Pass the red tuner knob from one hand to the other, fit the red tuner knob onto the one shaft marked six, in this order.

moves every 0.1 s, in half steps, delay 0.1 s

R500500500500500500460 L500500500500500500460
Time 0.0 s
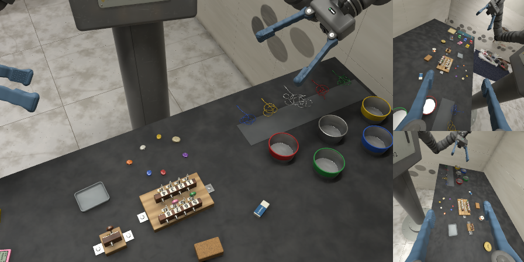C551 R428629377581556516542463417124e340652412 L546643414423552463447480582124e593664501

R503508498501502502460 L493506497499504496460
R510520493502508503460 L481516491499508491460
R522542487507516507460 L458534483496518481460
R535564477511526509460 L435554475496530471460
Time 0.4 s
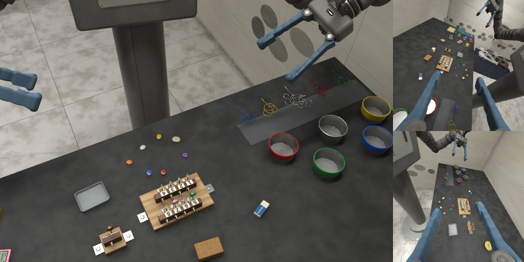C551 R429632376581557514540464416084e340653413 L544645413423555466450482585084e594662500

R545584470514534512460e524542513 L415572467495538462460e538454426
R552596466516538516460e528548512 L406582461495544455460e534452400
R554602466516540516460e533548511 L401588460492546451461e521462374
R556604465517542517460e534546510 L399588459491548450500e503472353
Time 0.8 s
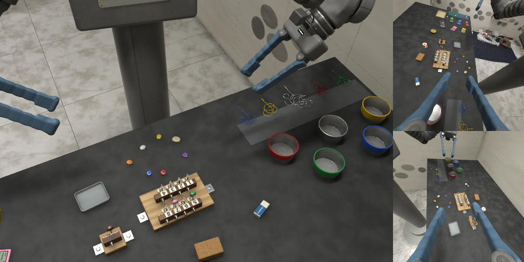C551 R437646371578563504525475407046e344660415 L529658407432571481468494595024e600655486

R556606465517544517468e536546509 L398588457491548450500e484484340
R556606465517544517500e541544505 L399588454491548450500e463490330
R553606464517544517500e544542503 L399588454491548450500e446490327
R553606464516544516500e549542500 L399588454491548450500e429486327
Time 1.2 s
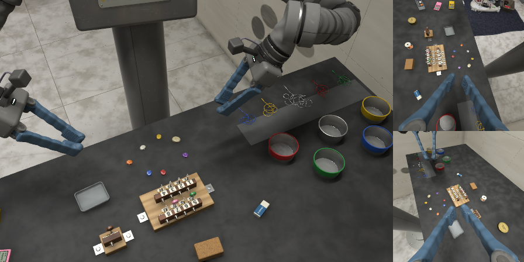C551 R446663365571570494504487401014e351667415 L513672400451587494495503600019e595653459

R555606463516544516500e552540497 L397586455493548449500e415480329
R556606465517544517500e553534492 L398586453493548449500e402470334
R553602467517542517500e543518484 L399586454491548450500e395448339
R550594470514538517500e530502476 L401588455492548451500e389428348
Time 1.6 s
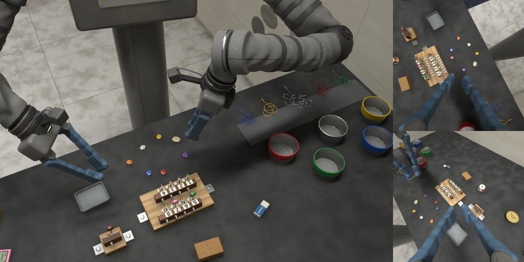C551 R455680360562577485482496402014e359673414 L497686393477597502523504597019e581649432

R539576475511532512500e517494476 L415592460493542459500e395428373
R528556480507522510500e510490480 L432598467494532467500e407444404
R514534488503514505500e504494488 L456592480495520479500e433472444
L476580490
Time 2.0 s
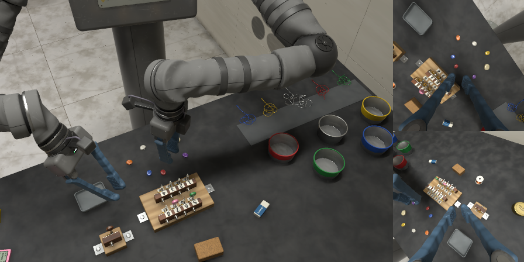C551 R461691356554582481468500405014e361671410 L485702387498600501543500590019e565639414

L489556495498506497500
R500502500
hold
hold
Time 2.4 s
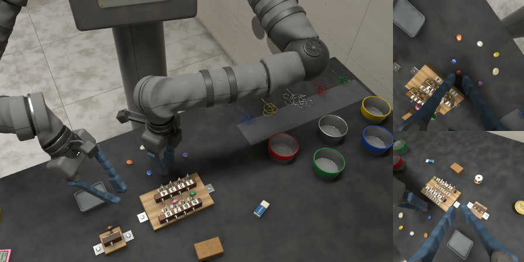C551 R461692356554582481467500406014e361671410 L483709386500600500545500589019e563640413

hold
L500502500
L500508500
L502518499500504500500
L502528496500506500500
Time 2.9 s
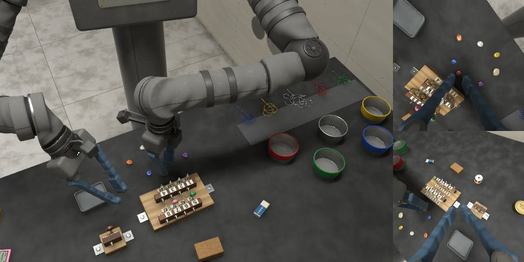C551 R461692356554582481467500406014e361671410 L483710386500600500545500589019e563641414

L502534496500508500500
L500534497
L499530498
L499524498
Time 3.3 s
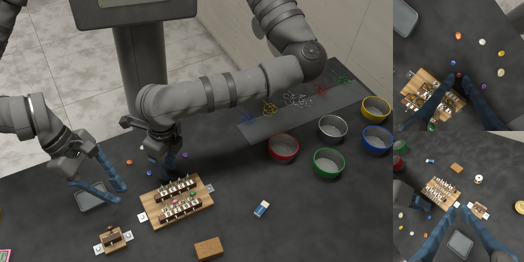C551 R461692356554582481467500406014e361671410 L484715386500600500548500587019e562643414

L500518500
hold
hold
hold
L500504500500500500491
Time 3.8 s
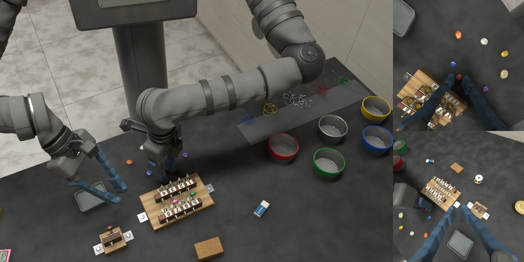C551 R461692356554582481467500406014e361671410 L484717386500600500548500587019e562644415

L500504500500500500491
L500504500500500500491
hold
hold
L500504500
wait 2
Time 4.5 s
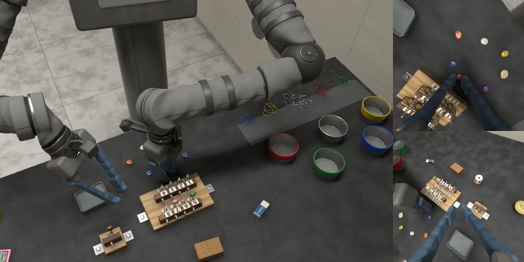C551 R461692356554582481467500406014e361671410 L484717386500600500548500587013e562644415

L500504500500500500508
hold
L500500500
L500492500
L500484500
L500474500
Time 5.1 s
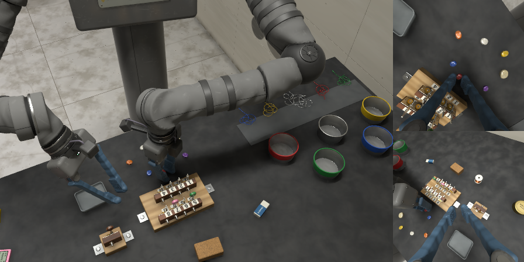C551 R461692356554582481467500406014e361671410 L484716386500600500548500587013e562644414

L500476500
L500482500
hold
hold
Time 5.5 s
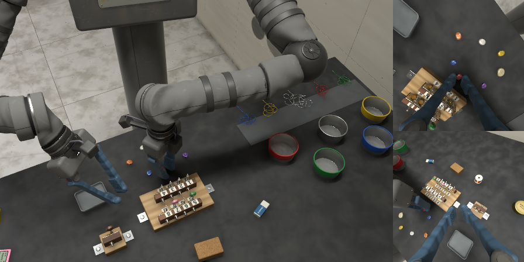C551 R461692356554582481467500406014e361671410 L484713386500600500549500587013e562642414

hold
hold
R505498507507506500500e497492492 L502492499
R509494513515512497500e497486485 L502484496500502503500
R517490527527522496500e500484480 L503472493501504509500
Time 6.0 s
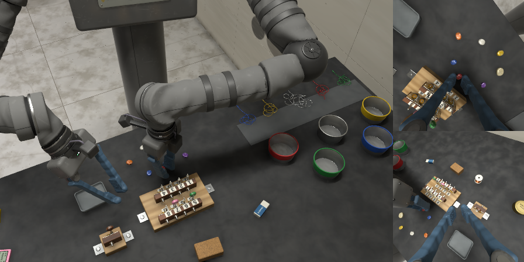C551 R461692356554582481466500406014e361671410 L484713386500600500548500587013e562642414

R522486538537530493500e507484478 L503466490500506517500
R530482550547536494500e519494479 L502466489503510528500
R534480554551542493500e529502482 L502470489502514538500
R533480557553544494500e529500479 L502474486502516545500
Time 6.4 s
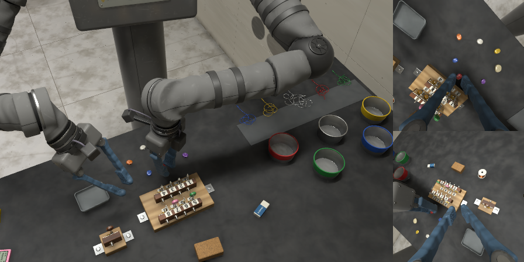C551 R464690361554583488453518413014e362669407 L484708384493600500551503586013e566641416

R533482557555544498500e529500482 L502476486502518548500
R533480557556544499500 L501476487503518549500
R535480556554544501500e536504482 L501476487503518549500e539538558
R533480557556544502500e533500481 L502474489503518549500
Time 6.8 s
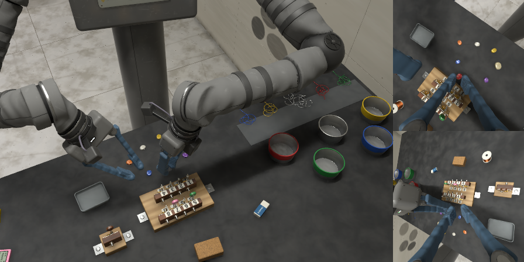C551 R470686372555584501433544440014e369670403 L484703382465594505557517580013e577646427

R533480557555544505500 L502474489503518549500
R533480557555544508500 L502474489503518549500
R535480559556544509500e545510488 L502476489503518549500
R535478559554544511500e542506487 L502474489503518549500
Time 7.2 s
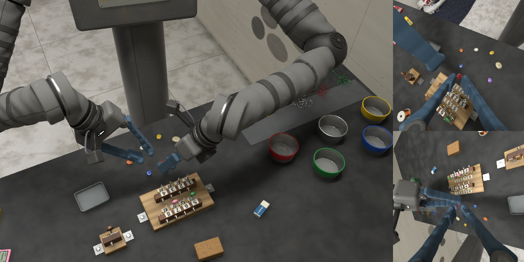C551 R475683380554583511422555470014e373670401 L484699381445583511559530575013e580650432

R532480556554544513500 L502474486503518549500
R532484548551540513500 L504474488502516548500
R530494535545536512500 L502474489502516548500
R526510513534526510500 L501478492502514540500
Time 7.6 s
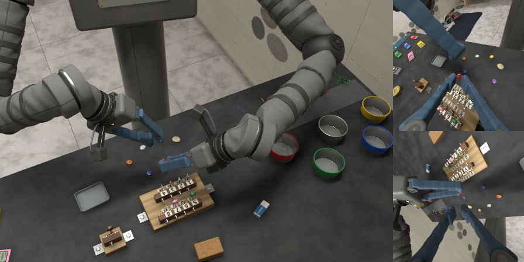C551 R480680389553582523416553507014e380671400 L485695379426564519556544570013e580654436

R520524490522518507500 L501480492502512533500
R515530477 L501488494501508522500
R510528473 L500492497501504512500
R506520481
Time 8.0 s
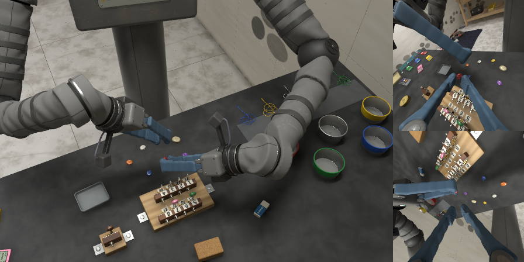C551 R484682389553580529415547525014e385674400 L485692377416548525551554567013e578657436

hold
Re495496496
hold
hold
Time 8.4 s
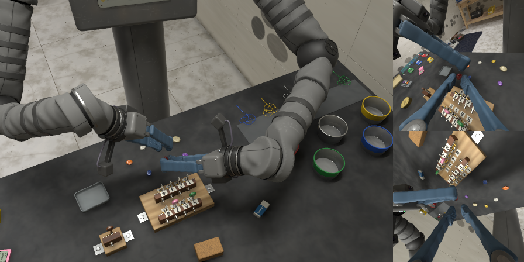C551 R485685387553580529415547526014e385674401 L485691377415546526550555566013e577658436

R500500500
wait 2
R501506494
R502512489502498499500
R504518485
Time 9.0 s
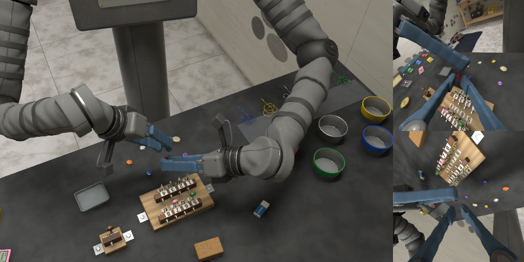C551 R485685387553580529415547526014e385673400 L485691377415546526551555566013e577657435

R504520482
R504518482
R504514485
hold
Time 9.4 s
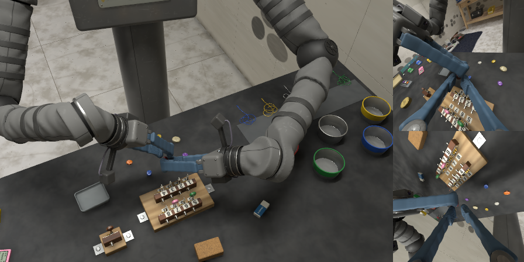C551 R486688384553579530415547525014e385673400 L485691377415546526551555566013e577657435

R501504494
hold
hold
hold
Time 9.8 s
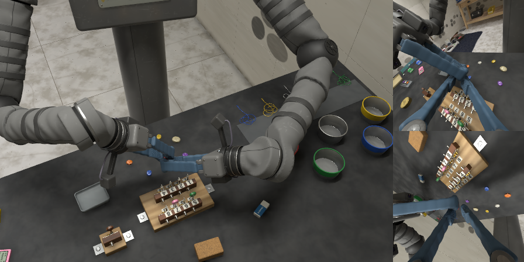C551 R486689383553579530415547525014e386673400 L485691377415546526551555566013e577657435

R500500500500500500486
hold
hold
hold
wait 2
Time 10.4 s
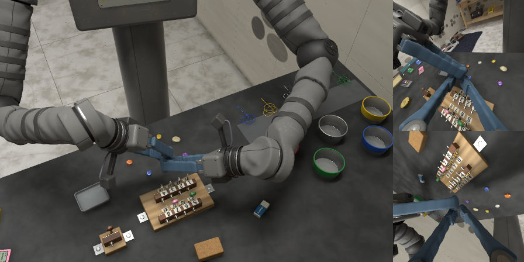C551 R486689383553579530415547525006e386673400 L485691377415546526551555566013e577657435

hold
hold
hold
hold
L500500500500500500511
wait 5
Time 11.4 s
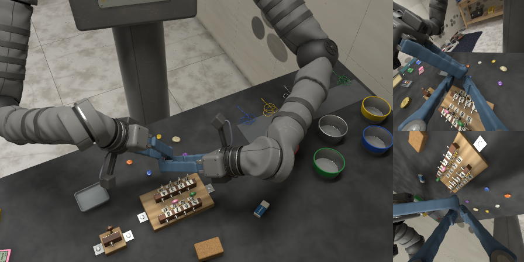C551 R486689383553579530415547525006e386673400 L485691377415546526551555566024e577657435

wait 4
L502502496
L504506492
L511510487
R502500499501502502500 L522512482
R504502495501508504500 L541508485
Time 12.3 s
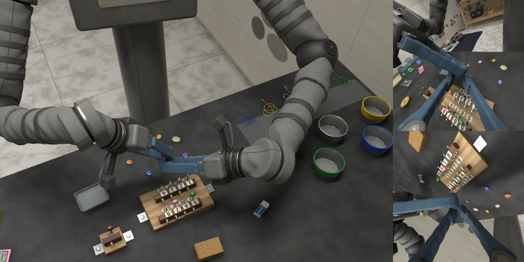C551 R486689383553579530415547525006e386673400 L486692376415546526551555567024e577657435

R509504489501516512500e506484484 L564500494
R513506481500524517500e505472469 L586488507
R519506472502532523500e509456457 L603478517
R521508468501538526500e513448449 L612472523
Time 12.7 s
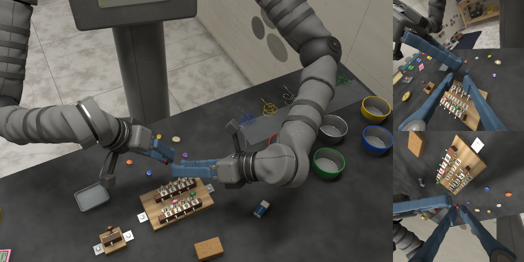C551 R487690381551582527415543531006e386672398 L494693375415546526550555567024e580655436

R523508467503542528500e519440447 L615470526
R524508465501542529500e525436445 L609472525
R523508464502542530500e531432446 L598474524
R523508464502542530500e539430448 L577480519
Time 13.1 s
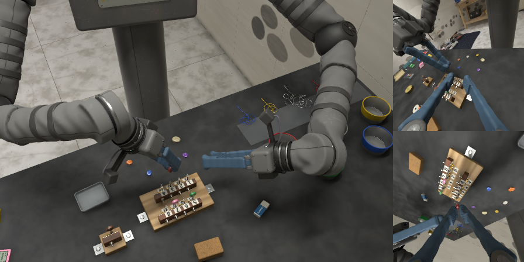C551 R491691375541590517419527552006e390660388 L514687379415546525550555567024e591648444

R522508465502544530500e545434453 L553486512
R523508467501544529500e550432457 L529492506
R523508467501542529500e555428461
R523508467501542529500e562432466
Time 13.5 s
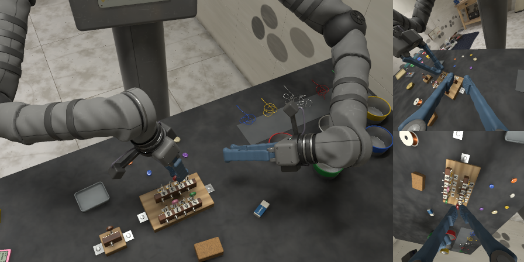C551 R495693370529595509431514571006e398649380 L523685381415546526550555567024e594645446

R522508465502542530500e569438473
R520512469503538528500e567446480
R517518473500534524500e560458487
R512524482500524517500e545476495
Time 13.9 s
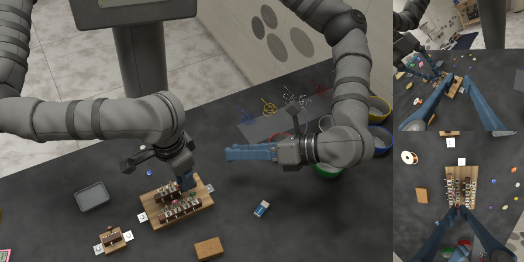C551 R498694364514599506447502585006e409640376 L523685381415546526550555567024e593645446

R507530490500516510500
R504528495
R502522499
hold
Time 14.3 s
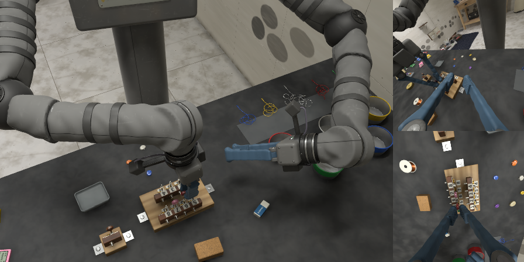C551 R500699363509599505455499589006e412640377 L523685381415546526550555567024e593645446

R500506500
hold
hold
hold
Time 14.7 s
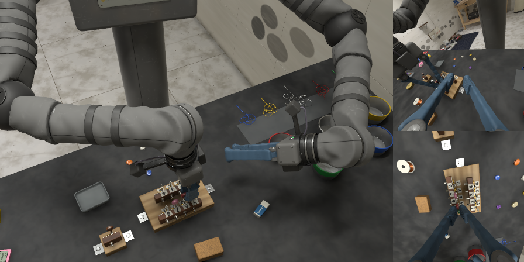C551 R500700362509599505455500589006e412640377 L523685381415546526550555567024e593645446

R500502500497496500500
R498504501497492500500
R498504501497492500500
hold
hold
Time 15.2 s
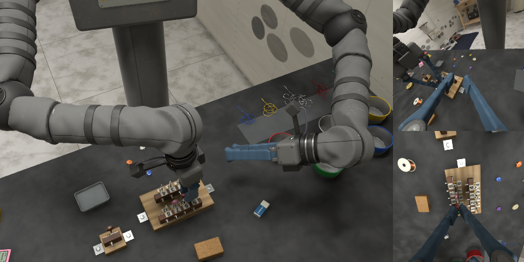C551 R500700363509600504452501588006e412640377 L523685381415546526550555567024e593645446

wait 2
R500502500
R500506500
R500508500
R500510500503498493500
R500508500508498487500
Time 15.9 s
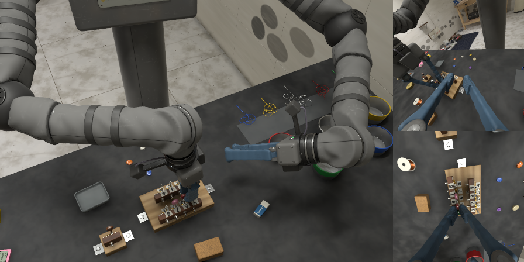C551 R500701363509600504452501588006e412641377 L523685381415546526550555567024e593645446

R500508500513500476500
R500508500516500471500
R500508500517500468500
R500508500518500467500
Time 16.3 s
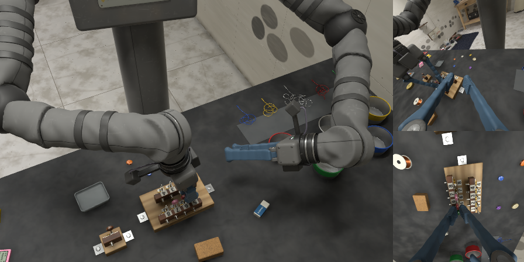C551 R500701363521597510452501587006e405647379 L523685381415546526550555567024e594645446

R500510500518500467500
R499512498518500470500
R499514498512500479500
R499518498
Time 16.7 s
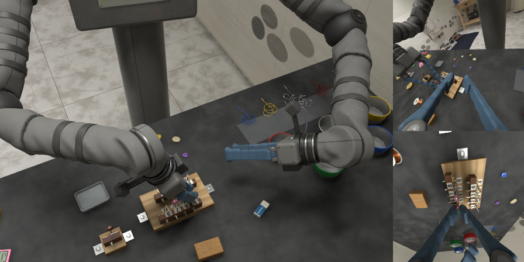C551 R500701363538590520451501587006e399653383 L523685381415546526550555567024e594645446

hold
hold
hold
hold
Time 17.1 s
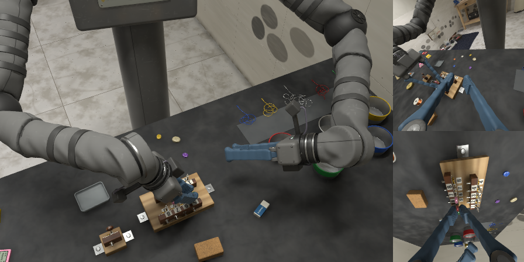C551 R500702363541589521452501588004e398654383 L523685381415546526550555567024e594645446

hold
hold
hold
hold
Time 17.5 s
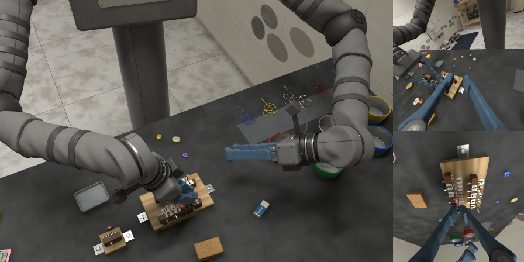C551 R500702363541588522452501587004e398655383 L523685381415546526550555567024e594645446

hold
hold
hold
hold
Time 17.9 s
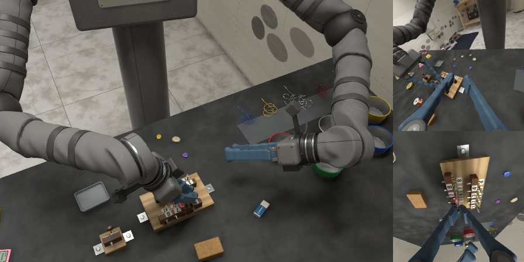C551 R500702363541588522452501587004e398655383 L523685381415546526550555567024e593645446

hold
hold
hold
R497504500
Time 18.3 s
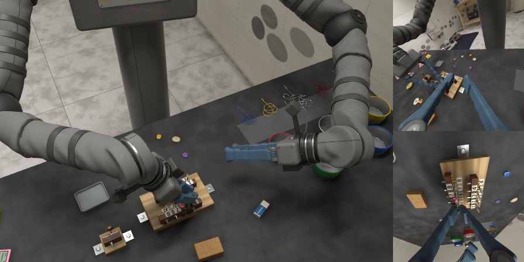C551 R500702363541588522452501587004e398655383 L523685381415546526550555567024e593645446

R500502500500500500513
R500500500
hold
hold
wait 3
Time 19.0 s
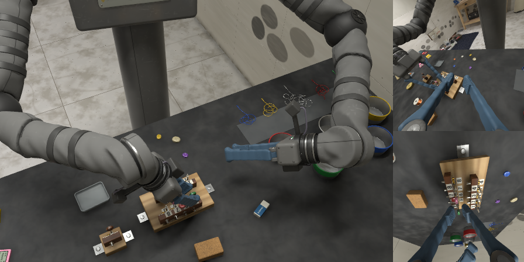C551 R500702363541588522452501587019e398655383 L523685381415546526550555567024e593645446

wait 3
R500492500
R500482500498498501500
R499472498498492501500
R500468497494484502500
R499474496490468503500
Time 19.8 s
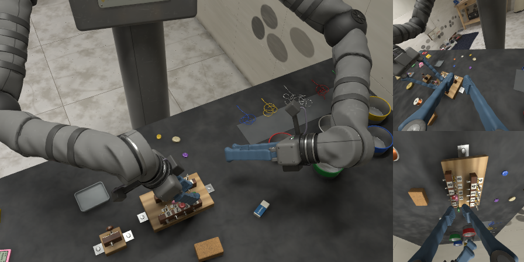C551 R500700363540589522450502586019e398653383 L523685381415546526550555567024e593645446

R498484494485454503500
R496494491482442506500
R495500489479436505500
R495504489479434505500
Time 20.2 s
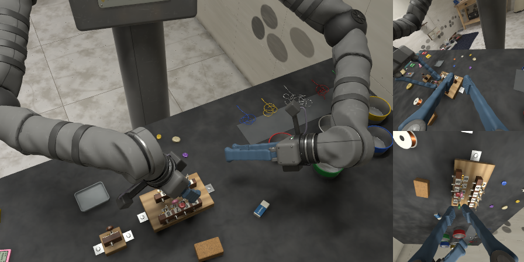C551 R500697361531592524426508567019e403644378 L523685381415546526550555567024e593645446

R495504489477434506500
R496504488477434506500
R496504488477432506500
R496504488479432508500
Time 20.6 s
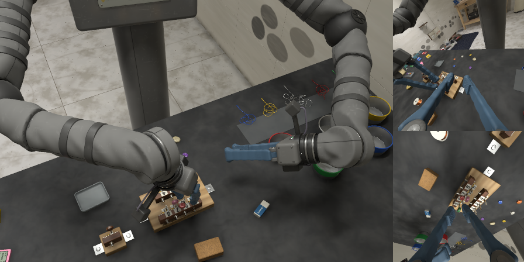C551 R499698360521595522409511539019e407639376 L523685381415546526550555567024e593645446

R495504489479432508500
R495504486477434506500
R495504486477434506500
R495504486479434505500
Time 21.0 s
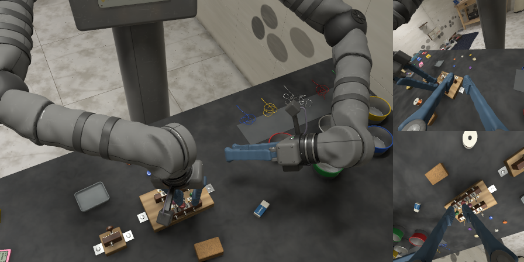C551 R498699357509598515401510496019e413630374 L523685381415546526550555567024e593645446

R496504488479432505500e520474498
R496506488479434505500e516478498
R496510488479438505500e513484498
R499518491483450504500
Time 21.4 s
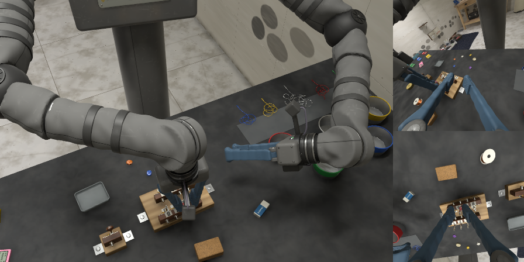C551 R498699356503600507407505463019e415627373 L523685381415546526550555567024e593645446

R498528497488464504500
R497536500492478503500
R497538502
R498530501
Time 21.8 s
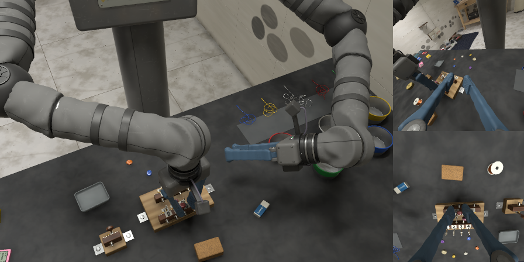C551 R497704355500600500417500444019e417627374 L523685381415546526550555567024e593645446

R498522501
hold
hold
hold
R500502500
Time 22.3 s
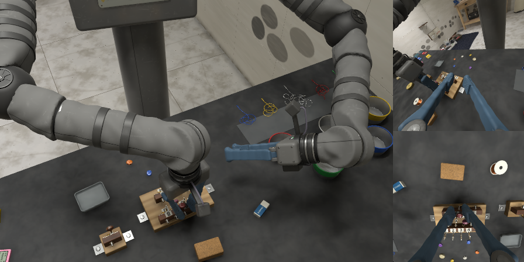C551 R497707355500600500417500444019e417628374 L523685381415546526550555567024e593645446

R498500501
R498500504500502500500
R497500507
R497500507
R498500504
R498502501
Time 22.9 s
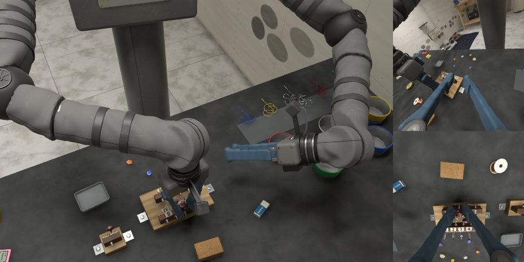C551 R497707356500600500417500445019e416628374 L523685381415546526550555567024e593645446

hold
R498504501
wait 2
R500504500500500500490
R500504500500500500490
R500504500500500500490
R498504501500500500493
hold
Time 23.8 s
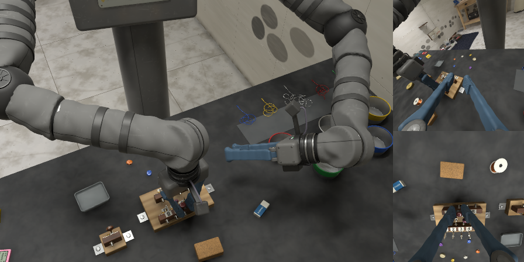C551 R497707356500600500417500445014e416628374 L523685381415546526550555567024e593645446

hold
hold
R498506501500500500509
hold
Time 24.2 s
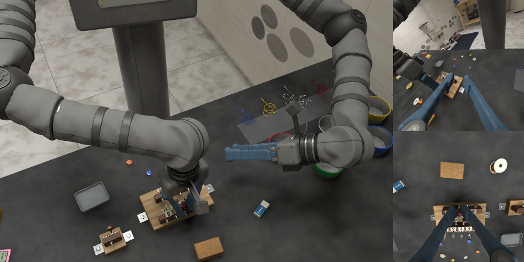C551 R497706356500600500416500445013e416628374 L523685381415546526550555567024e593645446

hold
R500506500
R500506497501502502500
R499506496500504500500
R501506494500506500500
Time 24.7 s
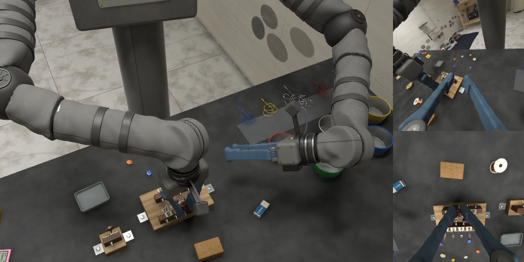C551 R497706356500600501416500446014e417628374 L523685381415546526550555567024e593645446

R503506493
R501506494
hold
hold
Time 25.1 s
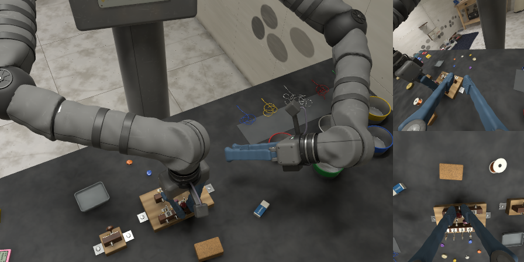C551 R497707355500600501415500447013e417628374 L523685381415546526550555567024e593645446

hold
hold
hold
hold
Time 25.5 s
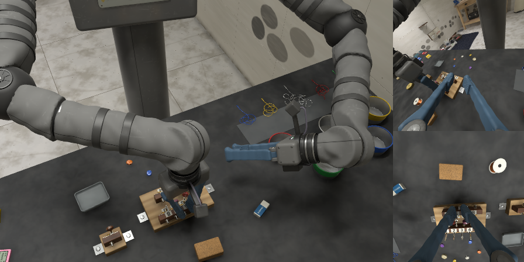C551 R497707355500600500415500447012e417628374 L523685381415546526550555567024e593645446

hold
hold
hold
R499498498 L512498506504498499500
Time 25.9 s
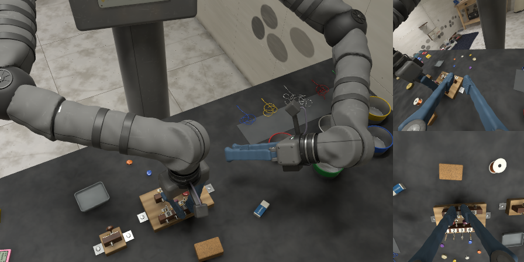C551 R497707355500600500415500447012e417628374 L523685381415546526550555567024e593645446

R499496498 L519496509506498498500
L516498508506498498500
L508498504
hold
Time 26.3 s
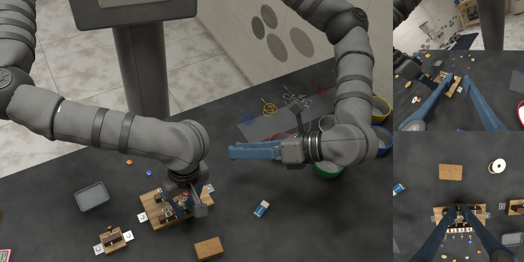C551 R497707355500600500415500447012e417628374 L525685382415546526550553569024e594645447

hold
R500492500500500500504 L512498506504498499500
R500482500 L529494514510494497500
R500466500500496500500 L558490530523488494500
R501454502500490500540 L582484542532482490500
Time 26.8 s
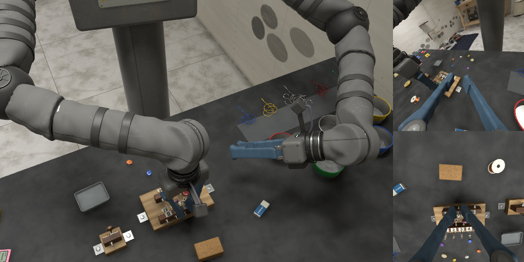C551 R497705355500600500415500447014e416627374 L528684384415546526549550571024e596643449

R501456502500476500539 L602480553538478488500
R502466503500460500500 L611478556542476487500
R503478505500444500500 L607478554541478488500
R504490502500434500500 L594482546536482489500
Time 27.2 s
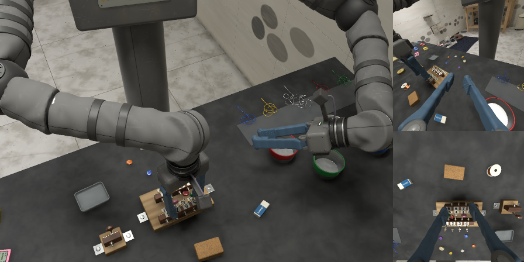C551 R497699355500600500421500439055e416623373 L541682391415546525543534584024e601639457

R504496502500428500500 L569486534527488493500
R503498505500426500500 L543492523518492494500
R503498505500426500500
R503498505500426500500 L508498504
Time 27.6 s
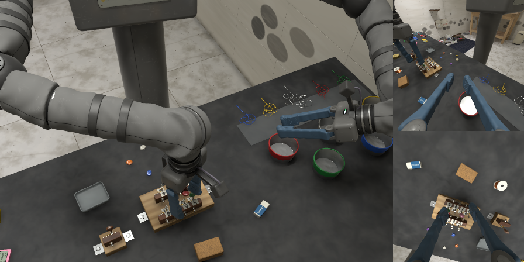C551 R498698356500600500450500414055e417619372 L554679397415546526537517592024e605634463

R502498503500426500500
R502500503500426500500
R504498502500426500500
R504498502500426500500
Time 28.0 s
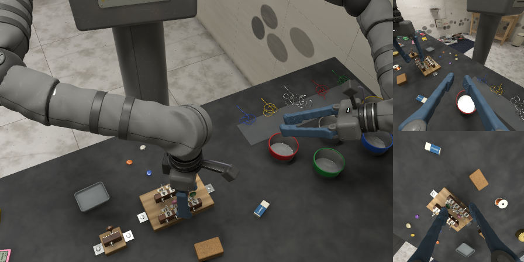C551 R498697356500600500494500400055e418616372 L555679397415546526536515592024e605633463

R504498502500426500500
R502500503500426500500e506492501
R503498505500426500500e506492501
R503500505500426500500
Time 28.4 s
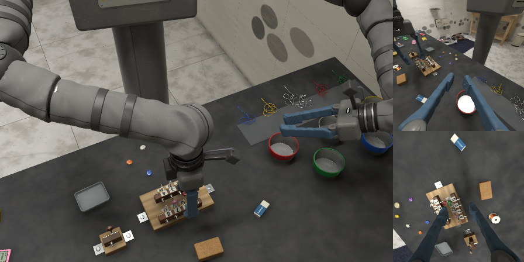C551 R499697357500600500530500405055e418614372 L555679397415546526536515592024e605633463

R503504505500432500500
R502514503500442500500
R501530502500458500500
R503544500500474500500
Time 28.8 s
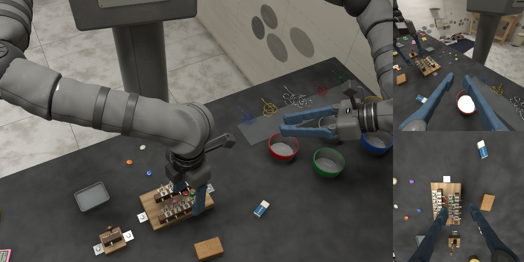C551 R499698358500600500567500426055e420613372 L555679397415546526536515592024e605633463

R500550500
R500546500
R499532498
R500520500
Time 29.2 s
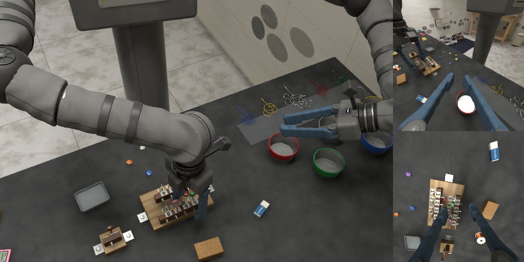C551 R499705358500600500573500431055e421616373 L555679397415546526536515592024e605633463

hold
R500504500
hold
hold
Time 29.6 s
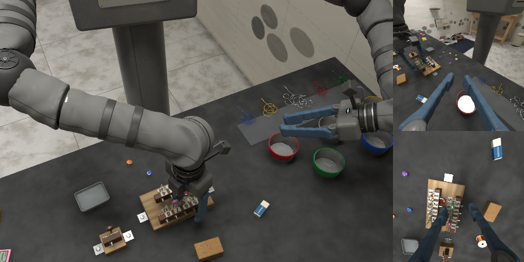C551 R499707358500600500573500431055e421618373 L555679397415546526536515592024e605633463

hold
R501506502500496500500
R504514502500492500500
R505522504500488500500
R505524504500488500500
R506518505500486500500
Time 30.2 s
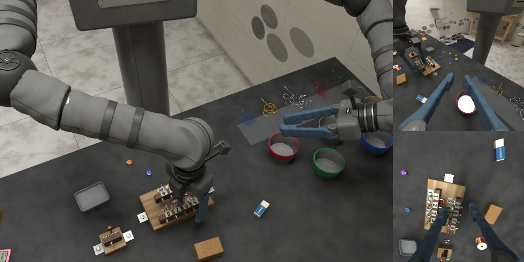C551 R500710358500600500576500434055e422619373 L555679397415546526536515592024e605633463

R507510507500488500500
R507504507500488500500
R506502508500490500500
R506500508500490500500
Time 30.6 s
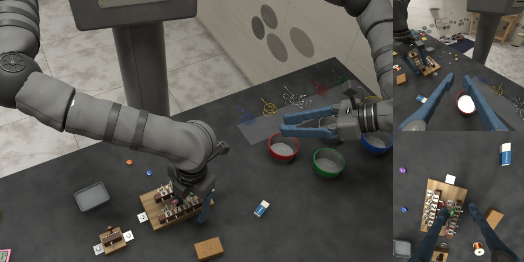C551 R501711359500600500579500439055e423620374 L555679397415546526536515592024e605633463

R507500510500490500500
R505500511500490500500
R505500511500492500500
R505500511500492500500
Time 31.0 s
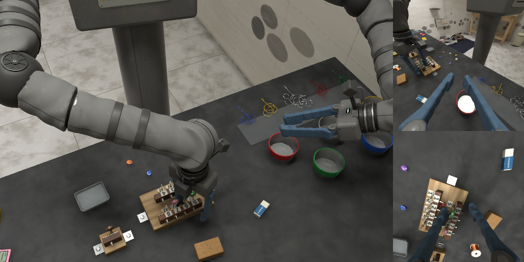C551 R502711359500600499583500445055e424619374 L555679397415546526536515592024e605633463

R505500511502494499500
hold
hold
hold
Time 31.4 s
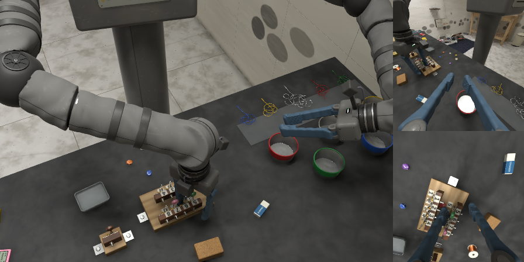C551 R502711360500600499586499448055e424619374 L555679397415546526536515592024e605633463

R502500506
R501500504
R498500501501514502500
R496500498501528502500
R494500495500544500500
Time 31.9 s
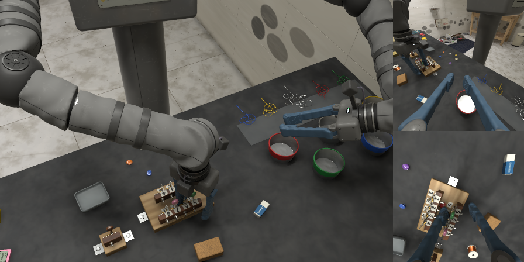C551 R502711359500600500585499447055e424619374 L555679397415546526536515592024e605633463

R492500496502552499500
R490500493500556500500
R490500493500556500500
R494500495500550500500
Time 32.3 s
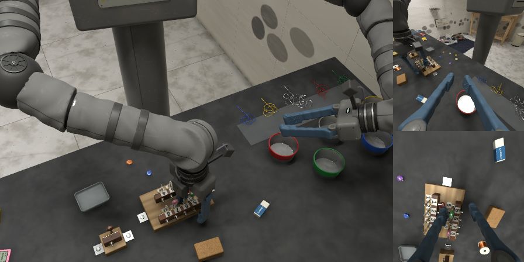C551 R501711359500600500566500425055e423621374 L555679397415546526536515592024e605633463

R500500497500540500500
R507500500500524500500
R513500501
R515500504
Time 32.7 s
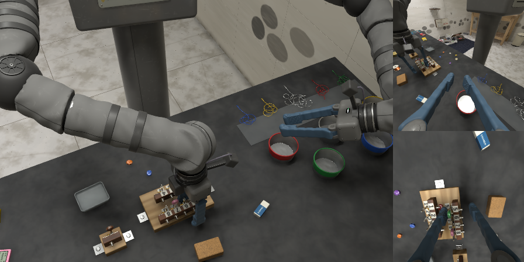C551 R501711358500600500549500413055e422622374 L555679397415546526536515592024e605633463

R515500504
R515500507
R516500508e511510505
R516500508
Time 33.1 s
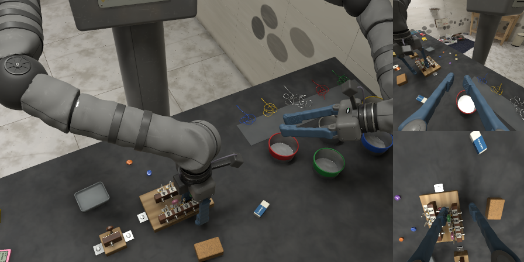C551 R503711359500600500548500412055e425622374 L555679397415546526536515592024e605633463

R513500508
hold
hold
hold
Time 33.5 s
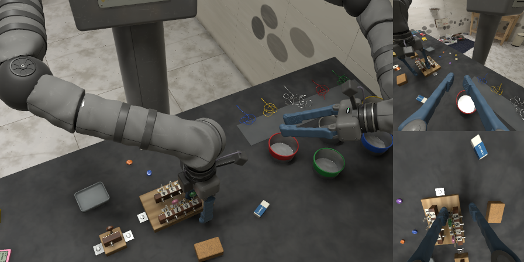C551 R505711360500600500548500412055e426623375 L555679397415546526536515592024e605633463

R497500495
R491500491500498500500
R485500489500496500500
R480500490500494500500
R484500494500494500500
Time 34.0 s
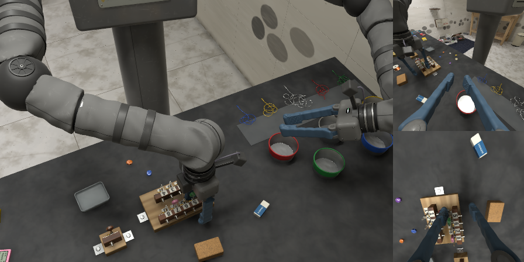C551 R504711359500600500549500413055e425623375 L555679397415546526536515592024e605633463

R487500499
hold
R497500502
hold
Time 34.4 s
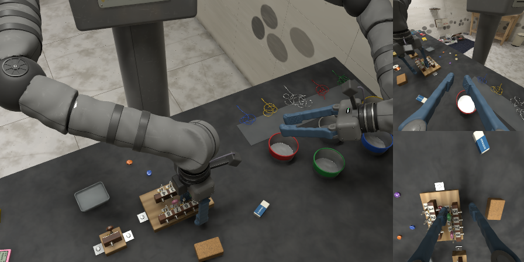C551 R502711358500600500551500414055e423623374 L555679397415546526536515592024e605633463

hold
R502500503
R505500504
R510500507
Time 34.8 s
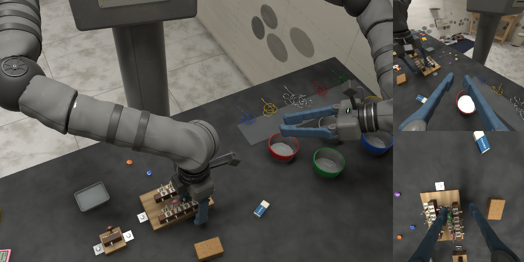C551 R502711359500600500551500414055e423622374 L555679397415546526536515592024e605633463

R513502508
R514502510500502500500
R516502508
R516500508
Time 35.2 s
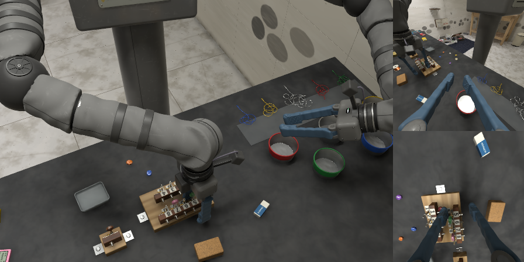C551 R504711360500600500551500414055e425623374 L555679397415546526536515592024e605633463

R516500508
R516500508
R515500507499502498500
R512500506
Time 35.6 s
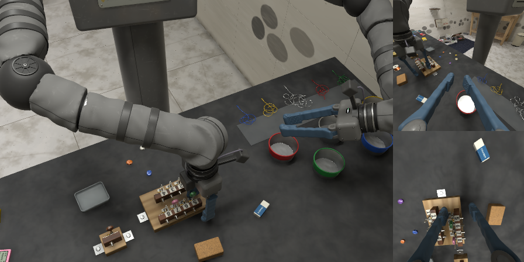C551 R506711361500600500550500413055e427623375 L555679397415546526536515592024e605633463

R508500504
hold
hold
hold
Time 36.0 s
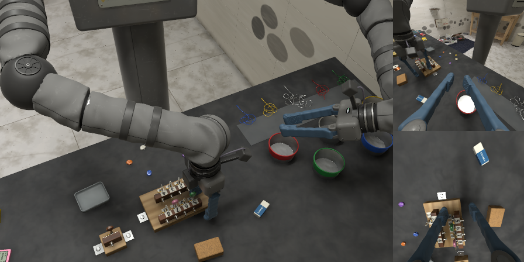C551 R508711362500600500549500413055e428623375 L555679397415546526536515592024e605633463

hold
R499500496
R499500491
R491500487500498500500
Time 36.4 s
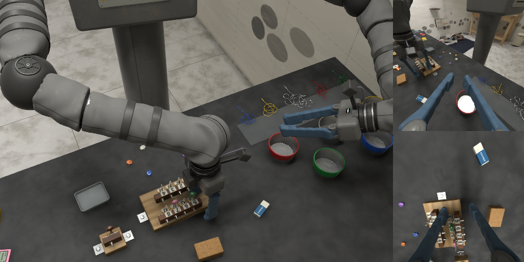C551 R508711361500600500549500413055e428623375 L555679397415546526536515592024e605633463

R482500486
R478502486
R480502490500498500500
hold
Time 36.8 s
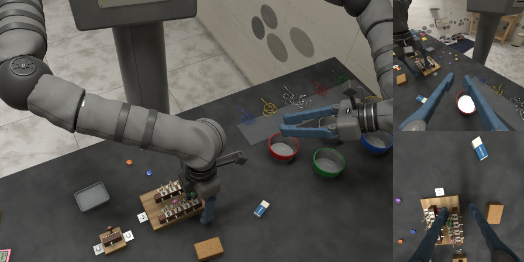C551 R505711359501600500550500414055e426623375 L555679397415546526536515592024e605633463

R495502496
hold
hold
hold
R493500497500498500500
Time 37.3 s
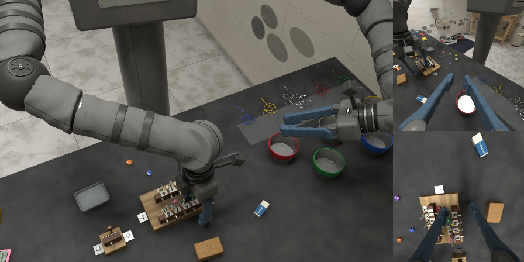C551 R504712359500600500551500414055e425623375 L555679397415546526536515592024e605633463

R487500495500496500500
R483500497500494500500
R487500502500494500500
R495500506500494500500
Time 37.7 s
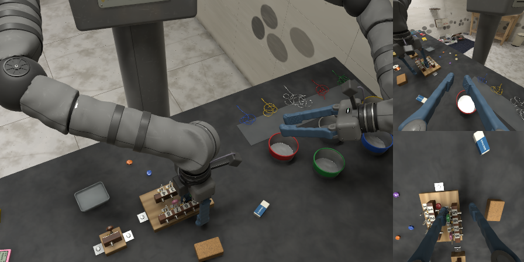C551 R502712358501600500552500415055e424623374 L555679397415546526536515592024e605633463

R502500506500494500500
R506500505501492502500
R508500504501492502500
R509500506500492500500
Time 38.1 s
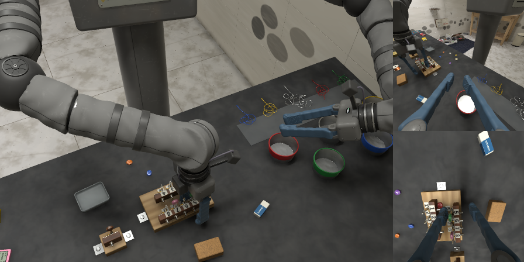C551 R502712359500600500556500417055e424622374 L555679397415546526536515592024e605633463

R510500507500494500500
R512500506500494500500
R513500508 L500500500
hold
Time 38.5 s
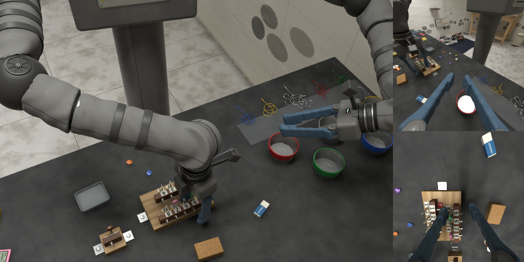C551 R503712359499600500559500420056e425622374 L555679397415546526536515592024e605633463

R510500507
hold
R510500507500502497500
hold
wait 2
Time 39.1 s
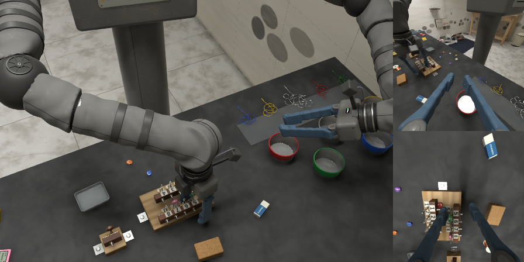C551 R503712359499600500561500421056e425622374 L555679397415546526536515592024e605633463

R504500502502504499500
R499500498502506499500
R498500497
hold
R500500500
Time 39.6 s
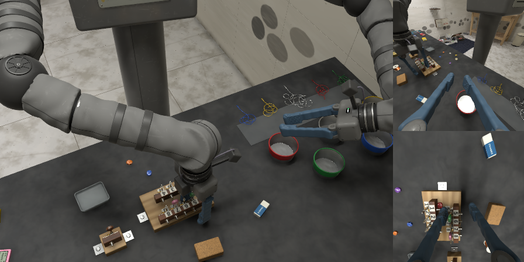C551 R503712359500600500559500420055e425622374 L555679397415546526536515592024e605633463

R504500502499498498500 L500500500
R508500504
R509500506500494500500
R509502506500492500500
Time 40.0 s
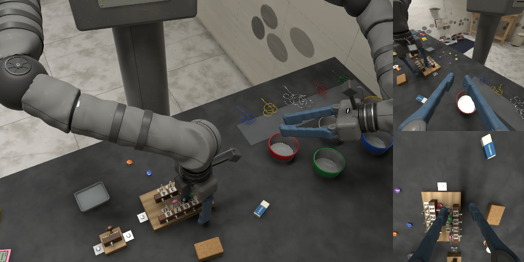C551 R503712359500600500560500420055e424622374 L555679397415546526536515592024e605634463

R509502506500490500500
R508500504500488500500
R508500504500488500500
R505500504
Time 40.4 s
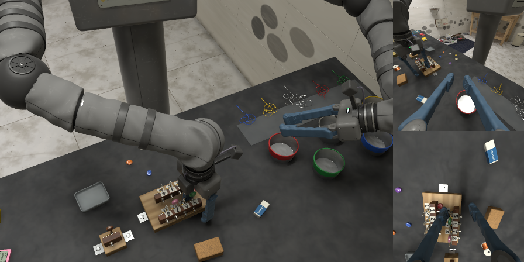C551 R505712360500600500565500424055e426622375 L555679397415546526536515592024e605633463

hold
hold
R502500503500494500500
R505500504500488500500
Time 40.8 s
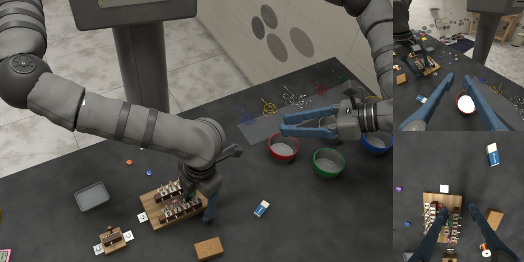C551 R505712360500600500567500425055e427622375 L555679397415546526536515592024e605633463

R507500507500480500500
R509502509500478500500
R509502509500478500500
R510502510500478500500
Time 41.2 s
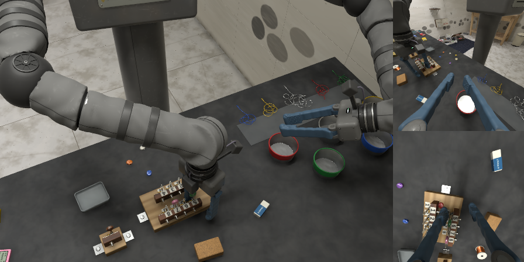C551 R507712361500600500575500433055e428621375 L555679397415546526536515592024e605633463

R508502511500480500500
R508502511500480500500
R508502511500482500500
R508502511500482500500
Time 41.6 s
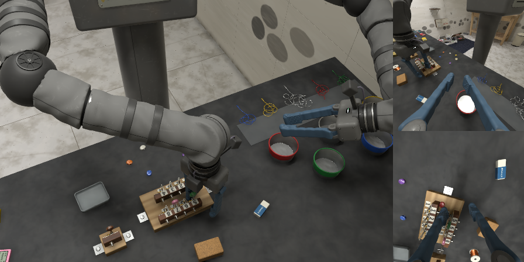C551 R508712362500600499582500442054e429620375 L555679397415546526536515592024e605633463

R508502514500486500500
R506502515502488499500
R507502517503490500500
R504502517503492500500
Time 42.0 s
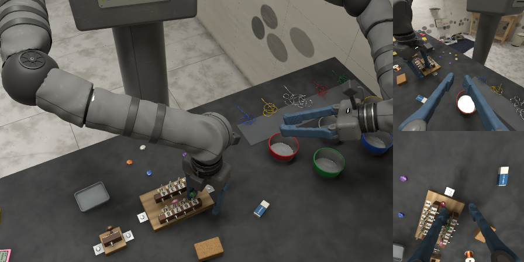C551 R509712363500600499586499449054e430620376 L555679397415546526536515592024e605633463

hold
R502500506
hold
hold
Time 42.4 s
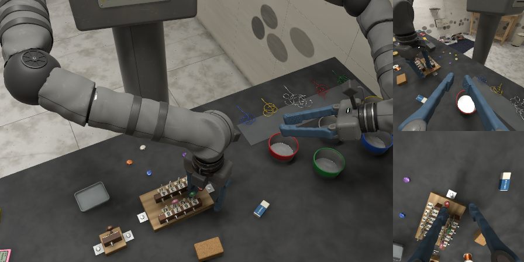C551 R509712365500600500587500451055e431620376 L555679397415546526536515592024e605633463

R503500500500502500500
R503500500500504500500
R506500501
R507500503500506500500
hold
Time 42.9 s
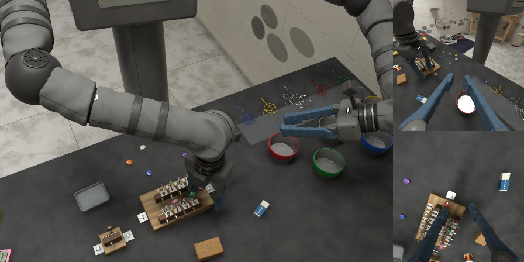C551 R510712365500600500587500450055e431620376 L555679397415546526536515592024e605633463

R506500501
hold
hold
hold
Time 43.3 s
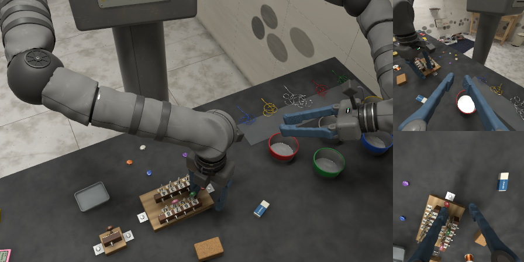C551 R511712366500600500586500448055e432620376 L555679397415546526536515592024e605633463

hold
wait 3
R497494500
R497486500500502500500
R497470500500504500500
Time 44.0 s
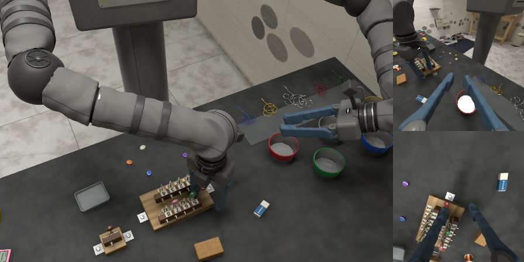C551 R511712366500600500586500448055e432620376 L555679397415546526536515592024e605633463

R497460502500510500464
R496462512500520500500
R496474525500532500500
R496488535500540500500e488506496
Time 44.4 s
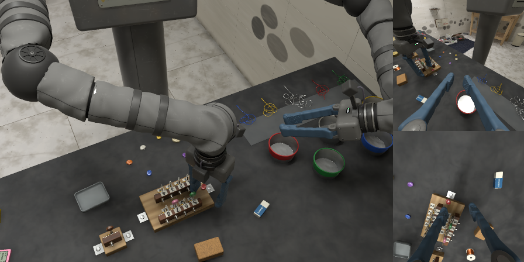C551 R510706366500600500583500444055e431617375 L555679397415546526536515592024e605633463

R497498541500546500500
R496502540500544500500
R497504534500538500500
R496506522500526500500
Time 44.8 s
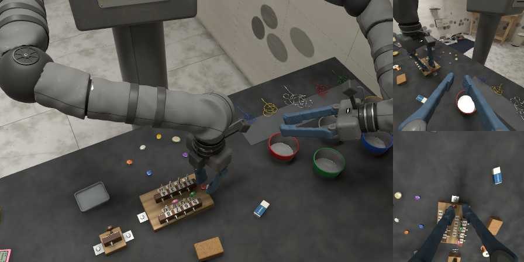C551 R510705373500600500566500424019e429618375 L555679397415546526536515592024e605633463

R498510514
R499518506
R500526503
R500530500
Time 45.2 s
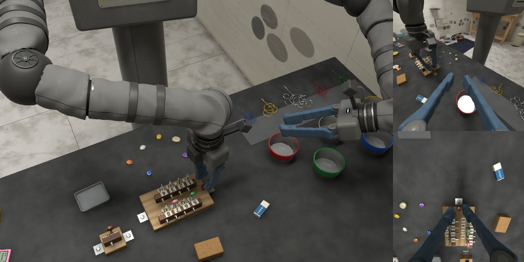C551 R509706375500600500559500419019e428620375 L555679397415546526536515592024e605633463

R500530500
R500526500
R500520500
R500512500
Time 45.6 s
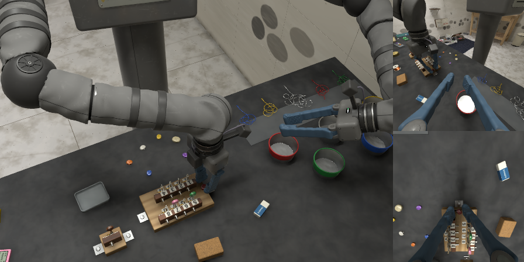C551 R509711375500600500559500419019e429623376 L555679397415546526536515592024e605633463

hold
hold
R500504500
R500504500500500500493
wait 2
R500504500500500500490
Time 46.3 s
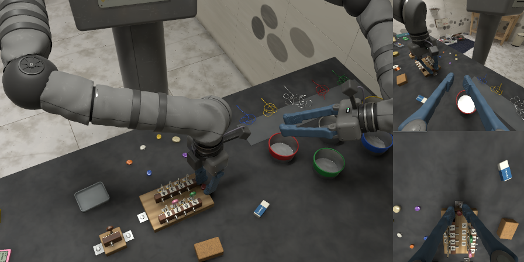C551 R509712375500600500559500419018e429623376 L555679397415546526536515592024e605633463

hold
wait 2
R502504499500500500508
hold
hold
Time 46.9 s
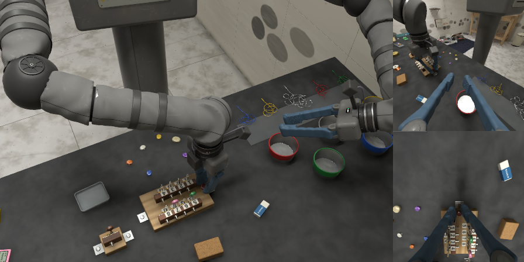C551 R509712375500600500559500419013e429623376 L555679398415546526536515592024e605633463

R500502500
R500496500
R500488500
R500478500
R500472500
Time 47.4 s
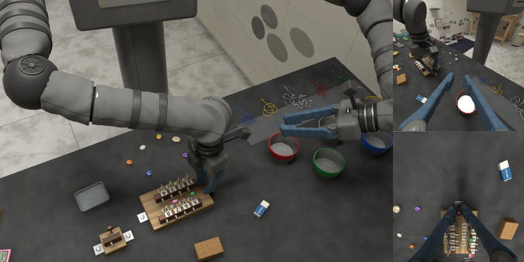C551 R509712375500600500559500419013e429623376 L555679397415546526536515592024e605633463

R500478500
hold
hold
hold
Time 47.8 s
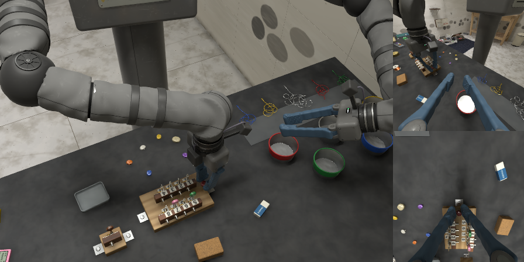C551 R509708375500600500559500419013e429621375 L555679397415546526536515592024e605633463

hold
R500498503500492500500
R499496506500482500500
R496492512500466500500
R497490517500452500500
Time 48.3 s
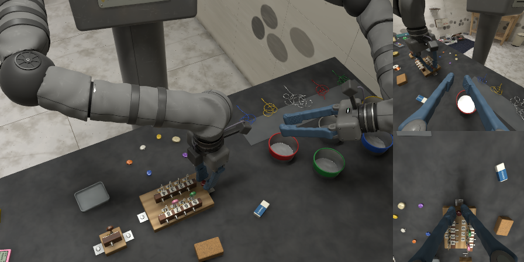C551 R509708375500600500562500421013e429620375 L555679397415546526536515592024e605633463

R494490519502442499500
R494492519502438499500
R491496519502438499500
R492498516500436500500
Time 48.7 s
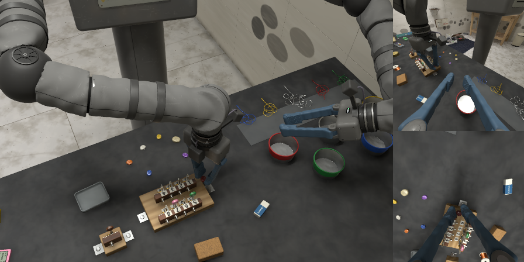C551 R508706379500600500584500446013e428616375 L555679397415546526536515592024e605633463

R492500516500436500500
R492500516500436500500
R492500516500436500500
R490500514500436500500e496490498
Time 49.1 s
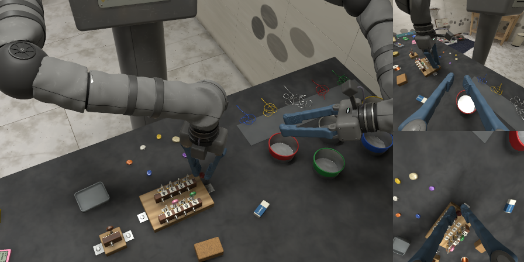C551 R507706381501600500598499479013e428614374 L555679397415546526536515592024e605633463

R490500514500436500500e496490498
R490500514501438502500e496490498
R488502514500438500500
R488504511500436500500
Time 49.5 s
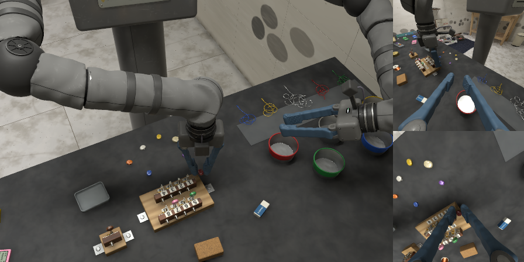C551 R506706383501600500599499510013e427613374 L555679397415546526536515592024e605633463

R486506508500436500500
R486508508500436500500
R487510506500444500500
R489514505500452500500
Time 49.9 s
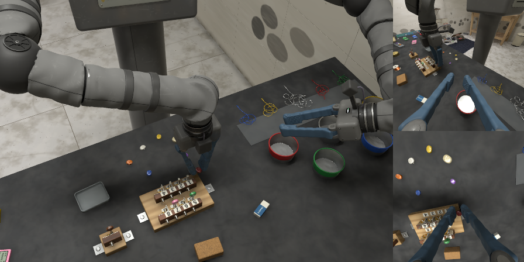C551 R504707385501600500589499545013e427610374 L555679397415546526536515592024e605633463

R492518503500468500500
R496522501500480500500
R498520501
R500514500
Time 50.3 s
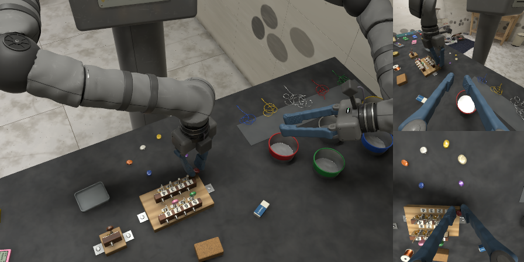C551 R502710385500600500577499564013e426611374 L555679397415546526536515592024e605633463

hold
R500504500
hold
hold
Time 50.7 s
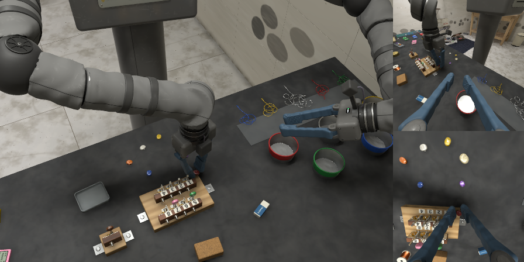C551 R502712385501600500577499564013e427612374 L555679397415546526536515592024e605633463

hold
R498500501
R498502501
hold
R498504501
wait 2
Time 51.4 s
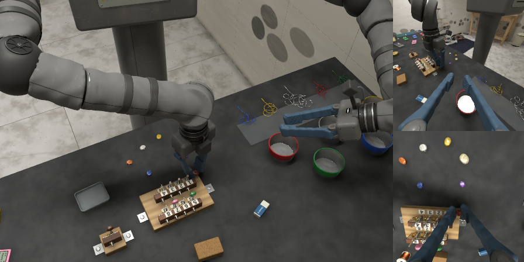C551 R502712386501600500577499564013e426612374 L555679397415546526536515592024e605633463

R500502500
R500502500500500500510
R500500500500500500509
hold
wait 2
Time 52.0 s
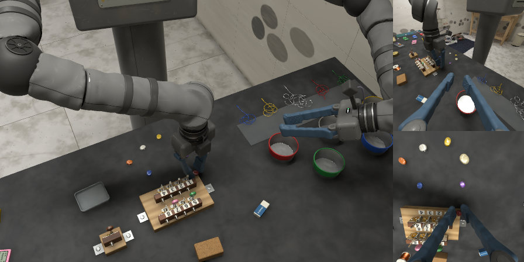C551 R502712386501600500577499564019e427612374 L555679397415546526536515592024e605633463

R499502498
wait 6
R500496500
R500488500498502501500
R500482500496506498500
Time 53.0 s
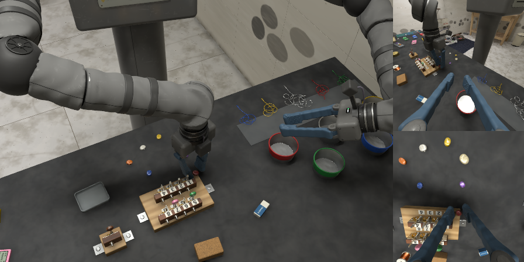C551 R502712386500600500577499564022e426611374 L555679397415546526536515592024e605633463

R501478502493514497500
R502484503488526494500
R504492502483536493500
R503498505479542491500
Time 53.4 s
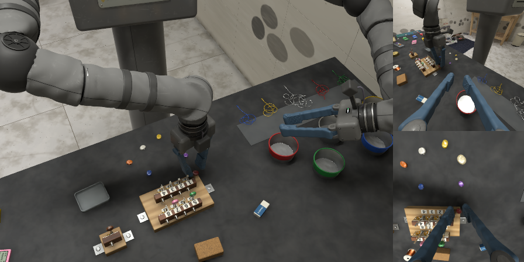C551 R502709386502600496582501557022e426609374 L555679397415546526536515592024e605633463

R503502505477546489500e506506501
R503502505477546489500
R503502505477546489500
R504502502474546491500
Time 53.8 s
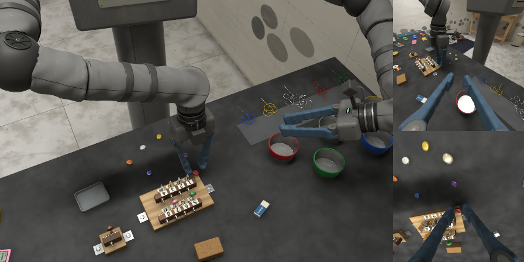C551 R502709387505599484593501538022e427610374 L555679397415546526536515592024e605633463

R503504500474546494500
R503504498470546496500
R504504499470544499500
R504504499468544500500
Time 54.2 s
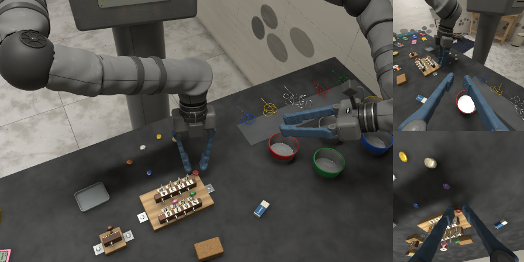C551 R503710387503595469599501512022e433610376 L555679397415546526536515592024e605633463

R503504500470544502500
R503504498470544502500
R502504499470542502500
R502506499474534501500e559516534
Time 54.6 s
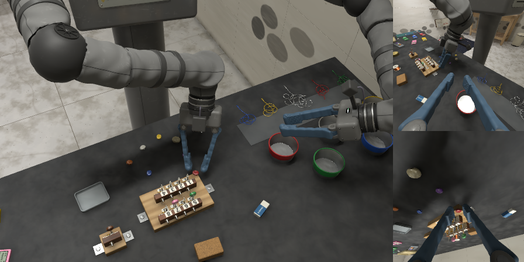C551 R503711386491588453599502484022e448611383 L555679397415546526536515592024e605633463

R500510497481526501500
R499514496488516501500
R498518494
R498516494
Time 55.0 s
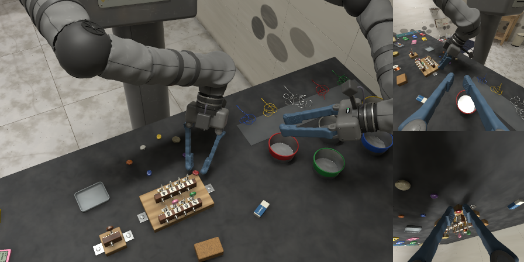C551 R504712386483582446595500470022e454614386 L555679397415546526536515592024e605633463

R498512494
hold
hold
hold
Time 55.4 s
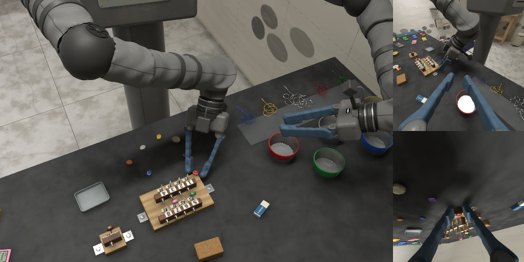C551 R503714385483582445595500469022e454615386 L555679397415546526536515592024e605633463

R500502500
hold
R500502500
hold
hold
R500500500500500500491
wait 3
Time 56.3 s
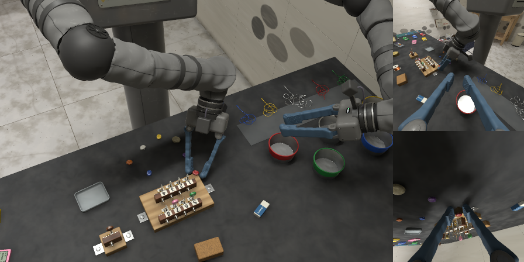C551 R503714385483582445595500469022e454615386 L555679397415546526536515592024e605633463

hold
R499502498
hold
R499502498500500500497
R499502498500500500497
R499502498500500500497
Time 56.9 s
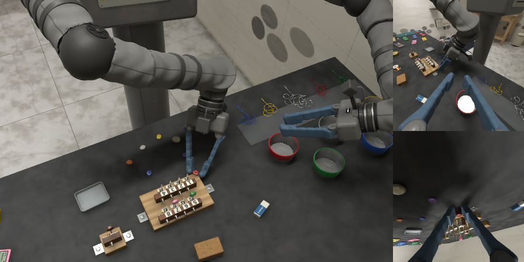C551 R503714385483582445595500470016e454615386 L555679398415546526536515592024e605633463

R499498498500500500497
R499490498
R499482498
R500480500
R501482502
hold
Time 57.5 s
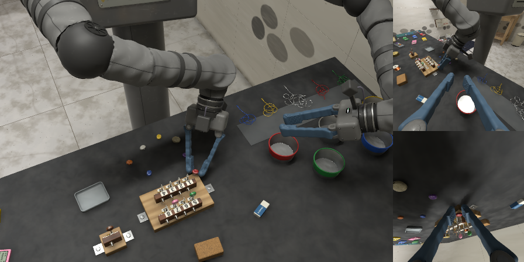C551 R503712385483582445595500469016e454612386 L555679397415546526536515592024e605633463

R500496500
hold
hold
R500492500505502497500
R501482502510506490500
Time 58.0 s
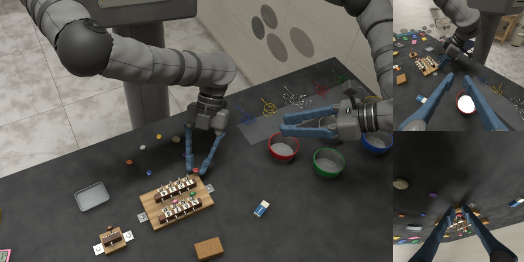C551 R503711385483582445595500469016e453612386 L555679397415546526536515592024e605633463

R503466500520510483500
R503454500527514476500
R502450496534516471500
R501454492537518469500
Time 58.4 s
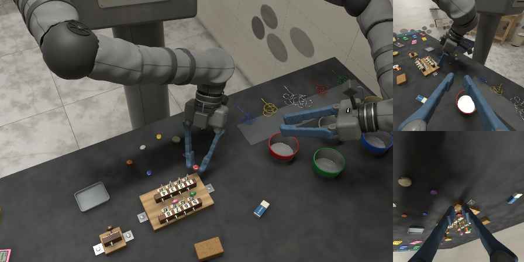C551 R504706385488589455593495464016e443610380 L555679397415546526536515592024e605633463

R501462484537518469500
R499468481537520469500
R499472478537520469500e387542472
R498474477537518469500
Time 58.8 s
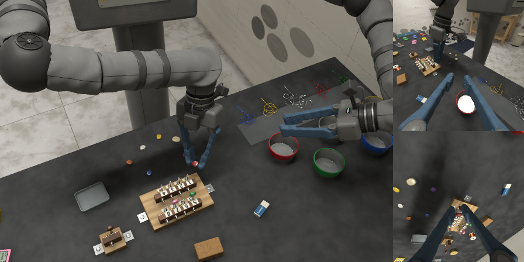C551 R504699383500597475587487453016e425613373 L555679397415546526536515592024e605633463

R497478475538518468500
R496480473536518467500
R494486470536520467500
R492490469536520467500
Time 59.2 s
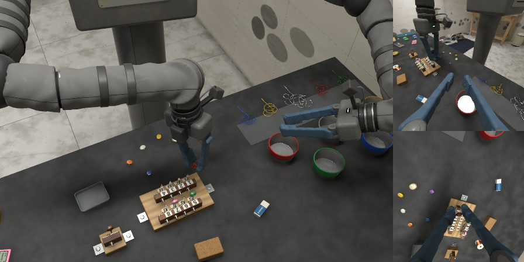C551 R503696379516599495579484441016e408622372 L555679397415546526536515592024e605633463

R492494464538518468500
R492496464537518466500
R492496464536518467500
R492496464536518467500
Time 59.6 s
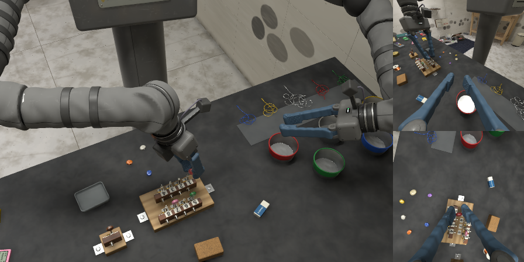C551 R502694374534593512569484430016e395632374 L555679397415546526536515592024e605633463

R492496464537518469500
R492496464537520469500
R491500467536520467500
R491502470536520467500
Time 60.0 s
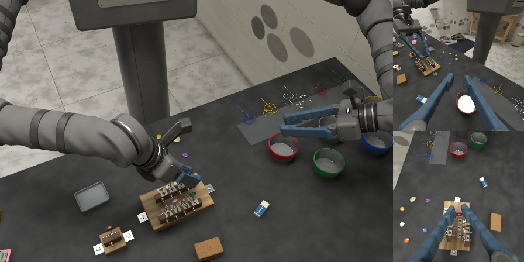C551 R501694368551582526559488420016e387640378 L555679397415546526536515592024e605633463

R492506471536518467500
R493508473534518468500
R494512477530516474500
R493518483522512479500
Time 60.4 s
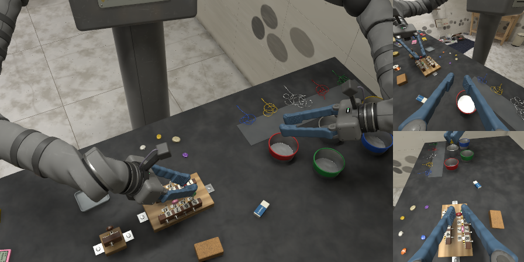C551 R499694364567565534549495413016e383650383 L555679397415546526536515592024e605633463

R496520491514508488500
R499520496
hold
hold
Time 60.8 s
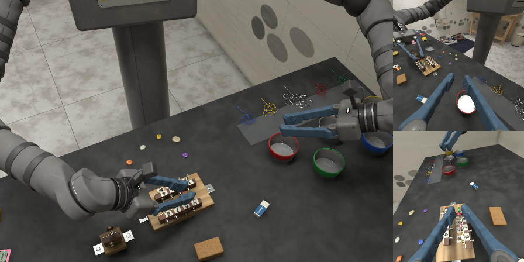C551 R499697362573558536545499411016e382654385 L555679397415546526536515592024e605633463

R500504500
R500502500
hold
hold
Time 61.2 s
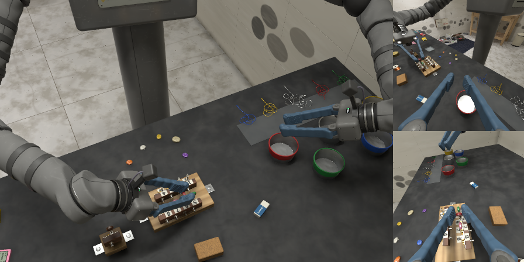C551 R499698362573558536544499410016e382654385 L555679397415546526536515592024e605633463

R498502501
hold
R498504501
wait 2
R500500500
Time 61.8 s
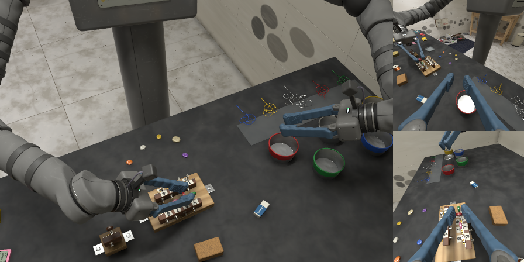C551 R499699362573558536544499410016e382654386 L555679397415546526536515592024e605633463

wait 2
R500502500
hold
R500504500
R500504500
R500504500
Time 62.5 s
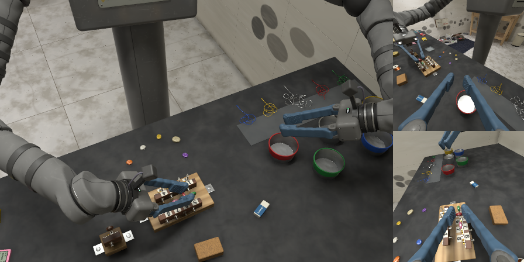C551 R499699362573558536544499410016e382654386 L555679397415546526536515592024e605633463

hold
hold
hold
R499502498
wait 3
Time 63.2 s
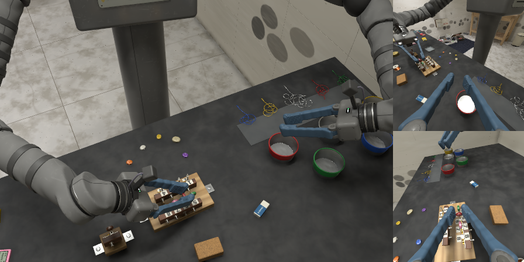C551 R499699362573558536545499410016e382654386 L555679397415546526536515592024e605633463

R499500498502500496500
R499502498506500491500
R499502498506500488500
R499502498505500487500
R500502500503500490500
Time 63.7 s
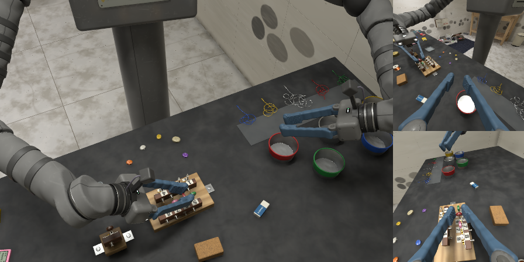C551 R498699362575554537545500411016e382656387 L555679397415546526536515592024e605633463

hold
hold
R500502500
hold
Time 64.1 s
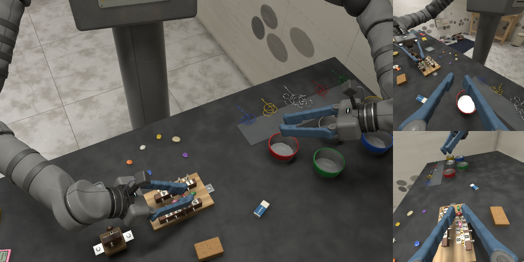C551 R498700362578550538545499411016e382657388 L555679397415546526536515592024e605633463

hold
R500502500500500500492
R500502500500500500492
R500502500500500500492
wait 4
R500504500
R500506500
hold
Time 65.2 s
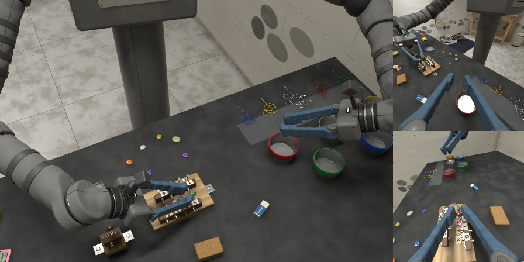C551 R498700362578550538545499411015e382657388 L555679397415546526536515592024e605633463

R501508502
R501510502
hold
hold
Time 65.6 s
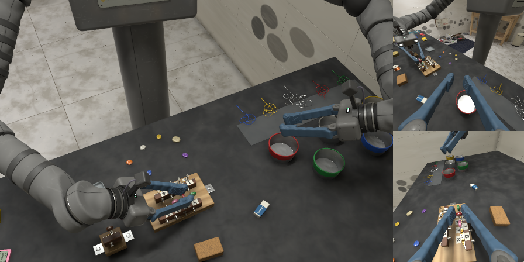C551 R498700362578550538545499410015e382658388 L555679397415546526536515592024e605633463

hold
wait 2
R501504502
R501506502
hold
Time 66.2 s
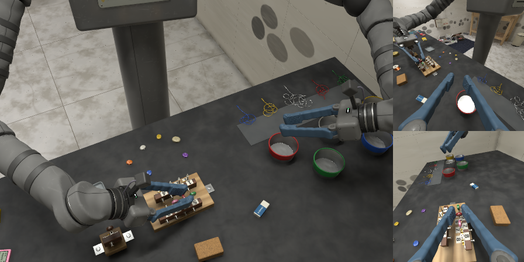C551 R498701362578550538545499410015e382658388 L555679397415546526536515592024e605633463

hold
hold
hold
R500500500
hold
R500498500
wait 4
R500496500
hold
hold
hold
R500500500502500499513
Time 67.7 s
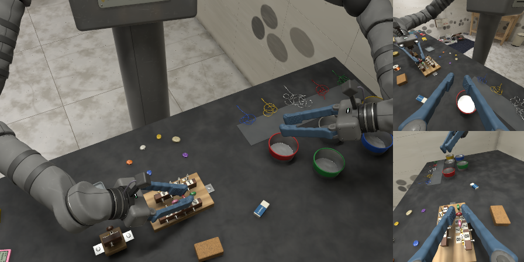C551 R498701362578550538545499411015e382658388 L555679397415546526536515592024e605633463

hold
hold
hold
hold
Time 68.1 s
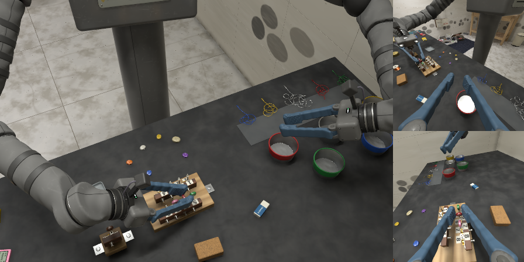C551 R498701362578550538545499411021e382658388 L555679397415546526536515592024e605633463

hold
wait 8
R497492500
R493482497498500501500
R488462496498500504500
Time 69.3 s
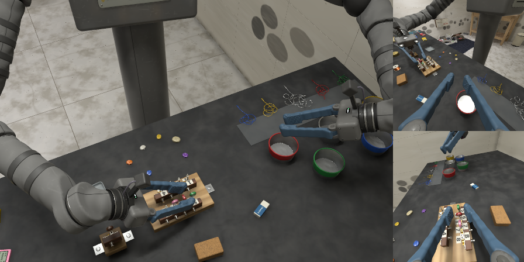C551 R498700362578550538545499411028e382658388 L555679397415546526536515592024e605633463

R479446498496500508500
R465434503491500519500
R453428506485500528500
R444426511482500537500
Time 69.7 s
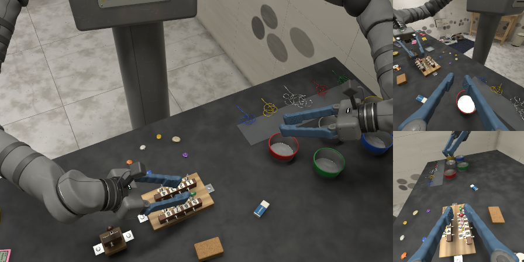C551 R493691362573558536544499410028e376650385 L555679397415546526536515592024e605633463

R442428512481500538500
R449440512483498534500
R461454511488498528500
R476472507
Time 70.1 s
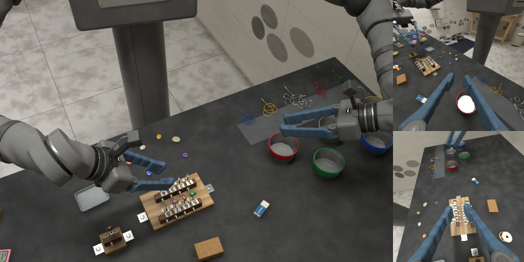C551 R485680364561574529545498411028e371637381 L555679397415546526536515592024e605633463

hold
R496494501
hold
hold
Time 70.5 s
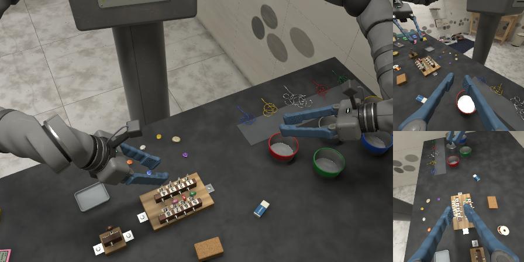C551 R483678364558576529545499411028e370634381 L555679397415546526536515592024e605633463

hold
R509510499503500493497
R521524495505500487500
R537544491513500476500
R551560486516500467500
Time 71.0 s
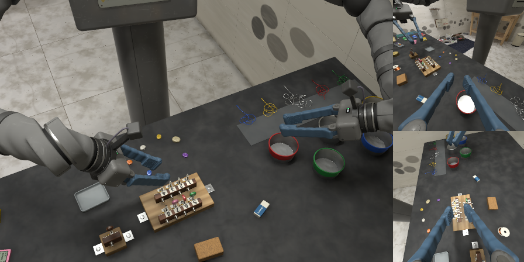C551 R485680364561573530545499411025e372638382 L555679397415546526536515592024e605633463

R557570487519500462500
R558572488518502460500
R546566492514502471500
R534558496508502480500
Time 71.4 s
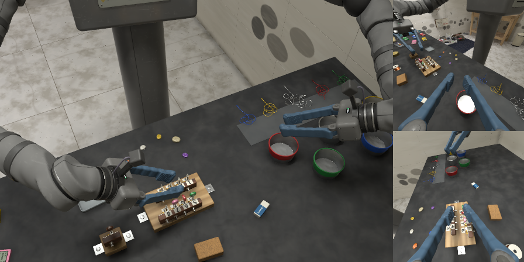C551 R493690362572559537546500411025e377649384 L555679397415546526536515592024e605633463

R522548499
R514542502
R510532503
R507522503
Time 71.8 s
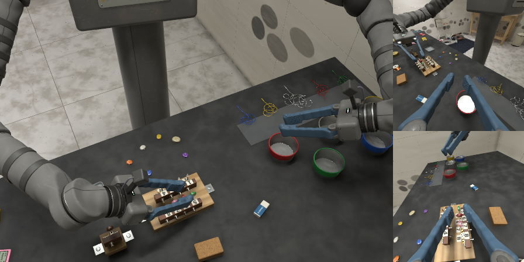C551 R498699362577551538545499411025e382657387 L555679397415546526536515592024e605633463

hold
hold
hold
hold
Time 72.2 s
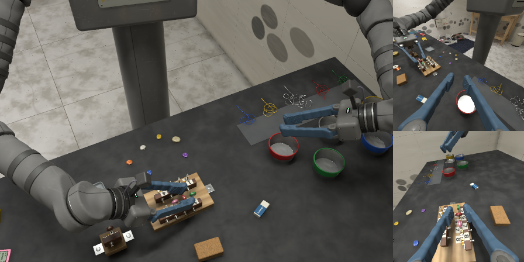C551 R499701362577551538545499411025e382657388 L555679397415546526536515592024e605633463

R498500501500500500475
hold
hold
hold
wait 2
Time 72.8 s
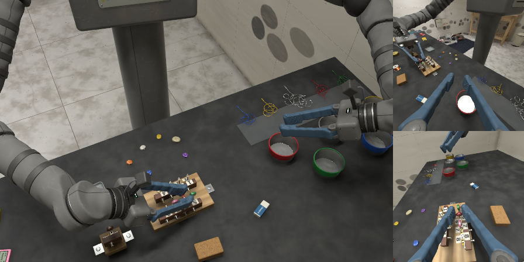C551 R498701362577551538545499411015e382657388 L555679397415546526536515592024e605633463

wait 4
R500502500
hold
R500504500
R500506500
R501508502
R501510502
hold
hold
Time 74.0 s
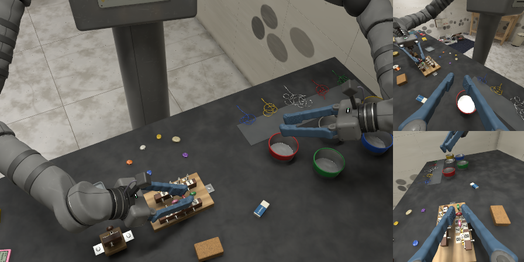C551 R498701362577551538545499411015e382657388 L555679397415546526536515592024e605633463

R500506500
R500504500
R500502500
R500500500
hold
hold
R500502500
R500504500
hold
R500504500500500500513
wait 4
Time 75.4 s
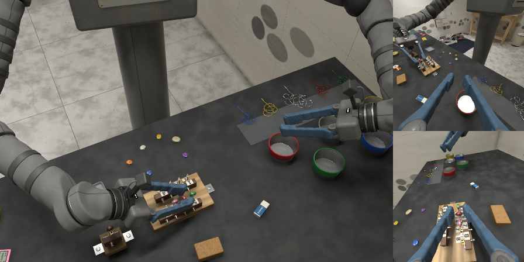C551 R498702362577551538545499411028e382658388 L555679397415546526536515592024e605633463

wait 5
R497492500
R494480499
R488462496500500503500
R480446497497500507500
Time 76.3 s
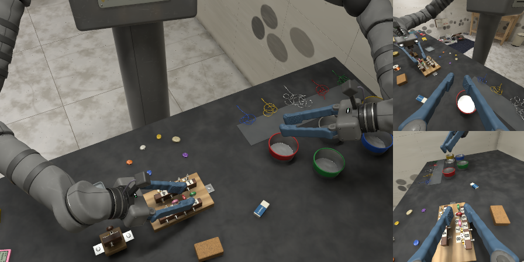C551 R498700362577551538545499411028e382657388 L555679397415546526536515592024e605633463

R468434500493500517500e464454484
R456428507487500526500
R447426511483500534500
R442428515481500538500
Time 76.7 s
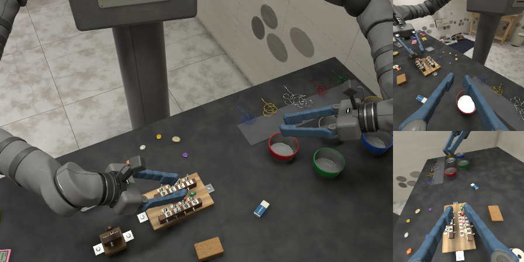C551 R493690362572560535545499411028e377651385 L555679397415546526536515592024e605633463

R448440513483500534500
R458454510486500529500
R473472507
R487484502495498511500
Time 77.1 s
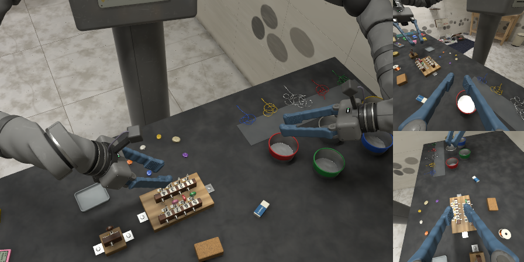C551 R485680364560575528544498410028e371638382 L555679397415546526536515592024e605633463

hold
R500498500
hold
hold
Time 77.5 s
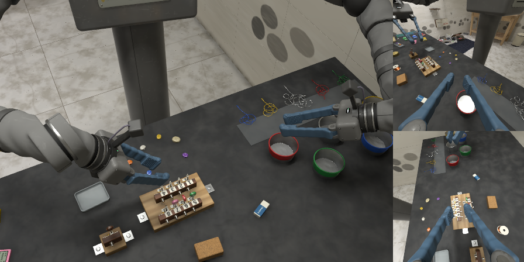C551 R484679364557577528545499411028e370635381 L555679397415546526536515592024e605633463

hold
hold
hold
hold
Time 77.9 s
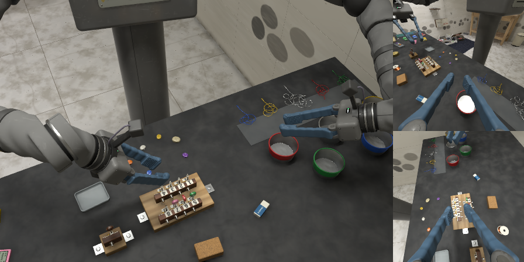C551 R484679364557577528545499411028e371635381 L555679397415546526536515592024e605633463

hold
hold
hold
hold
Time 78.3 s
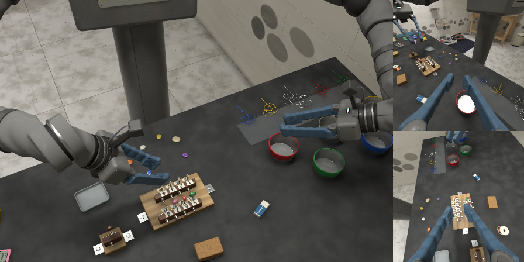C551 R484679364557577528545499411028e371635381 L555679397415546526536515592024e605633463

done
